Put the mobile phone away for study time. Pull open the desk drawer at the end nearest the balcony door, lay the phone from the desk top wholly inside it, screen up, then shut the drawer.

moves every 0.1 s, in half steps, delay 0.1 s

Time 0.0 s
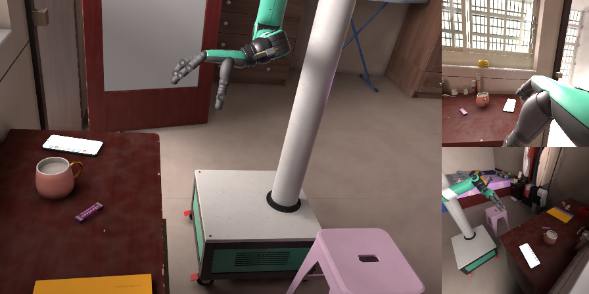C533 R500625516458579455409463520119t521486652i530630654m506630655

hold
Ri499500500m500498500
Ri497500500m500476498
Ri494500500m501446482
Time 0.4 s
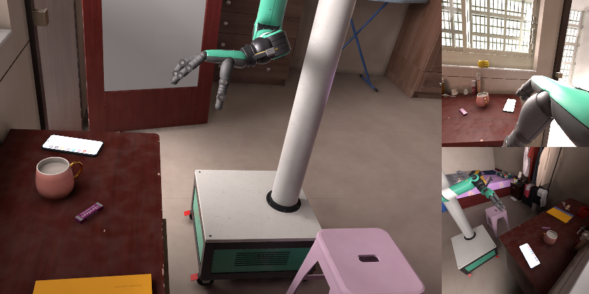C533 R500625516458579455409463520119t521486652i529630654m506623654

Ri493500499m502434454
Rm502452449
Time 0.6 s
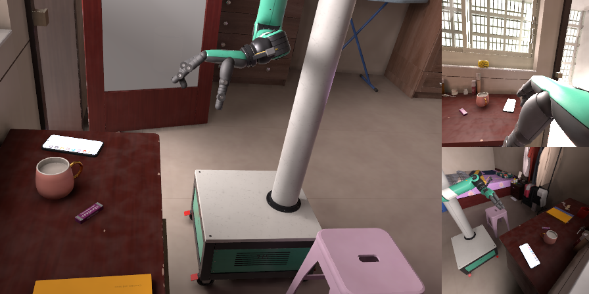C533 R500625516458579455409463520102t521486652i525629653m506588644

Rm502480464
hold
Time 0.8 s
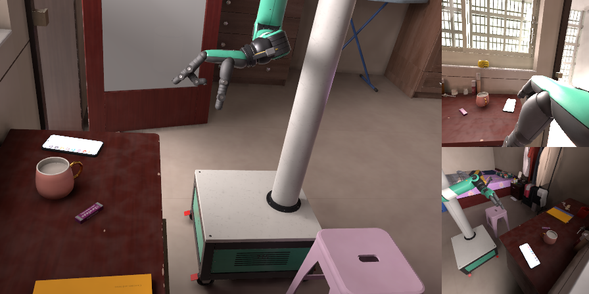C533 R500625516458579455409463520085t521486652i522626654m508557606

Rm500498492
Ri499499500m500500494
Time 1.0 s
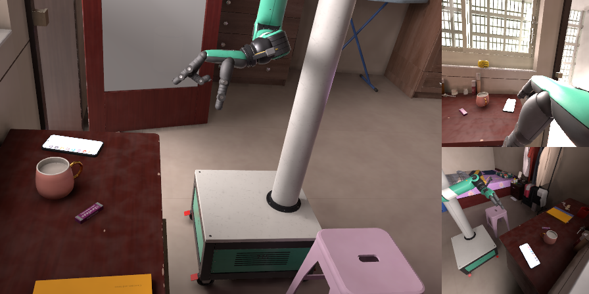C533 R500625516458579455409463520083t521486652i522625654m508554597

R501504497503498501500t500506501i499494500
R502512493508494504500t500511501i500489500m500500498
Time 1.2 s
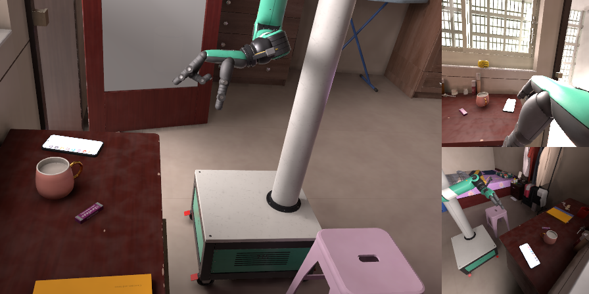C533 R500625516458579455409463520082t521486652i521623655m508554594

R503522489515488508500t500513501i500492499
R504530486520482510500t500513500
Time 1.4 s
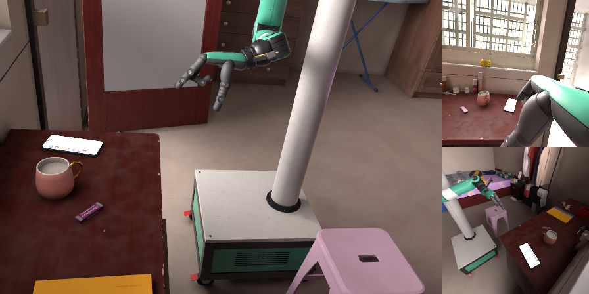C533 R500627514458580458410459513066t522497653i522613656m508554593

R506536481523480512500t500512500i500494499
R506536481525480511500t500511499i500489495
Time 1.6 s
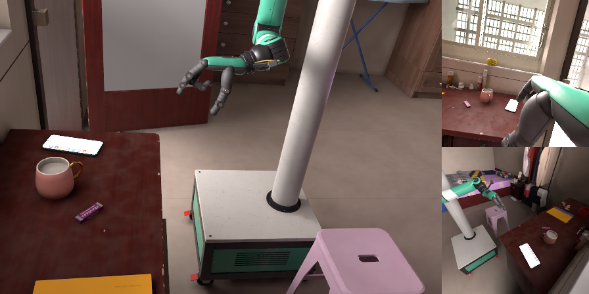C533 R501630513457581460411456505060t522503653i521612655m508554593

R506536481525480511500t501511495i501488491
R506538481525480511500t501512487i502488484
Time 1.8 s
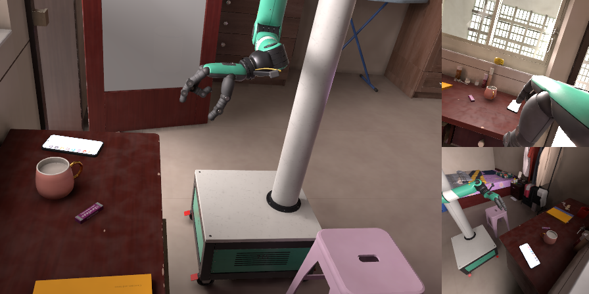C533 R502635511456583465413452494048t522510653i522603652m508554593

R506538481525478511500t502511482i503489485
R506538481523478512500t501508486i501497492
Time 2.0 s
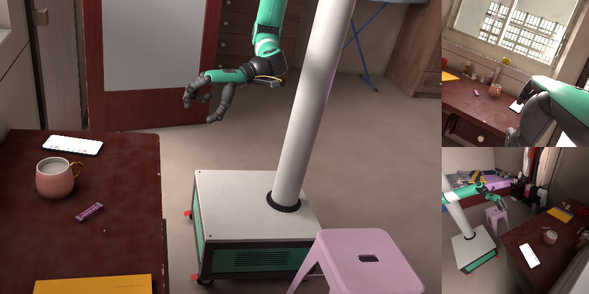C533 R502640508455584471417448479032t523521641i524593638m508554593

R506538481523480512500t501505492i501497496
R506538481525480511500t501506497i500501502
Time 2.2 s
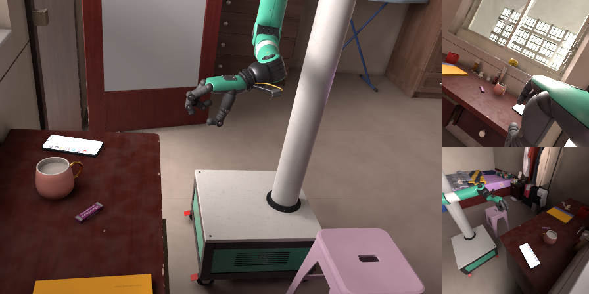C533 R503644507453585475421447469028t524524634i524592636m508554593

R506538481525478511500t500509498i500496501m500500497
R506538481525478511500t500501500i500498499m501500500
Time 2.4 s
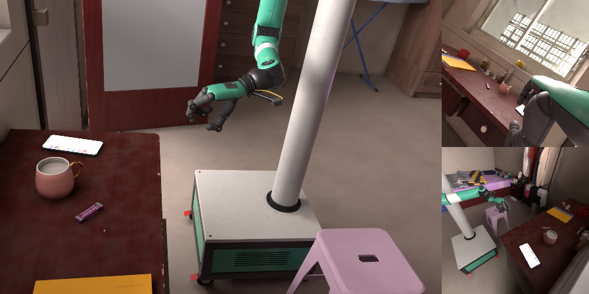C533 R503648505451585479425447460025t524527633i524591637m508554593

R505538482525480511500t500498503i501494497m500500499
R505538484525480511500t500497501i500502499m500500502
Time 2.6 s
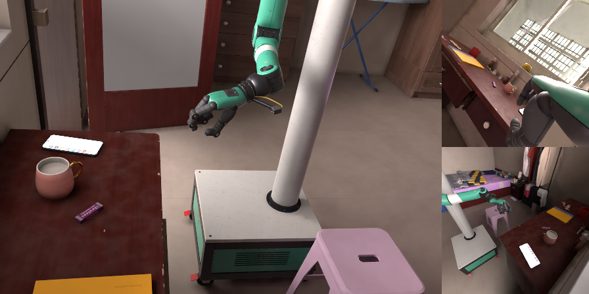C533 R504653503448584484433449446022t524528634i525588635m509554592

R503538484523478512500i500501500
R503538482523478512500
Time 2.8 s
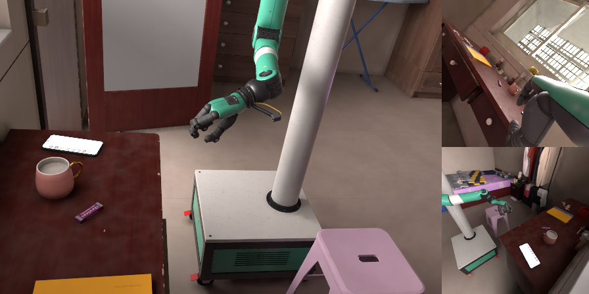C533 R504656501446583487438450439023t524527635i525589635m508554592

R501538483525480511500t500500499
R499536485525480511500
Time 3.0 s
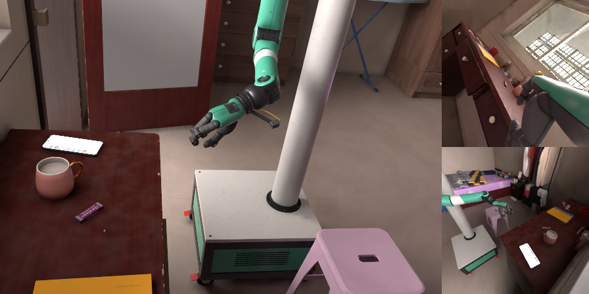C533 R504661500443581490446454430024t524528634i525589635m508554593

R498536486525480511500
R498538486525480511500
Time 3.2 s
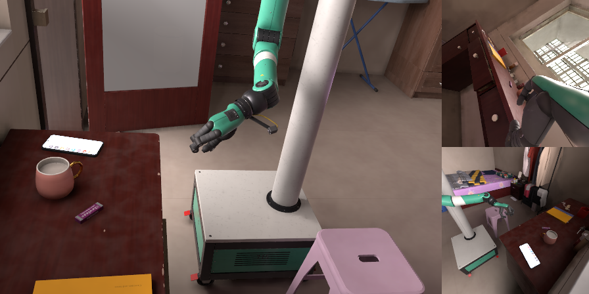C533 R504665498440579494454459422024t524528633i525589635m508554593

R496538487525478511500
R492536488525478511500
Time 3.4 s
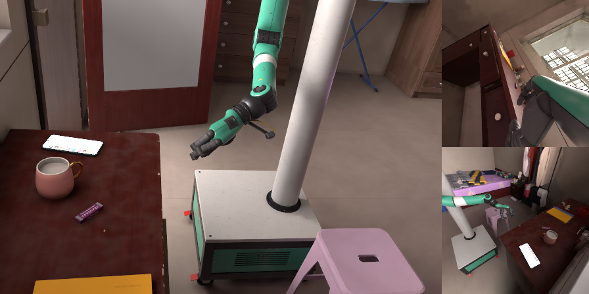C533 R504669497436577497462465414024t524528633i525589635m508554593

R490534489523480512500
R488534489523480512500
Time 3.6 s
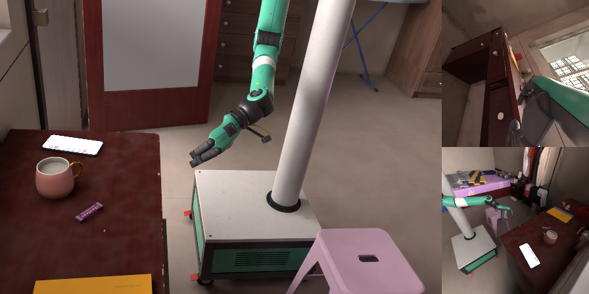C533 R502673495433574499471472409024t524528633i525589635m508554593

R485536492525480511500
R481534494525480511500
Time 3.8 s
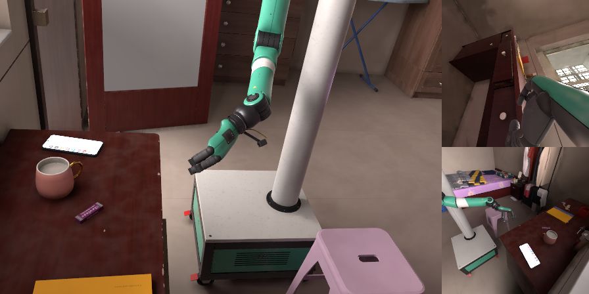C533 R501677494429571500479479404024t524528633i525589635m508554593

R477532495525480511500
R475532495525478511500
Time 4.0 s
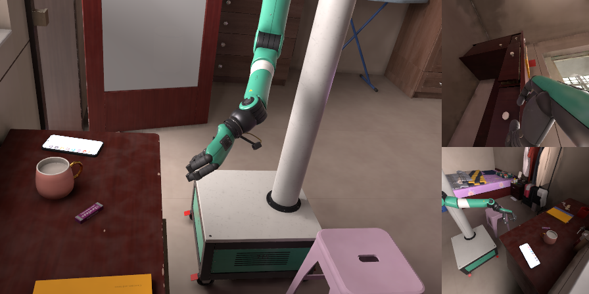C533 R497681494425566502489490401024t524528633i525589635m508554593

R473532496525478511500
R472532497525480511500
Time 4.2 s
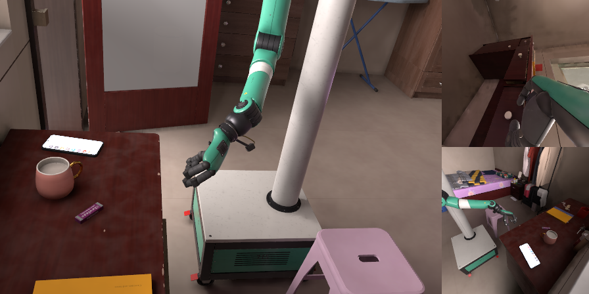C533 R495684493423564502496498400024t524528633i525589635m508554593

R473532496524480509500
R475530495522482510500
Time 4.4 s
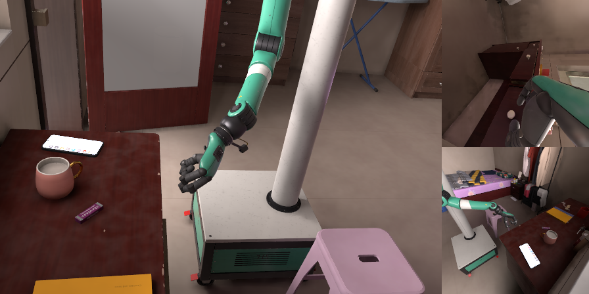C533 R492688493420560502503507400024t524528633i525589635m508554593

R479524499518484509500
R485518501513488506500
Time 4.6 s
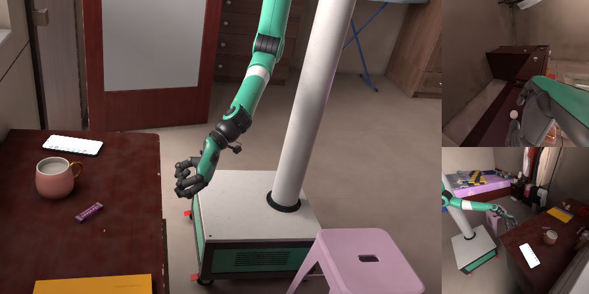C533 R489691492417556500511517402024t524528633i525589635m508554593

R492510501508494504500
hold
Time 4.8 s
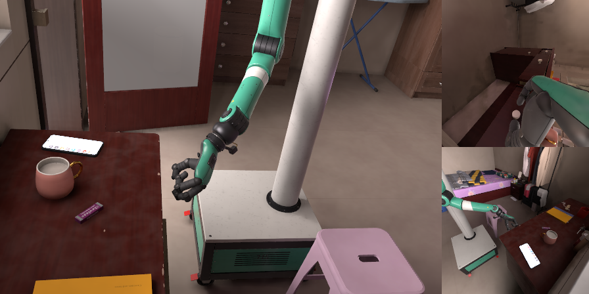C533 R487692492416555500513520403024t524528633i525589635m508554593

R500500500502500499500
hold
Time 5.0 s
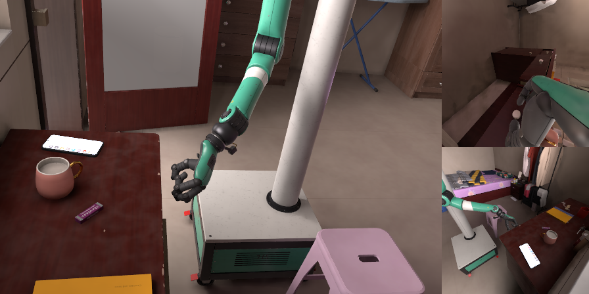C533 R487692492416555500513521403024t524528633i525589635m508554593

hold
R497500499
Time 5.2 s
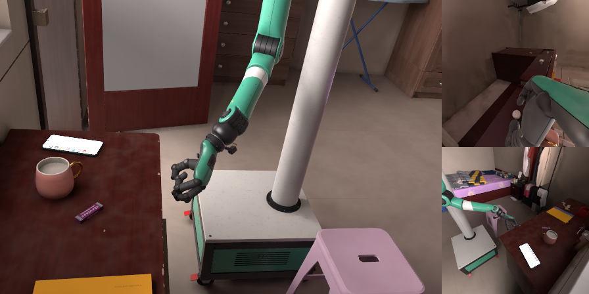C533 R487692492416555500513521403024t524528633i525589635m508554593

R489506491
R479512481
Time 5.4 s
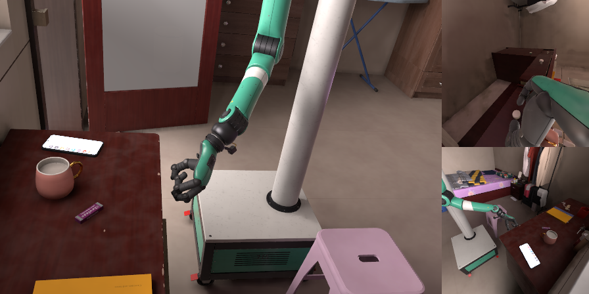C533 R486693491416555500513521403024t524528633i525589635m508554593

R473512475
R470512474
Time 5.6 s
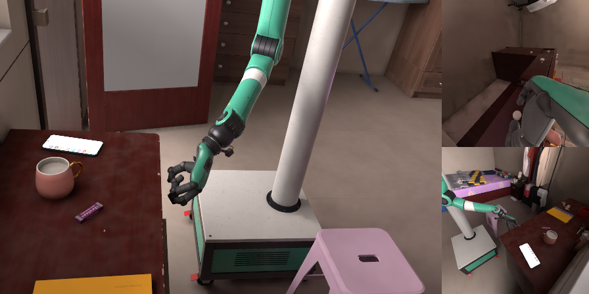C533 R483694489416555500513521403024t524528633i525589635m508554593

R470510478
R470508485
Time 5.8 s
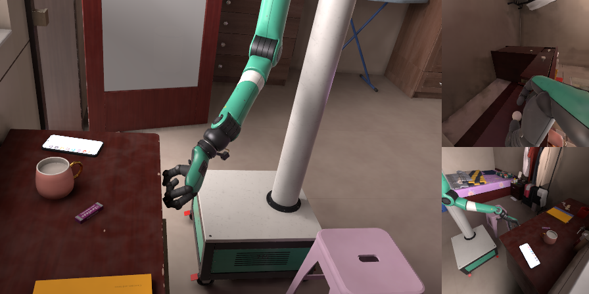C533 R481696487416555501513521403024t524528633i525589635m508554593

R472504492
R475500495
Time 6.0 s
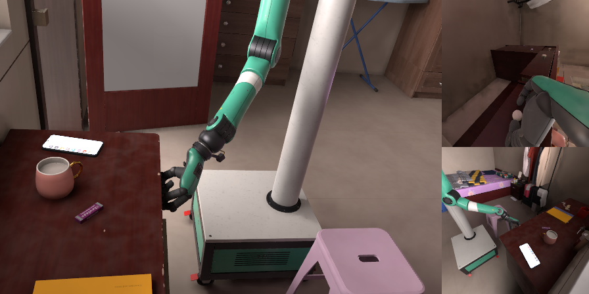C533 R477696485416555500513521403024t524528633i525589635m508554593

R476500497
R478498497
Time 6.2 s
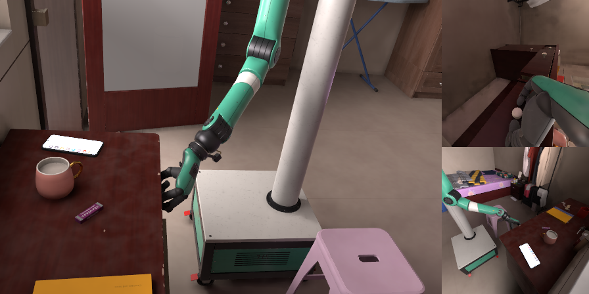C533 R474696485416555500513521403024t524528633i525589635m508554593

R487498498
hold
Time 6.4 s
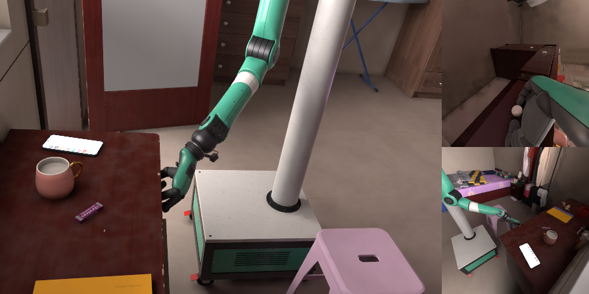C533 R473696485416555500513521403023t525528633i525589635m508554593

hold
Rt499505500i500495500
Rt500511500i501489500
Ri501489501
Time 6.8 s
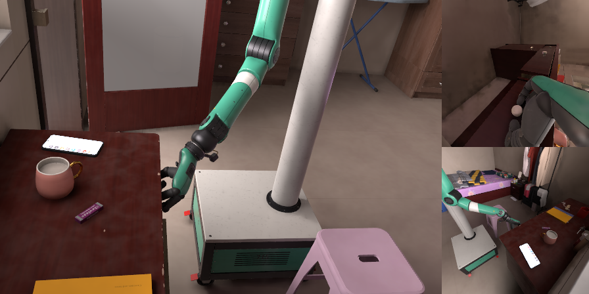C533 R473696485416555500513521403023t525528633i525588635m508554593

Rt499509500i500496500
Ri500496500
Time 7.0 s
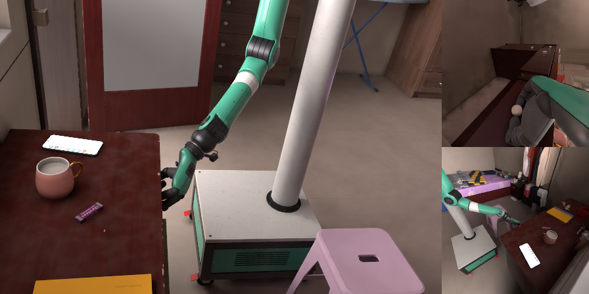C533 R473696485416555501513521403011t526536633i526580635m508554593

Rt498494500i500498499
R497500497t499498498i501493497m500500497
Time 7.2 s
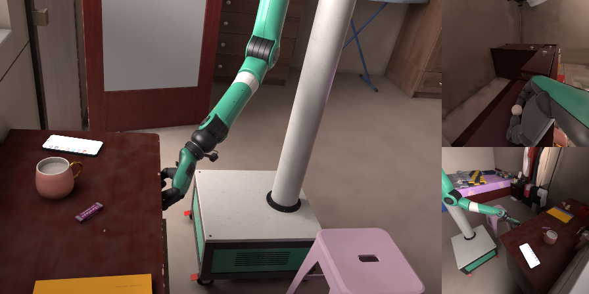C533 R473696485416555501513521403008t526538633i526579635m508554593

Rt500504497i502490495m500499496
Rt500507497i502490495
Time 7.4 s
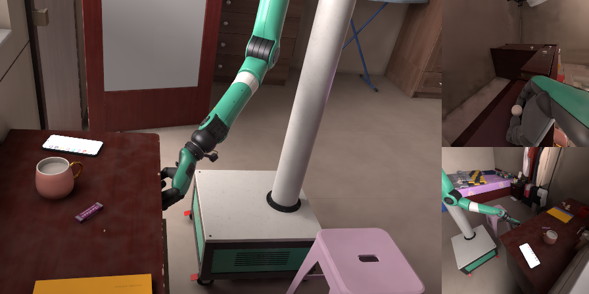C533 R473696484416555500513521403010t525535632i526577634m509554592

Rt500509498i502488496m500500496
Rm500500496
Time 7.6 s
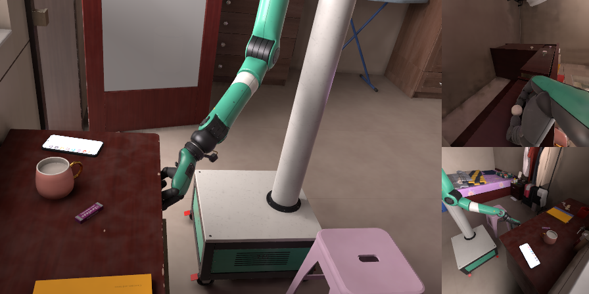C533 R472696484416555501513521403007t526537631i527576634m509553589

Rt500509497i502488496m500500496
Ri502488495m500500496
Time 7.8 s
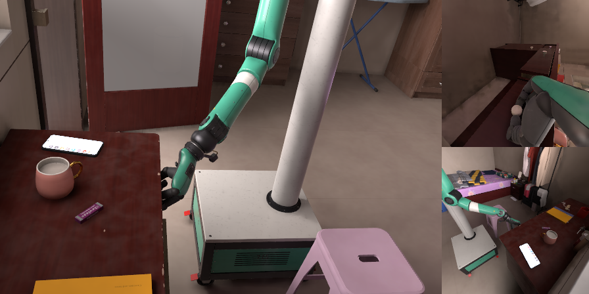C533 R473696484416555500513521403007t526537632i527575634m509554587

R503500503t500510496m500500496
R514500504
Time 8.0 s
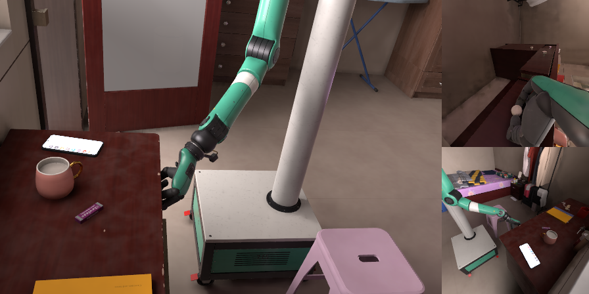C533 R473696484416555500513521403007t526537632i527575634m509554584

R533500506t500509497i502488495m500500497
R553500508t500508497m500501497
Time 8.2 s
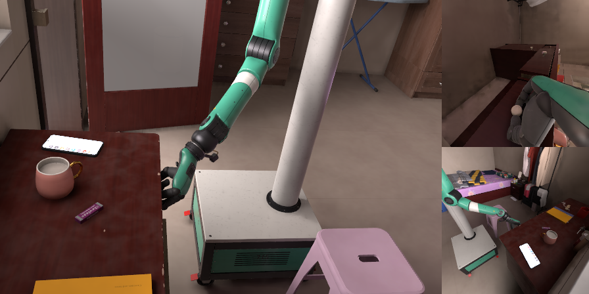C533 R474696484416555500513521403007t525537632i527575635m509554582

R571500511i502489495
R582500513t501507498i502490496m500502498
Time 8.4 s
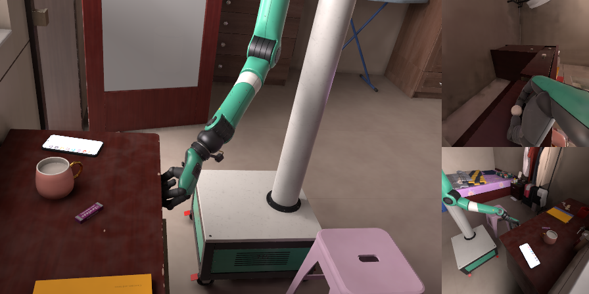C533 R479696485416555500513521403007t525537632i527575635m509554580

R587500514t500506498i501491496
R587500514t500505498
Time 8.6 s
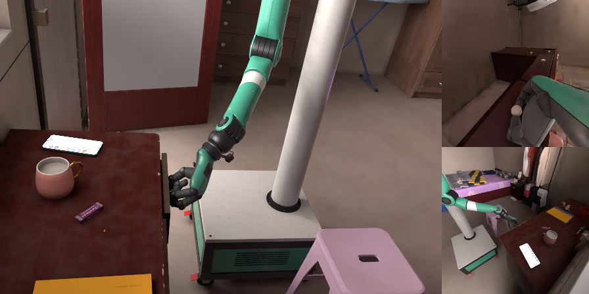C533 R490696487416555500513521403008t525537633i527575636m509556579

R587502514i501492496
R586502512t500504498
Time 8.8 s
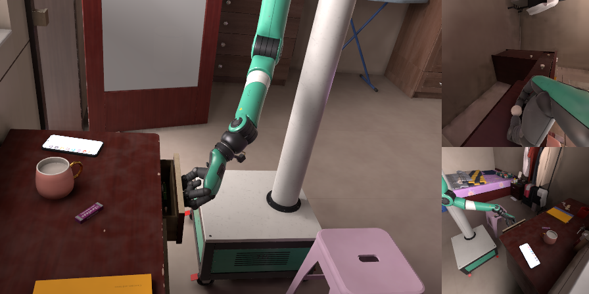C533 R499696488416555500513521403008t525537633i526575636m509556578

R586500512
R587500514i501493497
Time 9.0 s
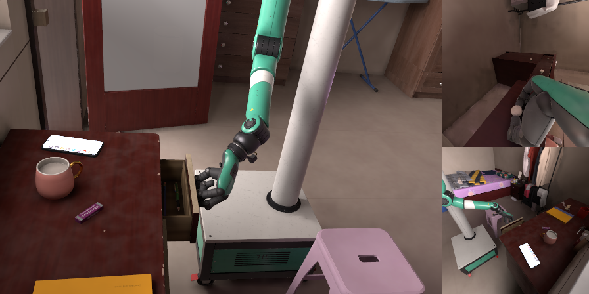C533 R507696489416554500513521403008t525537633i526575636m509556578

R587500514
R584500513
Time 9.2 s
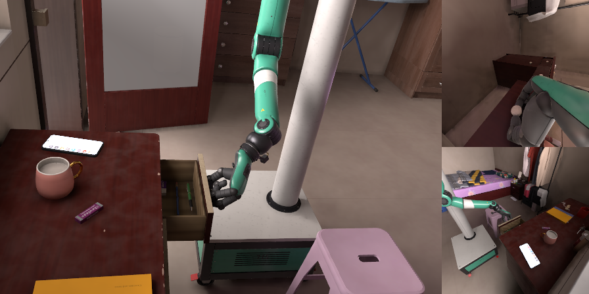C533 R518696491416554500513521403008t525537633i526575636m509556578

R582502513
R582500513
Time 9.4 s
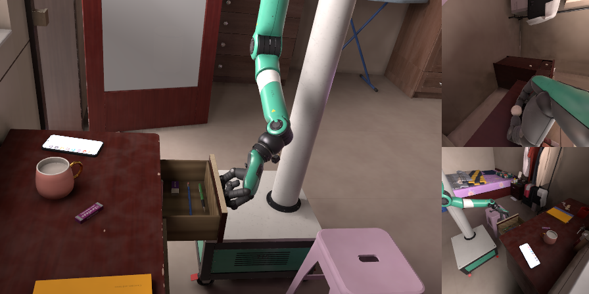C533 R525696492416554500513521403008t525537633i526575636m509556578

R571500511
R553500508
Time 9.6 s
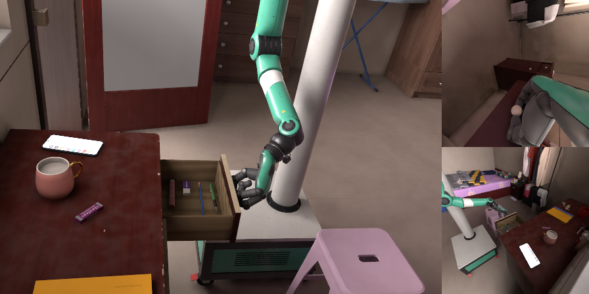C533 R537696493416554500513521403008t525537633i526575636m509556578

R531500505
R513500502
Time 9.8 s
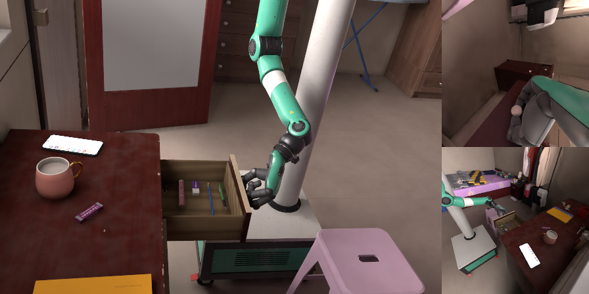C533 R541696494416554500513521403008t525537633i526575636m509556578

R503500501
hold
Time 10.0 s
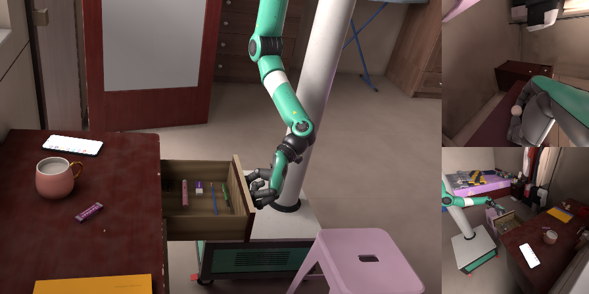C533 R542696494416555500513521403008t525537633i526575636m509556578

hold
R501500502t501502499i501496498
Rt499500500i500499500
Rt500499500i500501500
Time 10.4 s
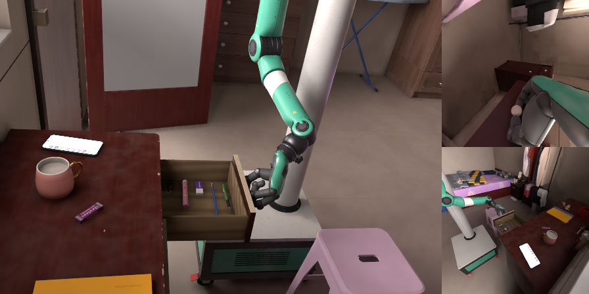C533 R543696494416555500513521403009t525537633i526576636m509556578

R500500500t500498500i500501500
Rt500497500i500502500
R502498499t500497500i500502500
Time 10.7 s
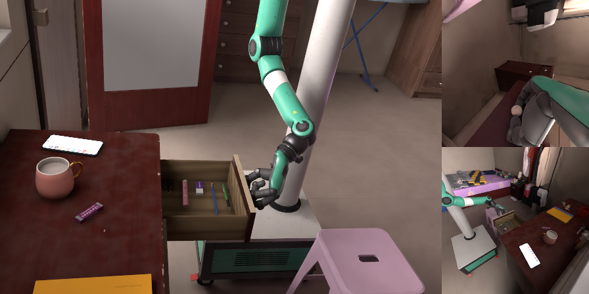C533 R543696494416555500513521403012t524535633i526578636m509556578

R509484501499500496500t500492501i499511499m500499505
R518466503496500493500t500488503i498517498m500498509
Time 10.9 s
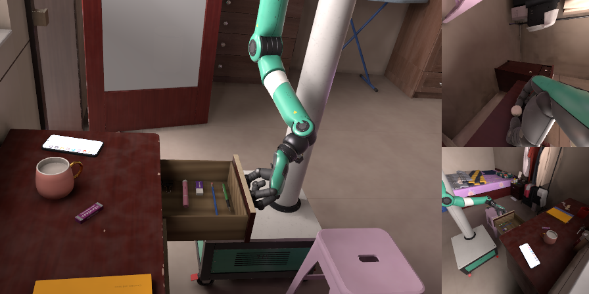C533 R543696494417555500513521403014t524533633i526580636m509556578

R520448504494500487500t500492501i498514498m500498509
R516434503492500482500t500497499i499505500m500500508
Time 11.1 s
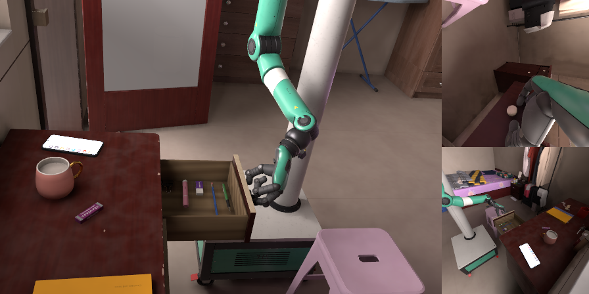C533 R546689495420560499515517403030t524524635i524593635m509554587

R506426504490500476500m500500506
R495422504489500472500i500498501
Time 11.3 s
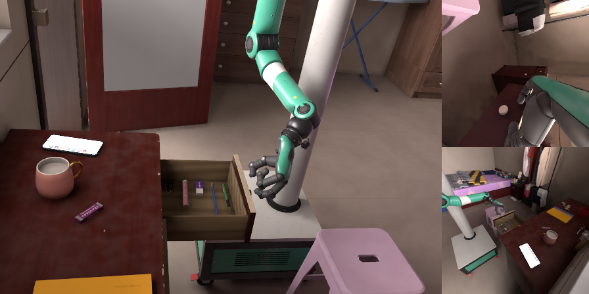C533 R547682495426567496516512402030t524524634i524594635m509554591

R486420502488500470500m500500502
R478422503486502471500i500499500
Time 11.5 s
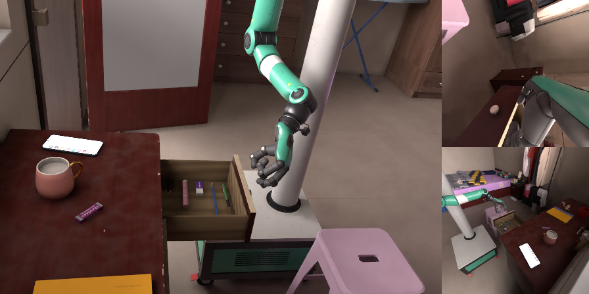C533 R547673496434575493518506402029t524524633i524593635m509554592

R463430502486502471500
R448438500489500472500
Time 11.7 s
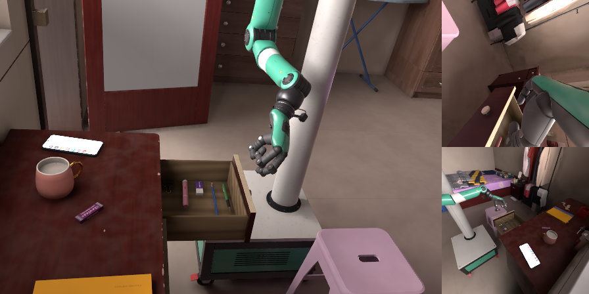C533 R543666496443582489517499402029t524524633i524592635m509554593

R432450499489500474500
R419460497488502475500
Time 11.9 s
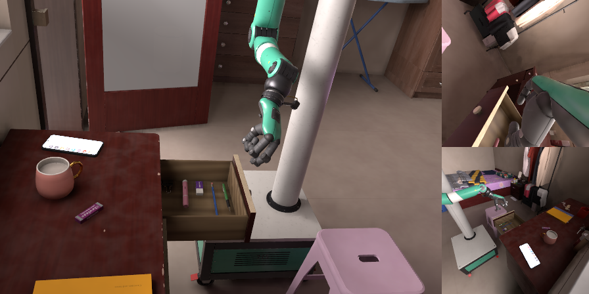C533 R539661495450586486518495402029t524524633i524592635m509554593

R411470497488502476500
R408476496489500478500
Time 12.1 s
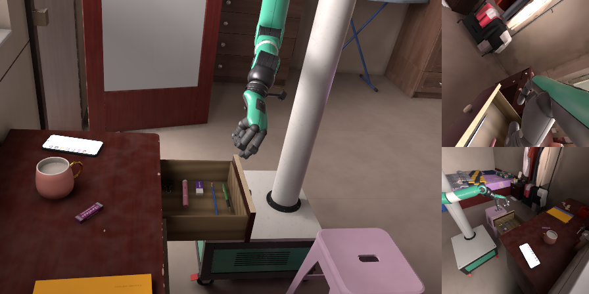C533 R529657495459590483516488402029t524524633i524592635m509554593

R408478496489500480500
R409478498491502480500
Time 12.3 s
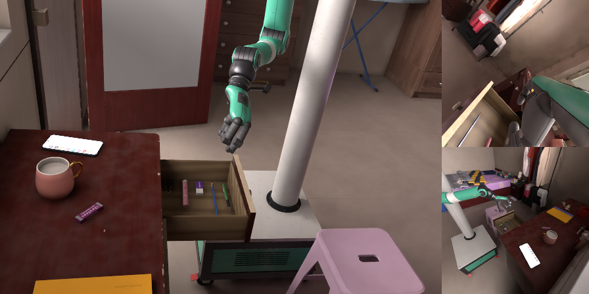C533 R517654494469592478515482403029t524524633i524592635m509554593

R413480497491502480500
R417482495492500482500
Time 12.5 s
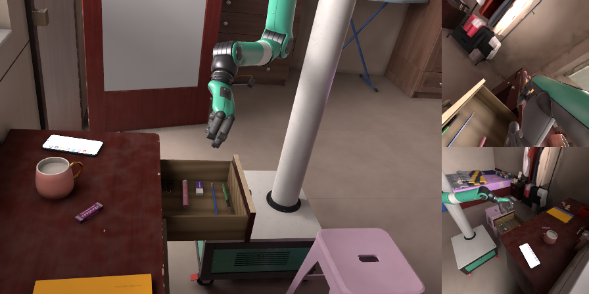C533 R510652494474593475513478403029t524524633i524592635m509554593

R434484498495500485500
R455488498497502490500
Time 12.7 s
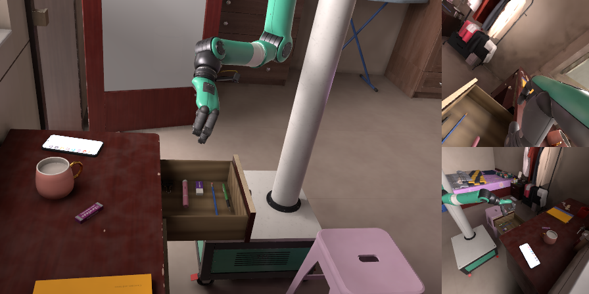C533 R501650494481594472512474404029t524524633i524592635m509554593

R479494499499502496500
hold
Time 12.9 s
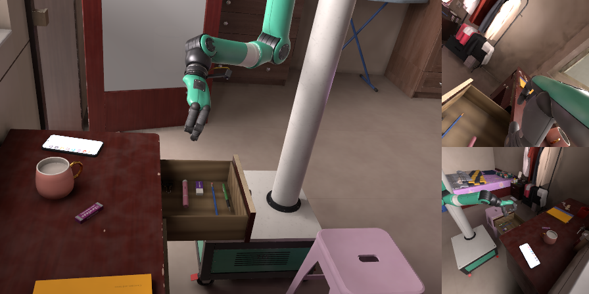C533 R498649493484594471511473404029t524524633i524592635m509554593

R500500500
hold
hold
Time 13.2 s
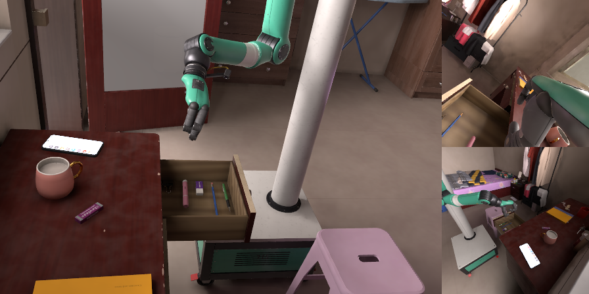C533 R497649493484594471511473404029t524524633i524592635m509554593

Rt500500501i500501502m500500501
Rt500494509i500509511m499502514
Rt500481518i502523518m498515539
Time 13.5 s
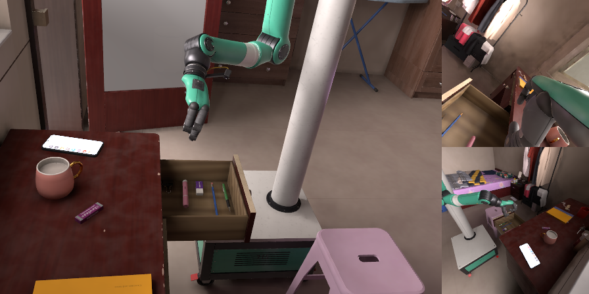C533 R497649493484594471511473404032t524523636i524595640m508554597

Rt498470517i503529515m497550556
Rt500471509i505523506m498565545
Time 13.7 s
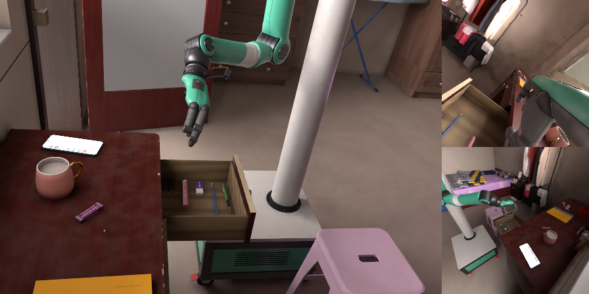C533 R497649493484594471511473404054t524511648i525611652m507561622

Rt498483502i504510501m499552520
Ri503506499m500528502
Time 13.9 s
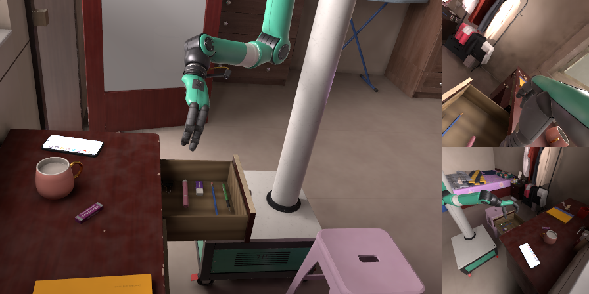C533 R497649493484594471511473404106t523491653i528626654m505609655

Rt498497499m500515499
hold
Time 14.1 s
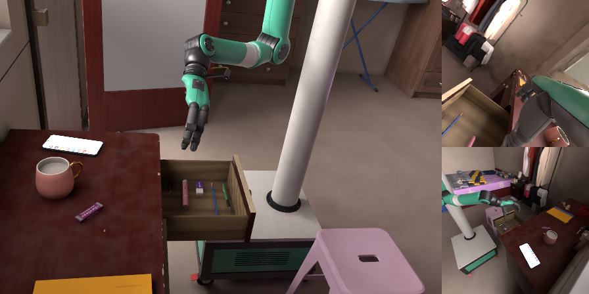C533 R497649493484594471511473404117t522489653i530629654m505623654

hold
hold
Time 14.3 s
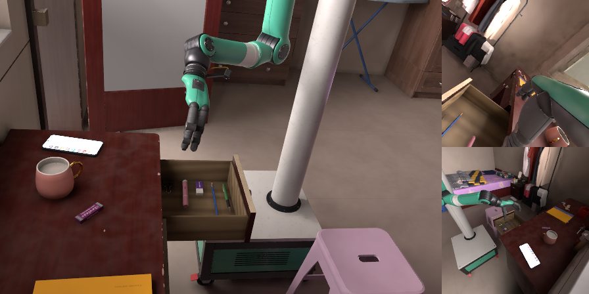C533 R497649493484594471511473404119t522486652i530629654m505630654

R480498502t500510501i500494501m500493500
R458496505501502502500t500515501i500489501m500488500
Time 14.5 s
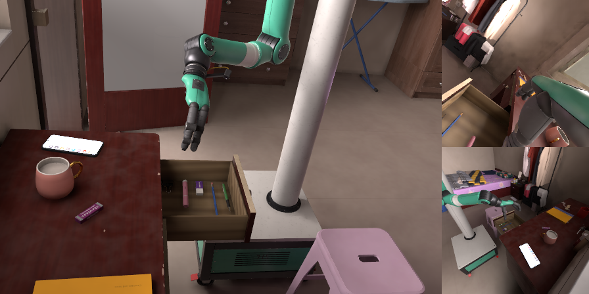C533 R496649494484594471511473404119t522489652i530627654m505629654

R434492509501506502500t500514501i500489500m500488500
R418490512501508502500t500505500i500494499m500495500
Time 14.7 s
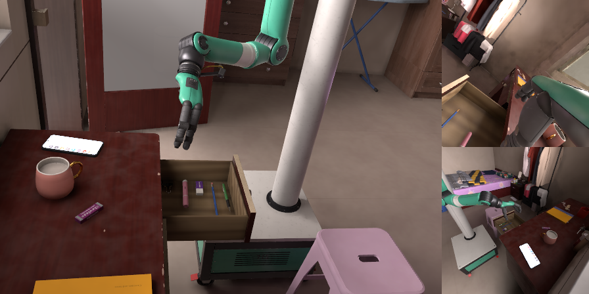C533 R489649495482594472509473404098t522500653i530617656m505619654

R408490513501508504500t499502500i500499499m500495500
R406488514504508505500t500502500m500499500
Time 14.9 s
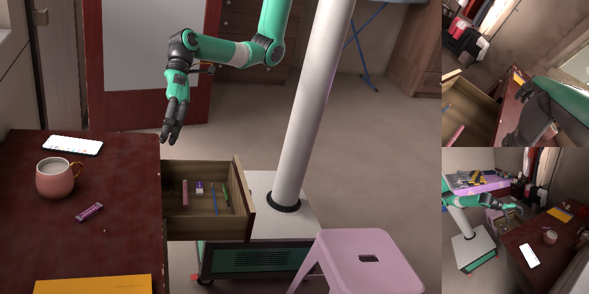C533 R478648496481594472506473404095t522501653i530616655m505618654

R404488514504508505500t500507500i500498500m500498500
R404490514503508503500t500501500m500498500
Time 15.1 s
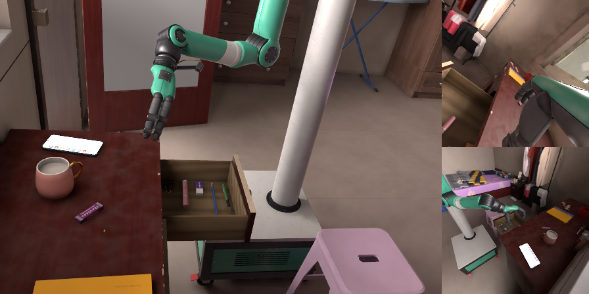C533 R467646498479594474504474403092t522504653i530616655m505616654

R405492512503508503500t500503500i500497500
R407494511503506503500t500497500i500499500m500498500
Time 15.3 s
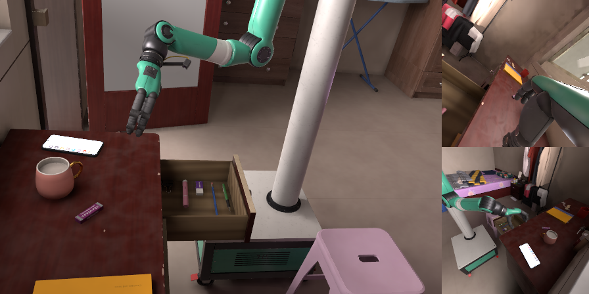C533 R457646499477594476502475403089t522505653i530614655m506615654

R409500513504506501500
R411508512508508498500
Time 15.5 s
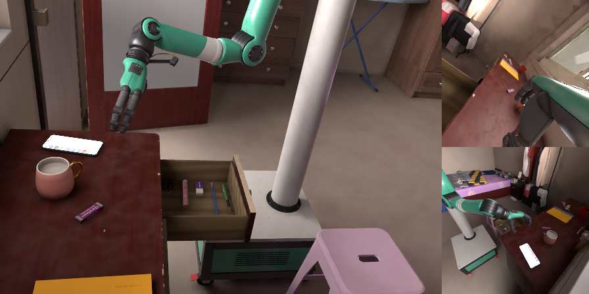C533 R449645500477594477500476403089t522504653i530614655m506614654

R415516511509506495500
R419522509510504492500
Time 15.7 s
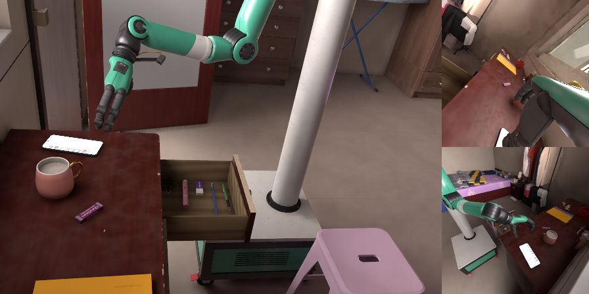C533 R439647502478595480497479402090t521503653i530614655m506614654

R423530510511504490500
R429532508513504489500
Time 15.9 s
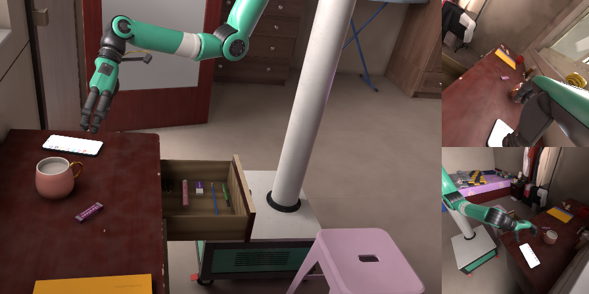C533 R428651503483597485495484401090t521503653i530614655m506614654

R445528505511504490500
R461518504508502493500
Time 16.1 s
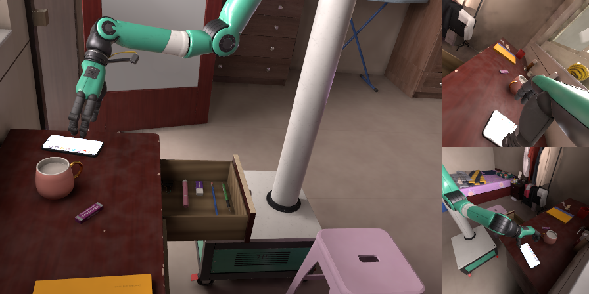C533 R423654504486598489494488401090t521503653i530614655m506614654

R482508502503502497500
R494502500
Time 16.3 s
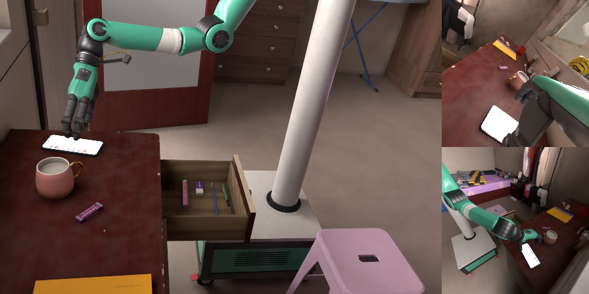C533 R420656504489599492493491401090t521503653i530614655m506614654

hold
hold
hold
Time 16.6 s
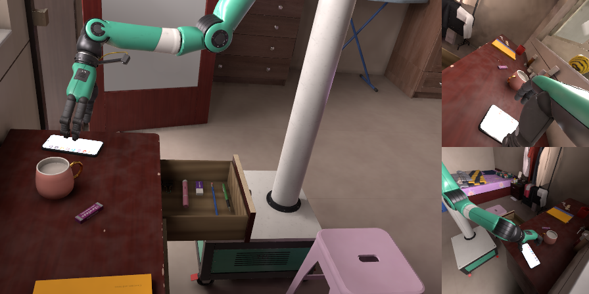C533 R419656504488599492492491401090t521503653i530614655m506614654

R494516502504500494500
R484532503509500489500
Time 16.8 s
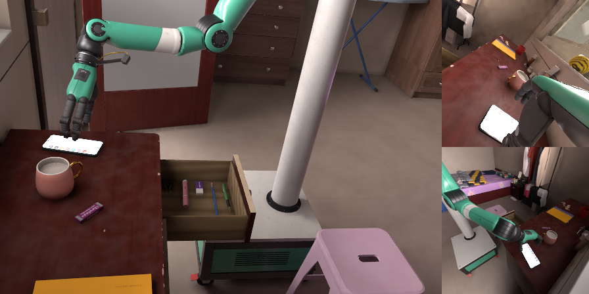C533 R419657505490599493492492401090t521503653i530614655m506614654

R478542503510500486500
R480544504510500486500
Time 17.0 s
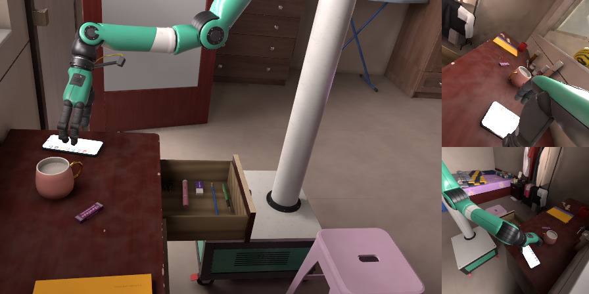C533 R417662505495600497492497400091t521503653i530614655m506614654

R486538502508500491500
R494530502503500497500
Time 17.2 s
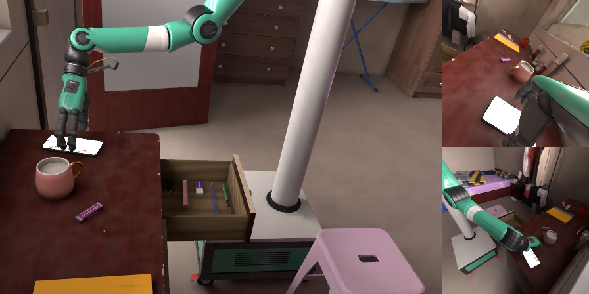C533 R416666506499600500492500400090t521503653i530614655m506614654

R500526500
R500522500
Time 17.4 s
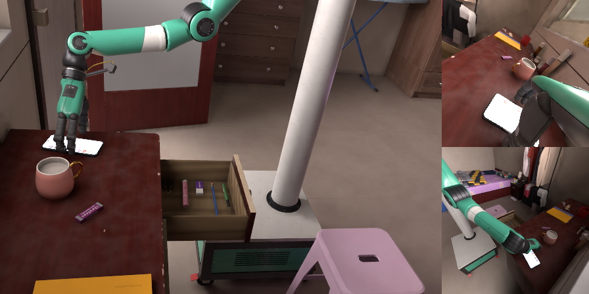C533 R415670506500600500492500400091t521503653i530614655m506614654

R500514500
hold
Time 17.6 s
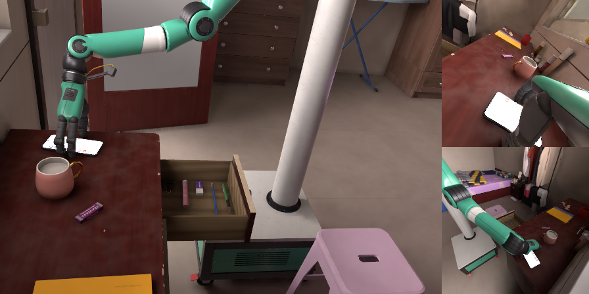C533 R415671505500600500492500400090t521503653i530614655m506613654

hold
R501502502t500503500i500498500m500497501
Rt500505500i500495500m500495501
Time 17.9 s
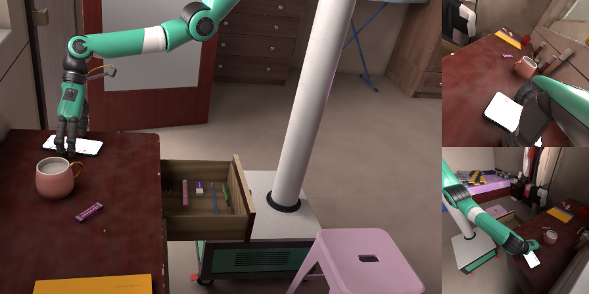C533 R415671505500600500492500400090t521503653i530614655m506613654

hold
R501502502t500505500i500495500m500495500
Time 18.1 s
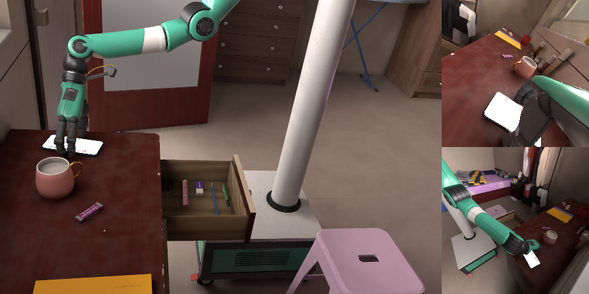C533 R415671505499600500492500400084t522506653i530610655m506611655

Rt500504500i500495500m500495500
R501500502t500504500i500495500m500495500
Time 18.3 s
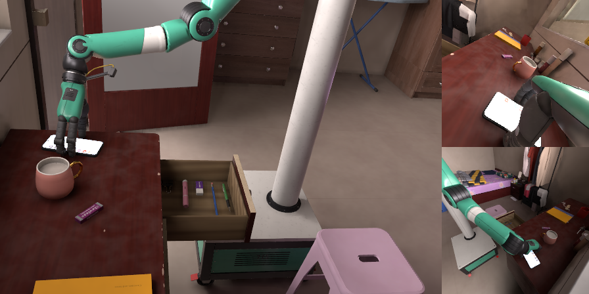C533 R415671505499600500492500400079t522509653i530608655m506609654

Rt500504500i500501500m500495500
Rt500504500i500502500m500495500
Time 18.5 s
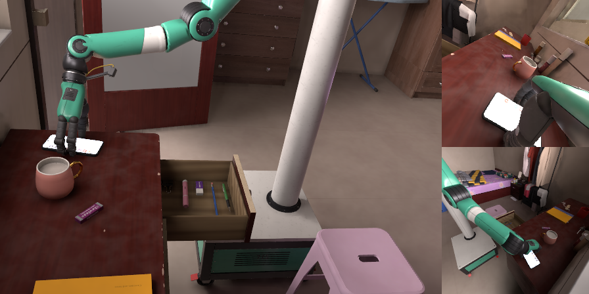C533 R415671506500600500492500400075t522511653i530607655m506606655

R500498500t499500500i500499500m500499500
Rt500514500i500489500m500495500
R500498500t502528497i500480499m500491499
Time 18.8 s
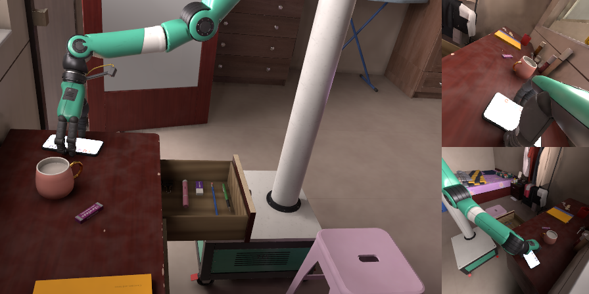C533 R415671506500600500492500400075t521511653i530607655m506606655

R500496500t503538493i500475497m500487497
Rt503535494i499477497
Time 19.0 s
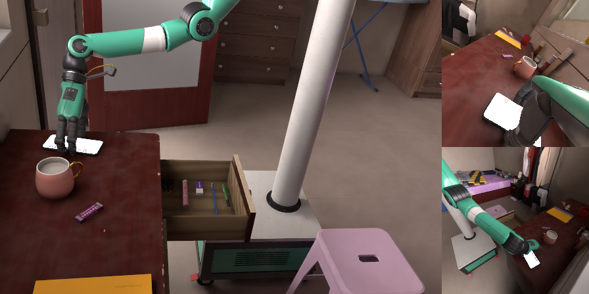C533 R415670506500600500492500400071t521513654i530604655m506605655

Rt502532494i499478497m500487498
R503506501t502526494i500482497m500488499
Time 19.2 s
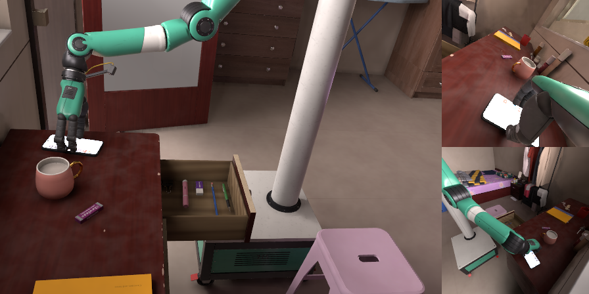C533 R415669505500600500492500400054t522524653i530596654m506600654

Rt502527494
Rt502528493i500481496m500488498
Rt502530493m500488498
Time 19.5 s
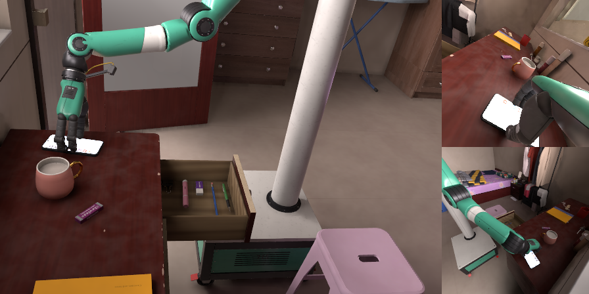C533 R415669505499600500492500400054t522523653i530595654m506599654

hold
Rt503532492i499480496m500487498
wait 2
R503502501
R503498501
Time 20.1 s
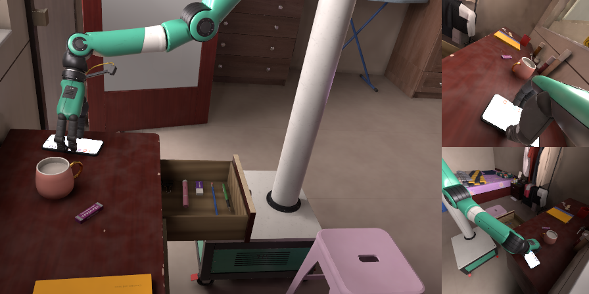C533 R415669505499600500492500400054t521522653i530594654m506599654

R503494501
R500488500
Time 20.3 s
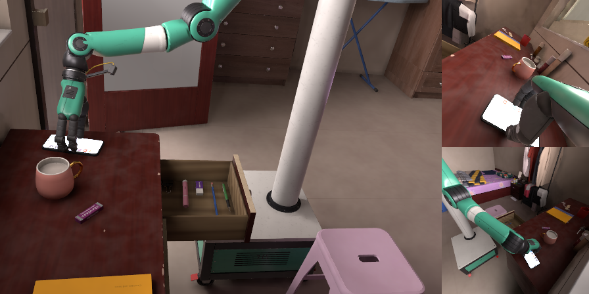C533 R415669506499600500492500400053t521522653i530594654m506599654

R504472499497500503500
R510454497494500508500
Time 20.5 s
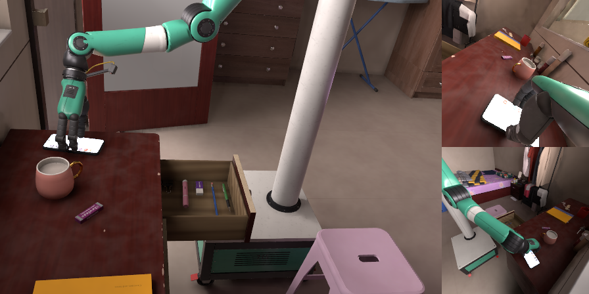C533 R415667506499600500492500400054t521522653i530594654m506599655

R524444496491500511500
R537444492489500512500
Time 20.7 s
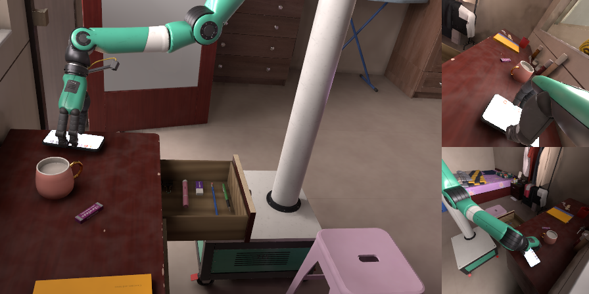C533 R417662505495600497492497400054t521522653i530594654m506599655

R558454485489500512500
R575468480489500510500
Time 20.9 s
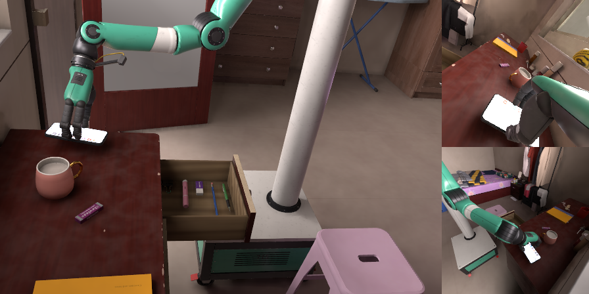C533 R420657505492599494492493401054t521522653i530594654m506599655

R587478478488500508500
R591484477487500506500
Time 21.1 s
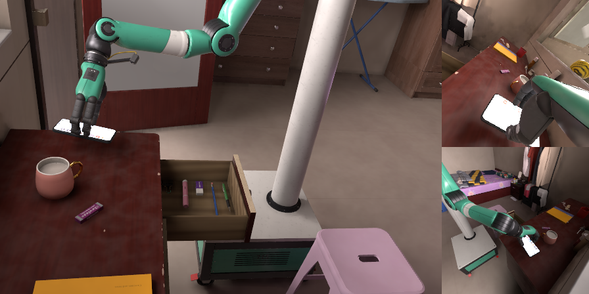C533 R428653502487599490492488401054t521522653i530594654m506599655

R591488475489500506500
R589488475491500505500
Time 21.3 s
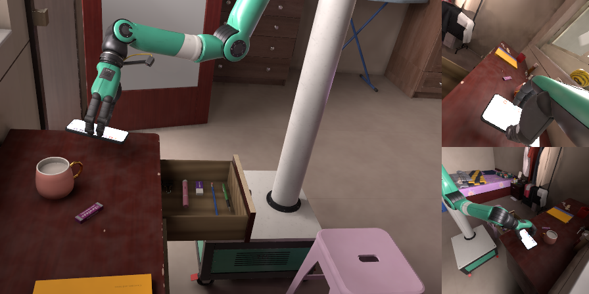C533 R438651499484598485492484402054t521522653i530594655m506599655

R589492475492502502500
R589496475
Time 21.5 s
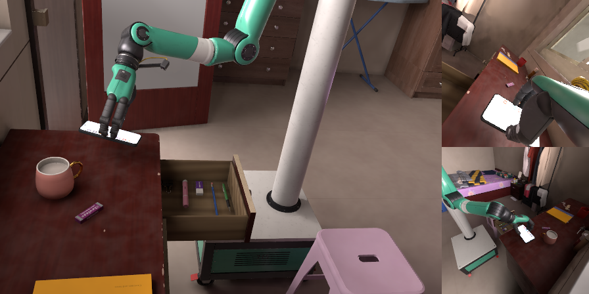C533 R448650496482597482492480402054t521522653i530594655m506599655

R587500476
R584504475501500497500
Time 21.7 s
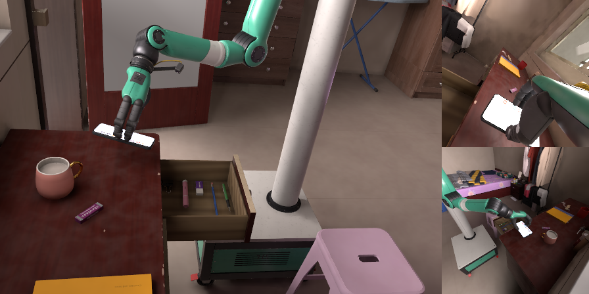C533 R460649493481596480492479403054t521522653i530594655m506599655

R584508475504500494500
R582510473506500492500
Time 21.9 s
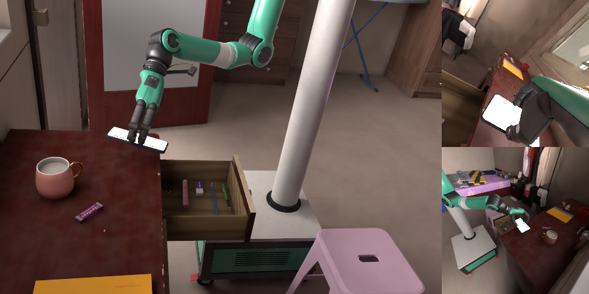C533 R470650490482597482491480402054t521522653i530594655m506599655

R580514474508500491500
R578516475509500489500
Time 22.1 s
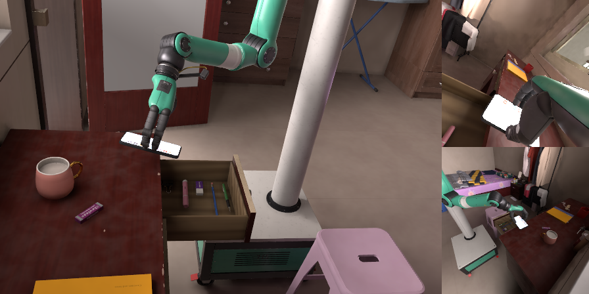C533 R477651488485597484490482402054t521522653i530594655m506599655

R579518477511500488500
R579518477513500487500
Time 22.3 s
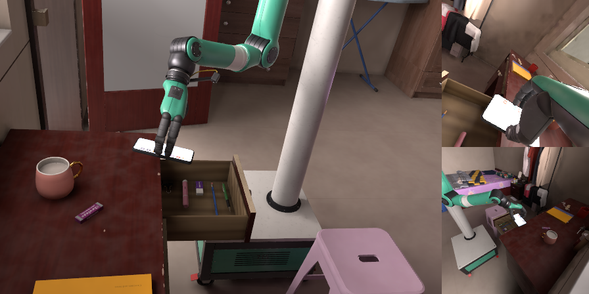C533 R486653485488598487489486402054t521522653i530594655m506599655

R576518475513500487500
R572518475511500488500
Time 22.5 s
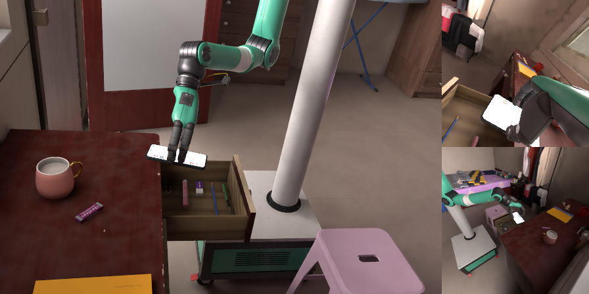C533 R495656483493599493489492401054t521522653i530594655m506599655

R559514481508500491500
R542510486506500494500
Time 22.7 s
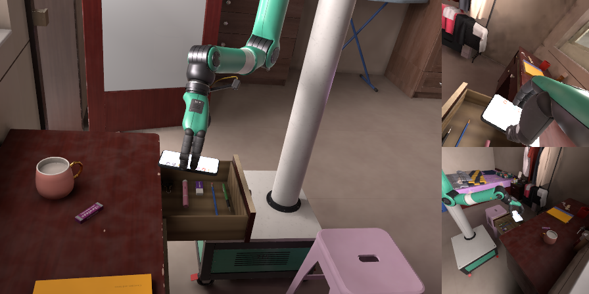C533 R505658480497600498488498401054t521522653i530594655m506599655

R521504493
R506500498501500497500
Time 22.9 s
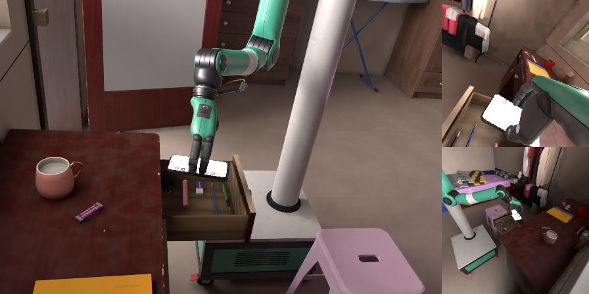C533 R509659479499600500488500401054t521522653i530594655m506599655

hold
hold
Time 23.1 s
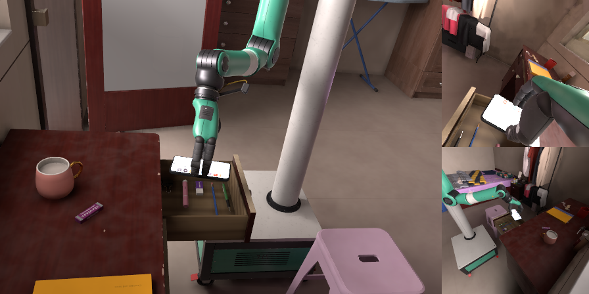C533 R509659479500600501488501401054t521522653i530594655m506599655

R500518500
R500540500
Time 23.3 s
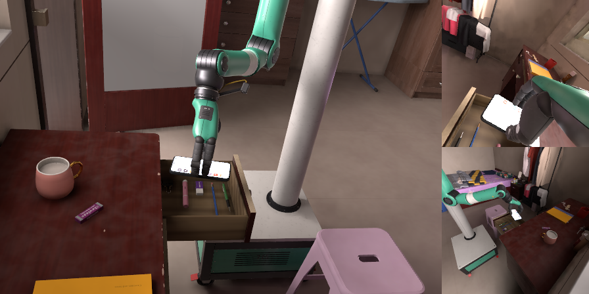C533 R509660479500600500488500401054t521522653i530594655m506599655

R501554502
R499560503
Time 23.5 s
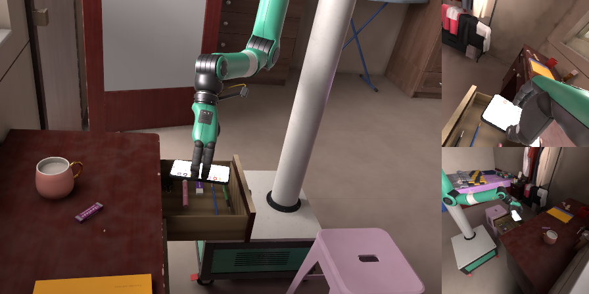C533 R509664479500600501488501401054t521522653i530594655m506599655

R496564501
R491560499
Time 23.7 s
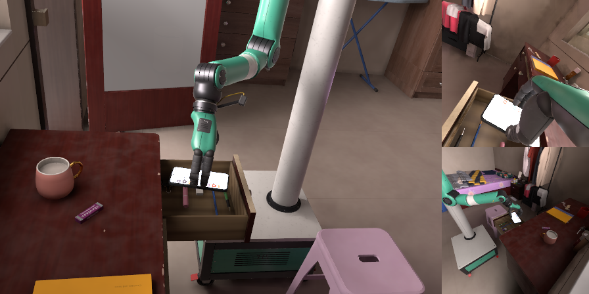C533 R509673479500600501488501401054t521522653i530594655m506599655

R480552498498500501500
R470546497
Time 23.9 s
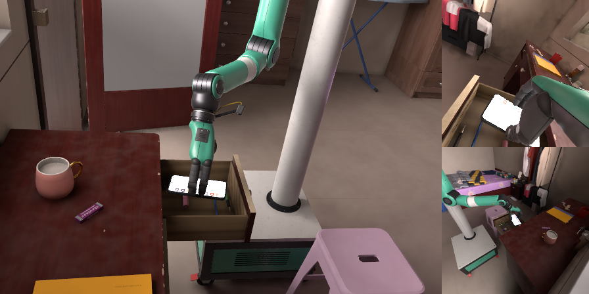C533 R508679479500600501488501401054t521522653i530594655m506599655

R465540497
R463536495
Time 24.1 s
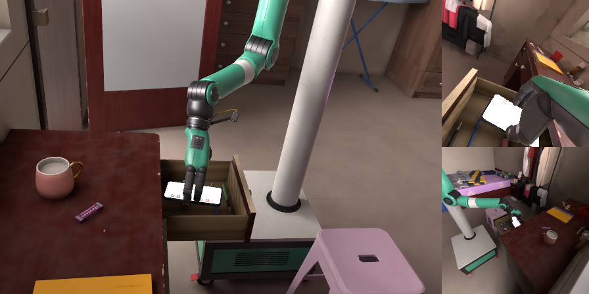C533 R505683478501600500488500401054t521522653i530594655m506599655

R463536495
R463536495
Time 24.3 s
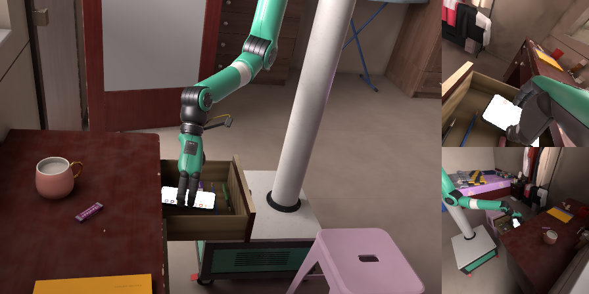C533 R500689478501600500488500401054t521522653i530594655m506599655

R465536495
R467534496
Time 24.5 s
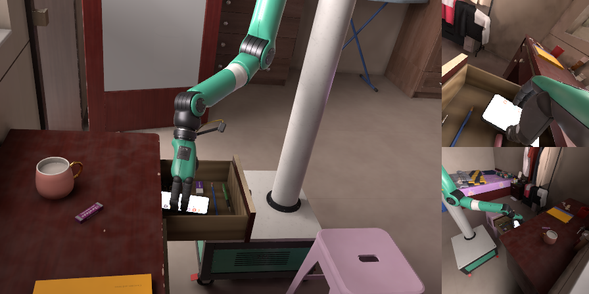C533 R497692477501600500488500401054t521522653i530594655m506599655

R479528499
R491524499
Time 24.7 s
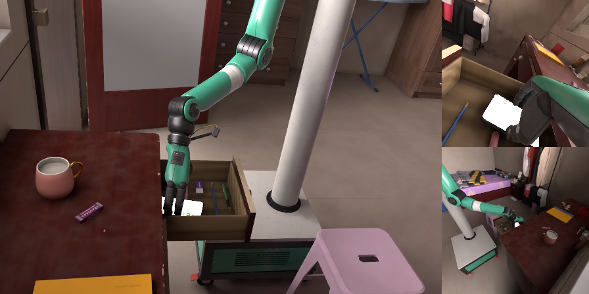C533 R493696477501600500488500401054t521522653i530594655m506599655

R497520499
R500518500
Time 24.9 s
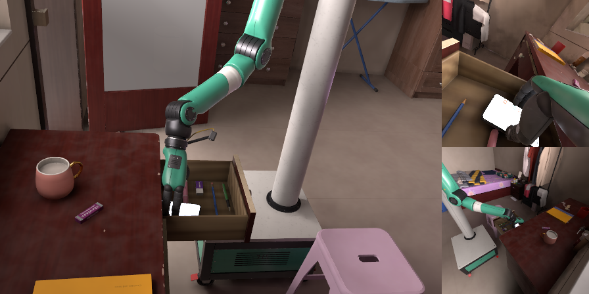C533 R492699477500600500488500401054t521522653i530594655m506599655

R500510500
hold
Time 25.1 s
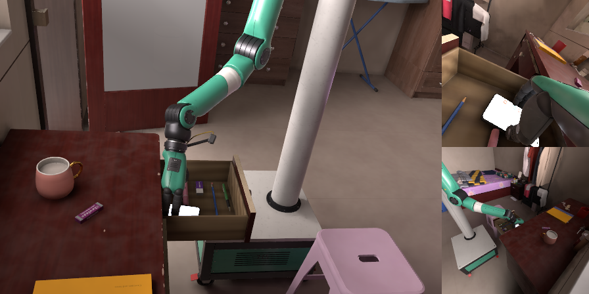C533 R492702477500600500488500401054t521522653i530594655m506599655

hold
R501500502
Rt502524495i500486498m500491498
Rt501506499i500498500m500498499
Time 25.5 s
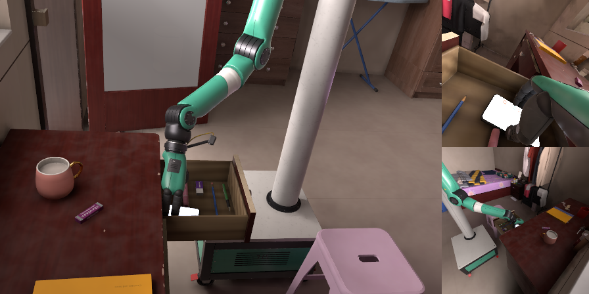C533 R492702477500600500488500401054t521522653i529594655m506599655

Rt500494500i500506500m500502500
Rt500491500i500508500m500503500
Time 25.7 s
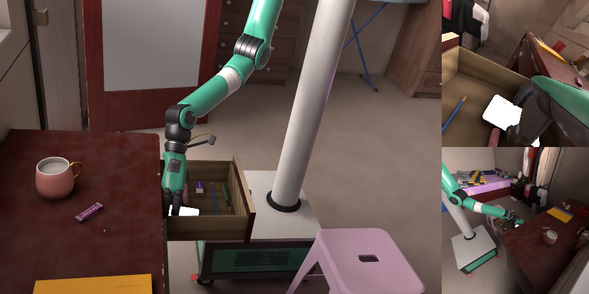C533 R492702477500600500488500401054t521522653i530595655m506599655

Rt500490500i500509500m500503500
Rt500493500i500505500
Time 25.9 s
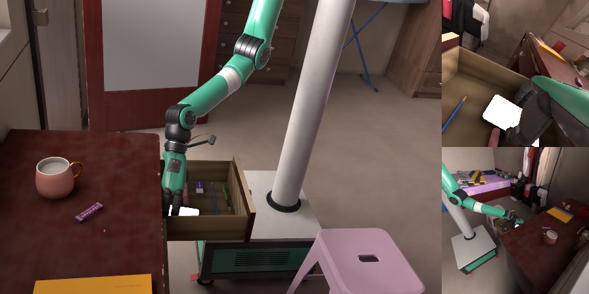C533 R492702477500600500488500401066t521515653i530602655m506602655

Rt500499500i500501500
Ri500499500
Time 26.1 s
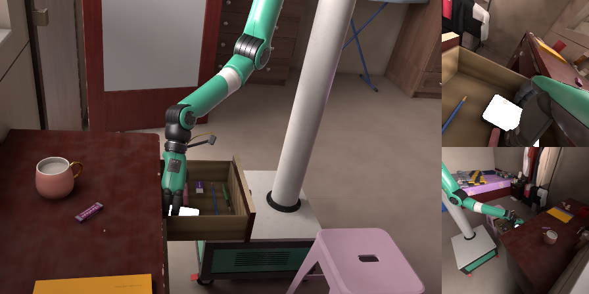C533 R492702477500600500488500401070t521512653i530603655m506602655

R500496500m500499500
R500492500t500501500i500499500
R505482503
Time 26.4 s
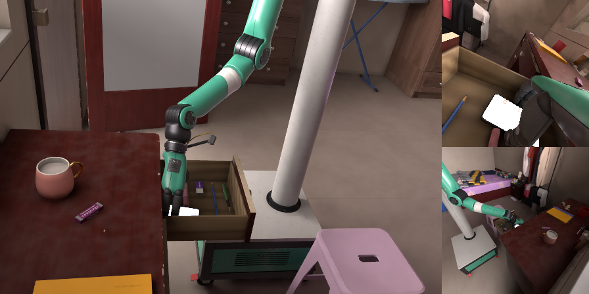C533 R492701477500600500488500401068t521514653i530602655m506602655

R508470504
R515458508501500502500
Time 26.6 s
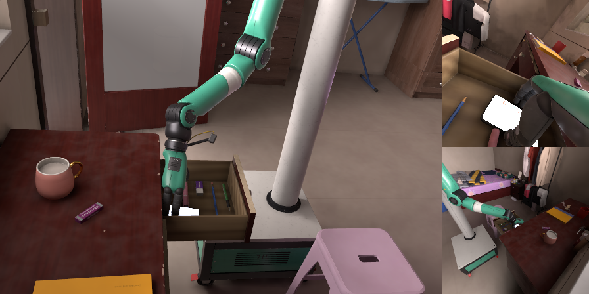C533 R492699477500600500488500401068t521514653i530602655m506602655

R522450510501498504500
R536442514501494510500
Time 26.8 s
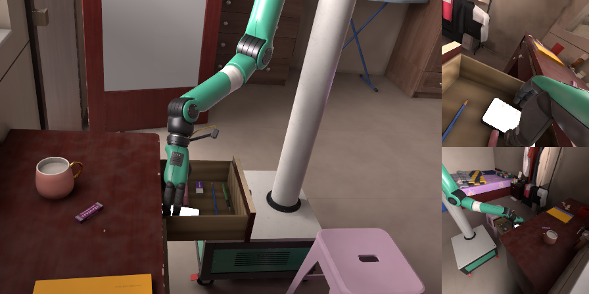C533 R493695478499600500488500401067t521514653i530602655m506602655

R549434516501492515500
R556432518501490516500
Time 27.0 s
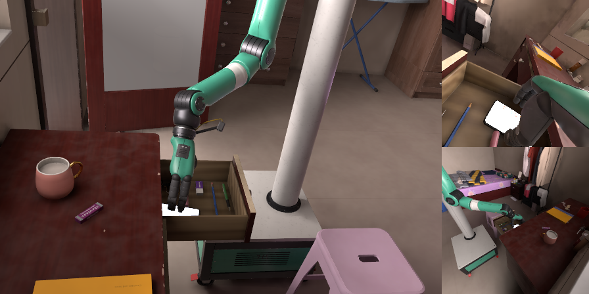C533 R498687480494600500491499400067t521514653i530602655m506602655

R556432518503490516500
R554434518503492516500
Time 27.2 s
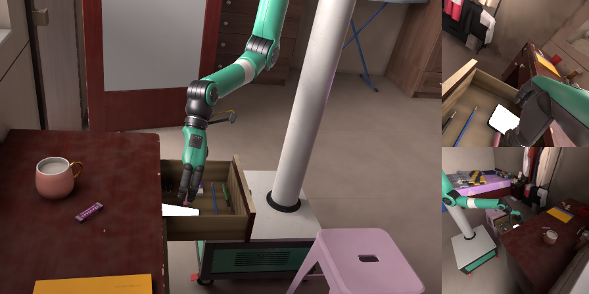C533 R503681481489599500494499400067t521514653i530602655m506602655

R552438517501492516500
R542452514502492512500
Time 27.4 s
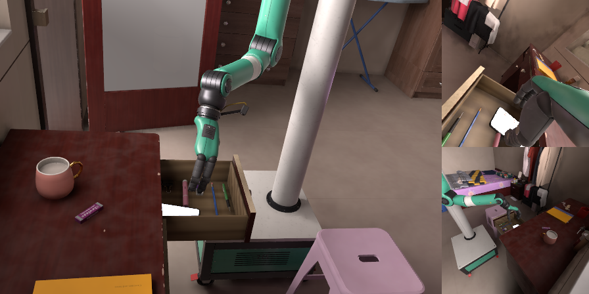C533 R510672484481598500497500400067t521514653i530602655m506602655

R528468510502494508500
R514484504
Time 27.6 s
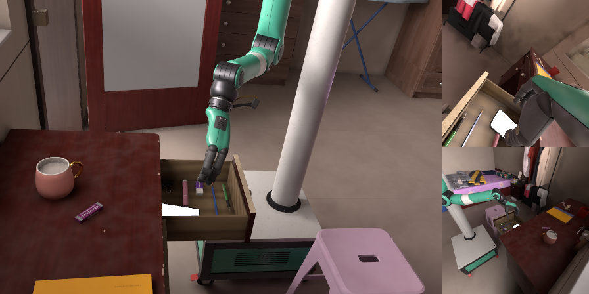C533 R513668485477597500500500400067t521514653i530602655m506602655

hold
R500500500500500500500
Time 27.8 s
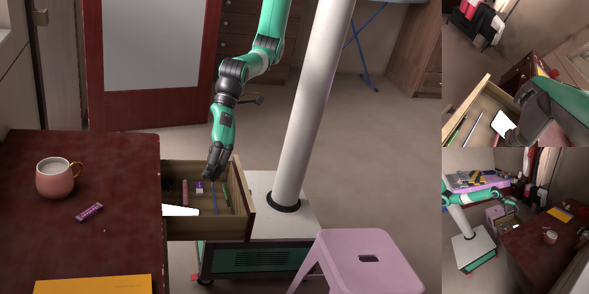C533 R515666485476597500501500400067t521514653i530602655m506602655

hold
R503500501t500497500i500503500m500503500
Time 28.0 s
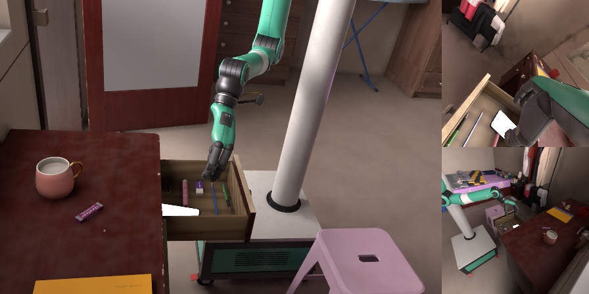C533 R515666485476597500501500400067t521514653i530602655m506602655

R523500505501498504500t500491500i500508500m500509500
R548500512501496510500t500486500i500513500m500514500
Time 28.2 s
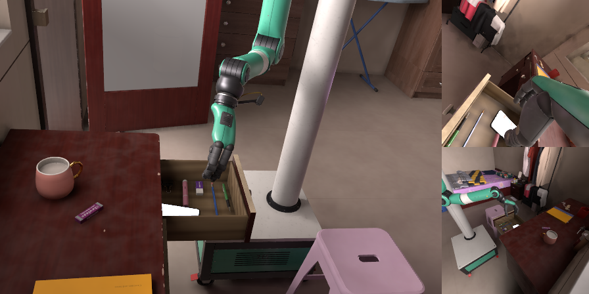C533 R515666486475597500501500400070t521513653i530604655m506603655

R575502518502496518500t500483500i500516500m500517500
R593502522503494522500t500486500i500513500m500514500
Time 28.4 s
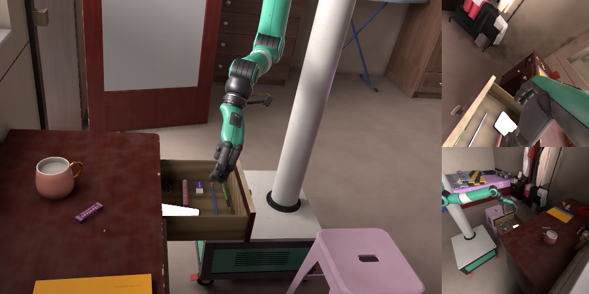C533 R524666488468595500503501400095t521500654i530616655m506616655

R603502526503492522500i500508500
R605502525504494524500
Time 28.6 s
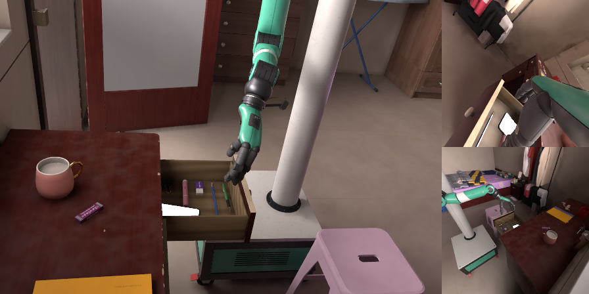C533 R533666490462592501505503400109t521493654i530622655m506622655

R605508525504494524500
R600518524504492526500
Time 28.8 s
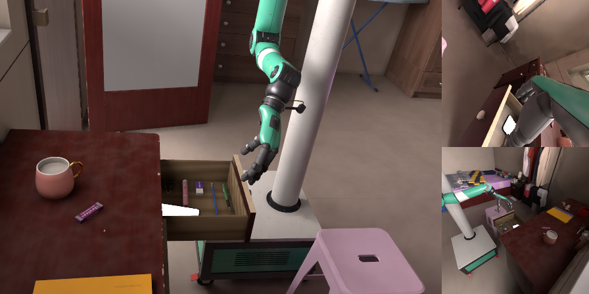C533 R544666493452588501506504400112t521492653i530624655m506624655

R583544522505490528500
R564566515505490530500
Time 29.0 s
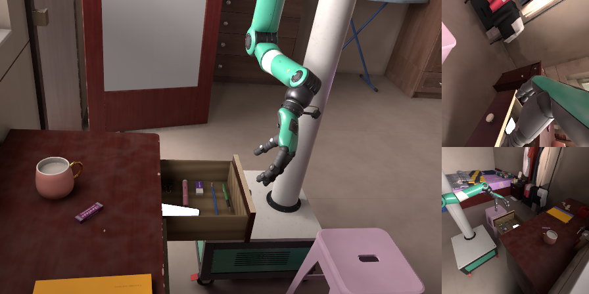C533 R554668495443582500509506401112t521492653i530624655m506624655

R537580509507492527500
R512586505505494523500
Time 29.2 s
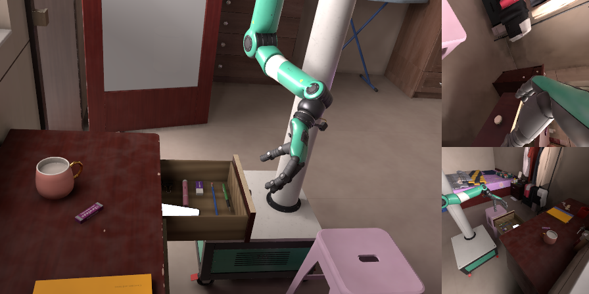C533 R560678497432573499512510401112t521492653i530624655m506624655

R492582501504494520500
R478570497503494516500
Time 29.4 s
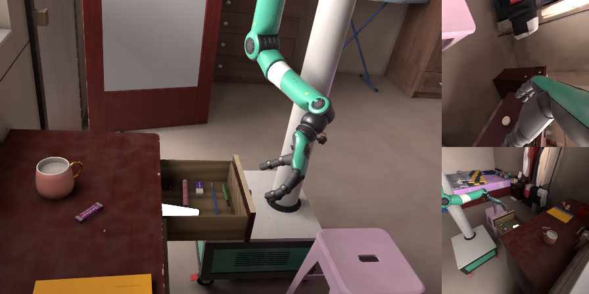C533 R560686497427568499512512401112t521492653i530624655m506624655

R463540495502496508500
R454514494501498502500
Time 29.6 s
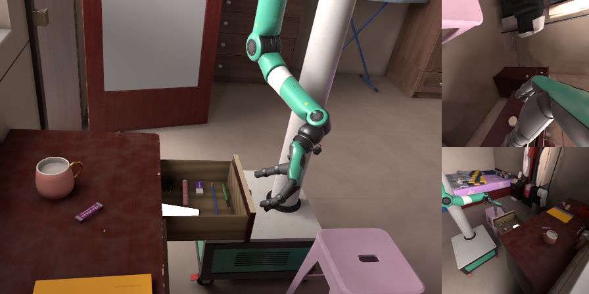C533 R557692496423564499513514402112t521492653i530624655m506624655

R458502495
R467500496
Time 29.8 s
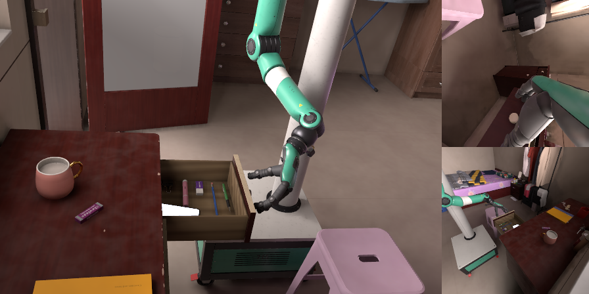C533 R550693495423564498514514402112t521492653i530624655m506624655

R463500497
R448500494
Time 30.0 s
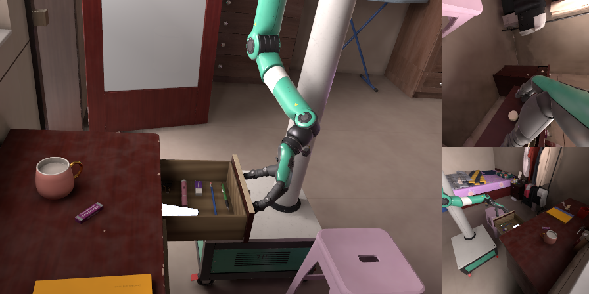C533 R547693495423564498514514402112t521492653i530624655m506624655

R427500490m499500500
R414500488
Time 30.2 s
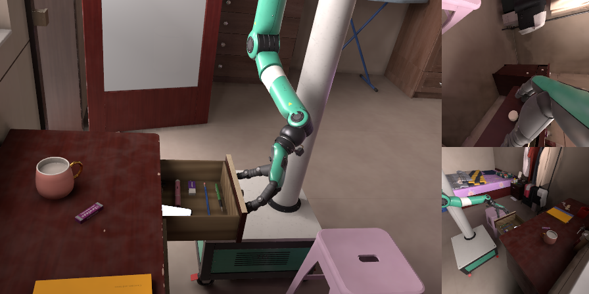C533 R539693494423564498514514402111t521492653i530624655m507624655

R408500488
R406500488m499501500
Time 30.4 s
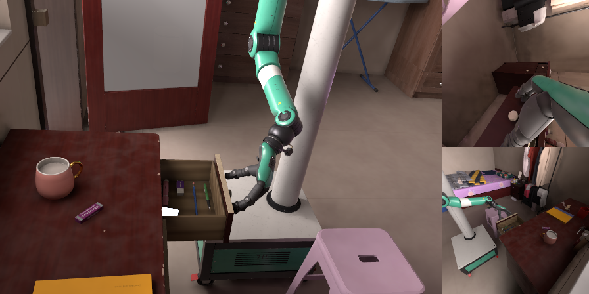C533 R532693493423564498514514402111t521492653i530624655m506624654

R406500488
R408500488m499501500
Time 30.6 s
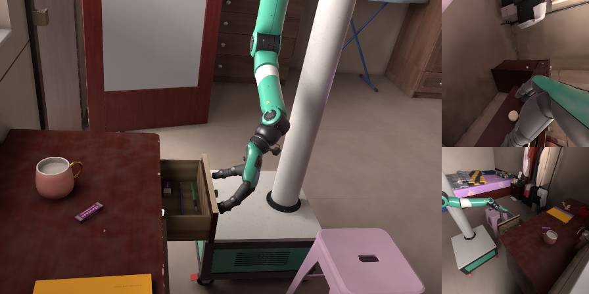C533 R519693491423564498514514402112t521492653i530624655m506624654

R408500488
R408498488
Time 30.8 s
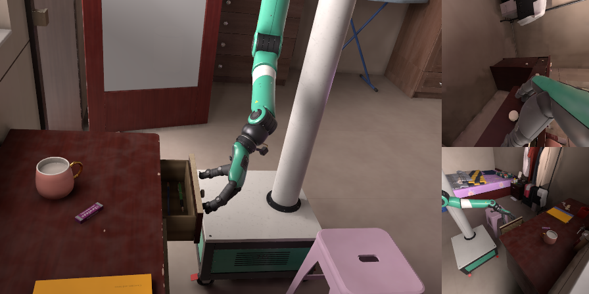C533 R509693490423564498514514402112t521492653i530624655m506625654

R407498486
R410498487
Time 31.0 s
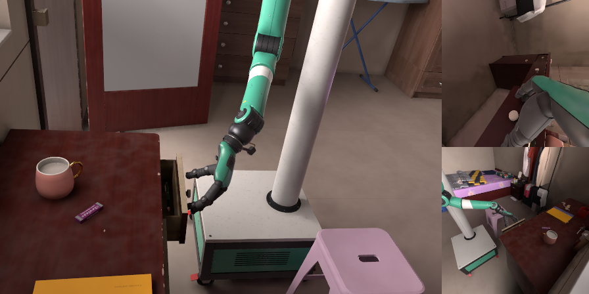C533 R501693489423564498515514402112t521492653i530624655m506625654

R419498489
R432498491
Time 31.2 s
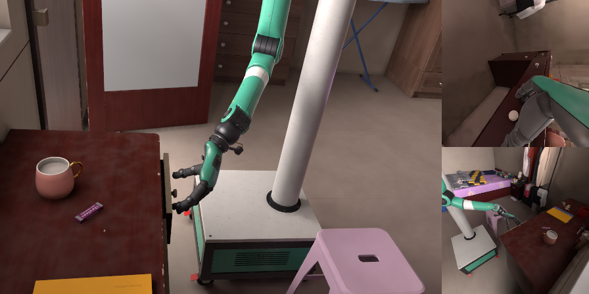C533 R491693487423564498514514402112t521492653i530624655m506625654

R451498493
R467498494m498499501
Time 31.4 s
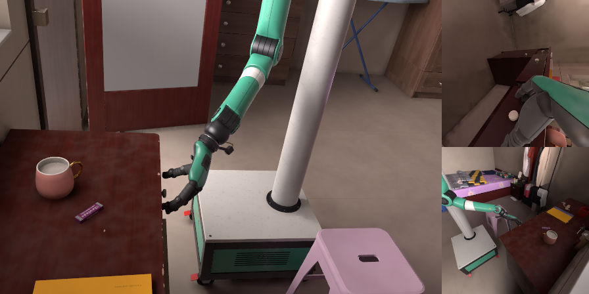C533 R484693486423564498514514402112t521492653i530624655m506625654

R473500496
R476500497
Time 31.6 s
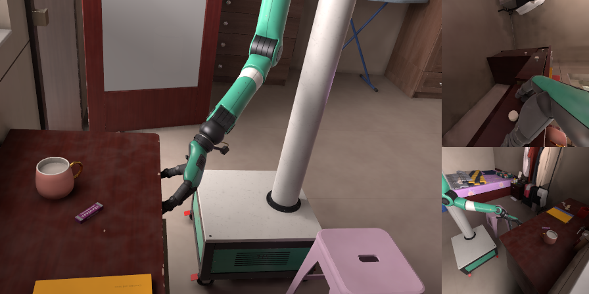C533 R482693486423564498514514402112t521492653i530624655m506624655

R485498499m499500500
hold
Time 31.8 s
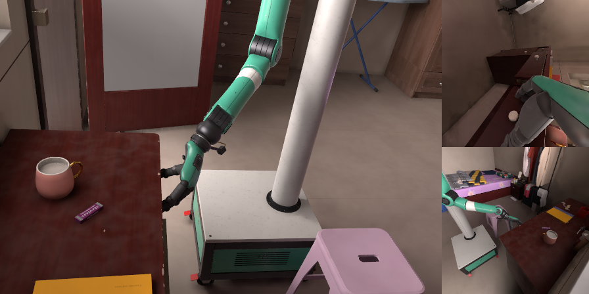C533 R480693486423564497515514402111t521492653i530624655m506624655

hold
Rm497500500
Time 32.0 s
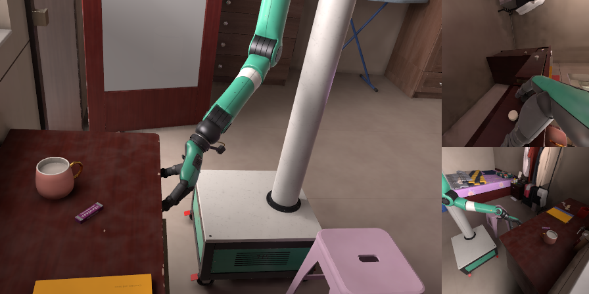C533 R480693486423564497515514402112t521492653i530624655m507624654

hold
hold
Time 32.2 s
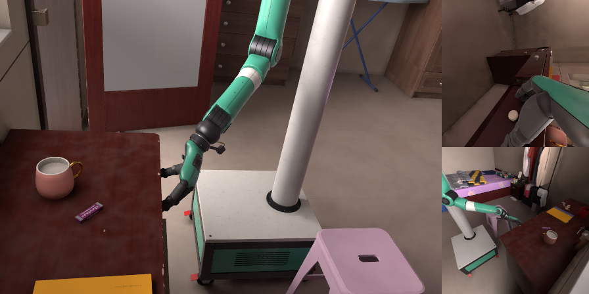C533 R480693486423564497515514402112t521492653i530624655m507624654

R515496501t500497499i500504499m497504500
R537492505t500494499i500506499m496507501
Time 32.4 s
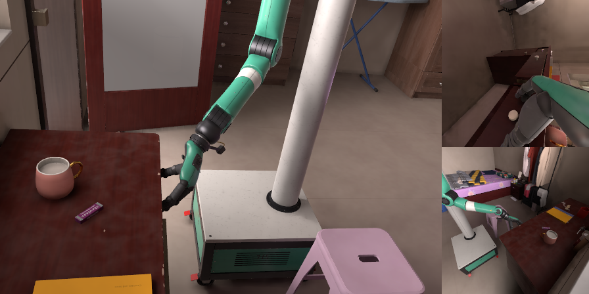C533 R480693486423564497515514402112t521492653i530624655m506625654

R556488511501504497500m500506501
R566482514502502493500t500497499m502502500
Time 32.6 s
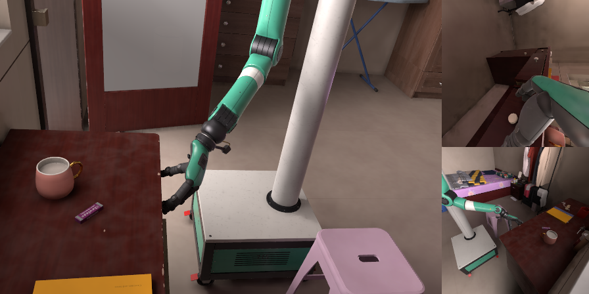C533 R485692486423564498514514402119t521489652i530629654m503630655

R569470518501502485500
R569458524503504476500
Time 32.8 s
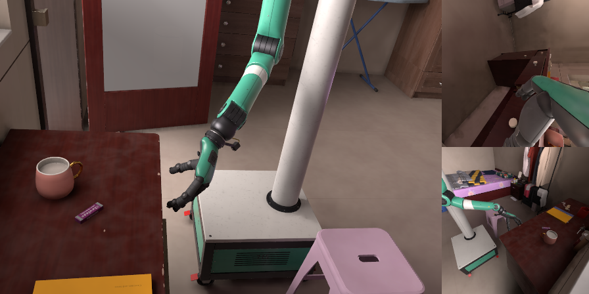C533 R495688489427568499514514402119t521486652i530628654m505630655

R567450525505504471500
R561450525505504469500
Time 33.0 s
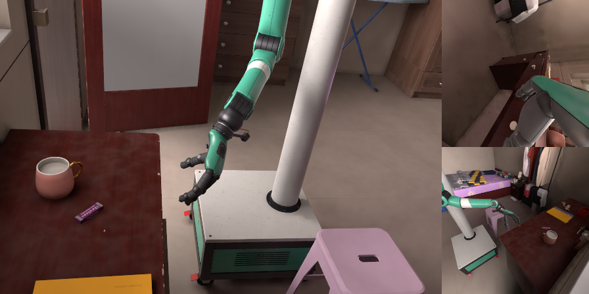C533 R500684491432574500514514402119t521487652i530628654m506630655

R547460521504504473500
R532474515505504482500
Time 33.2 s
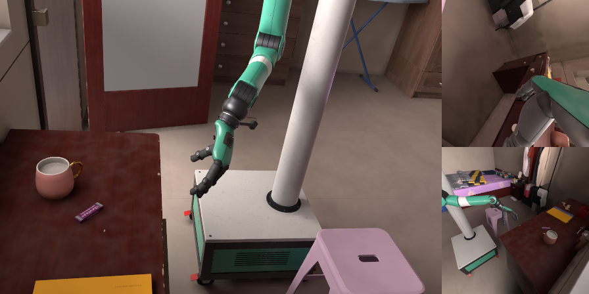C533 R507679494441580502514513402119t521487652i530628654m506630655

R516488505503502491500
R504496501
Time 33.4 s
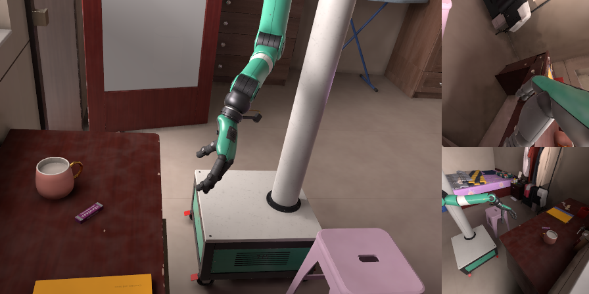C533 R510677495445584504514514402119t521487652i530628654m506630655

hold
hold
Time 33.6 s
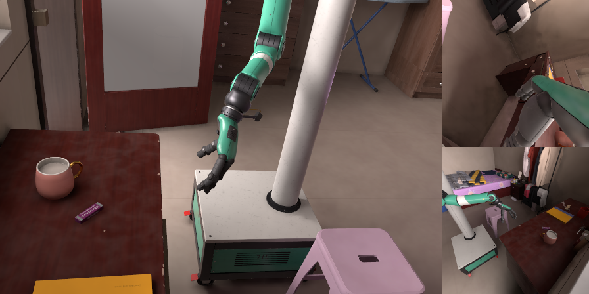C533 R510677495446584504514514402119t521487652i530628654m506630655

hold
hold
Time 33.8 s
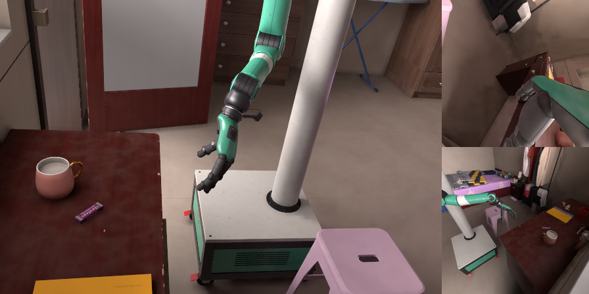C533 R510677495446584504514514402119t521487652i530628654m506630655

hold
hold
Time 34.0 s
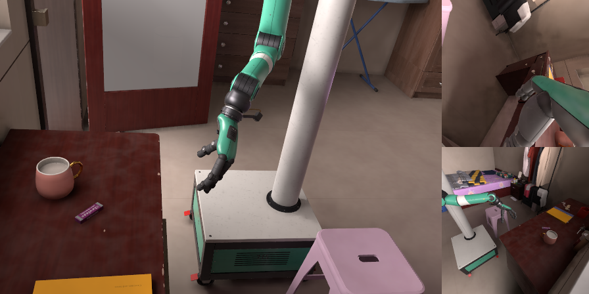C533 R510677495446584504514514402119t521487652i530628654m506630655

hold
hold
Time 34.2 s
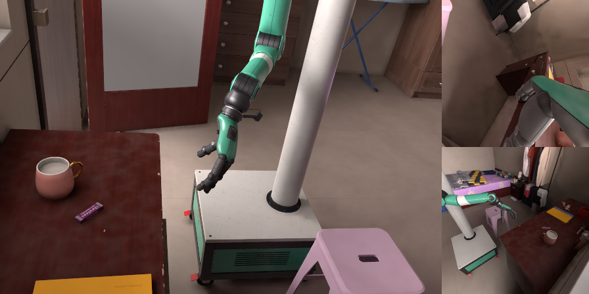C533 R510677495446584504514514402119t521487652i530628654m506630655

hold
hold
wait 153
done
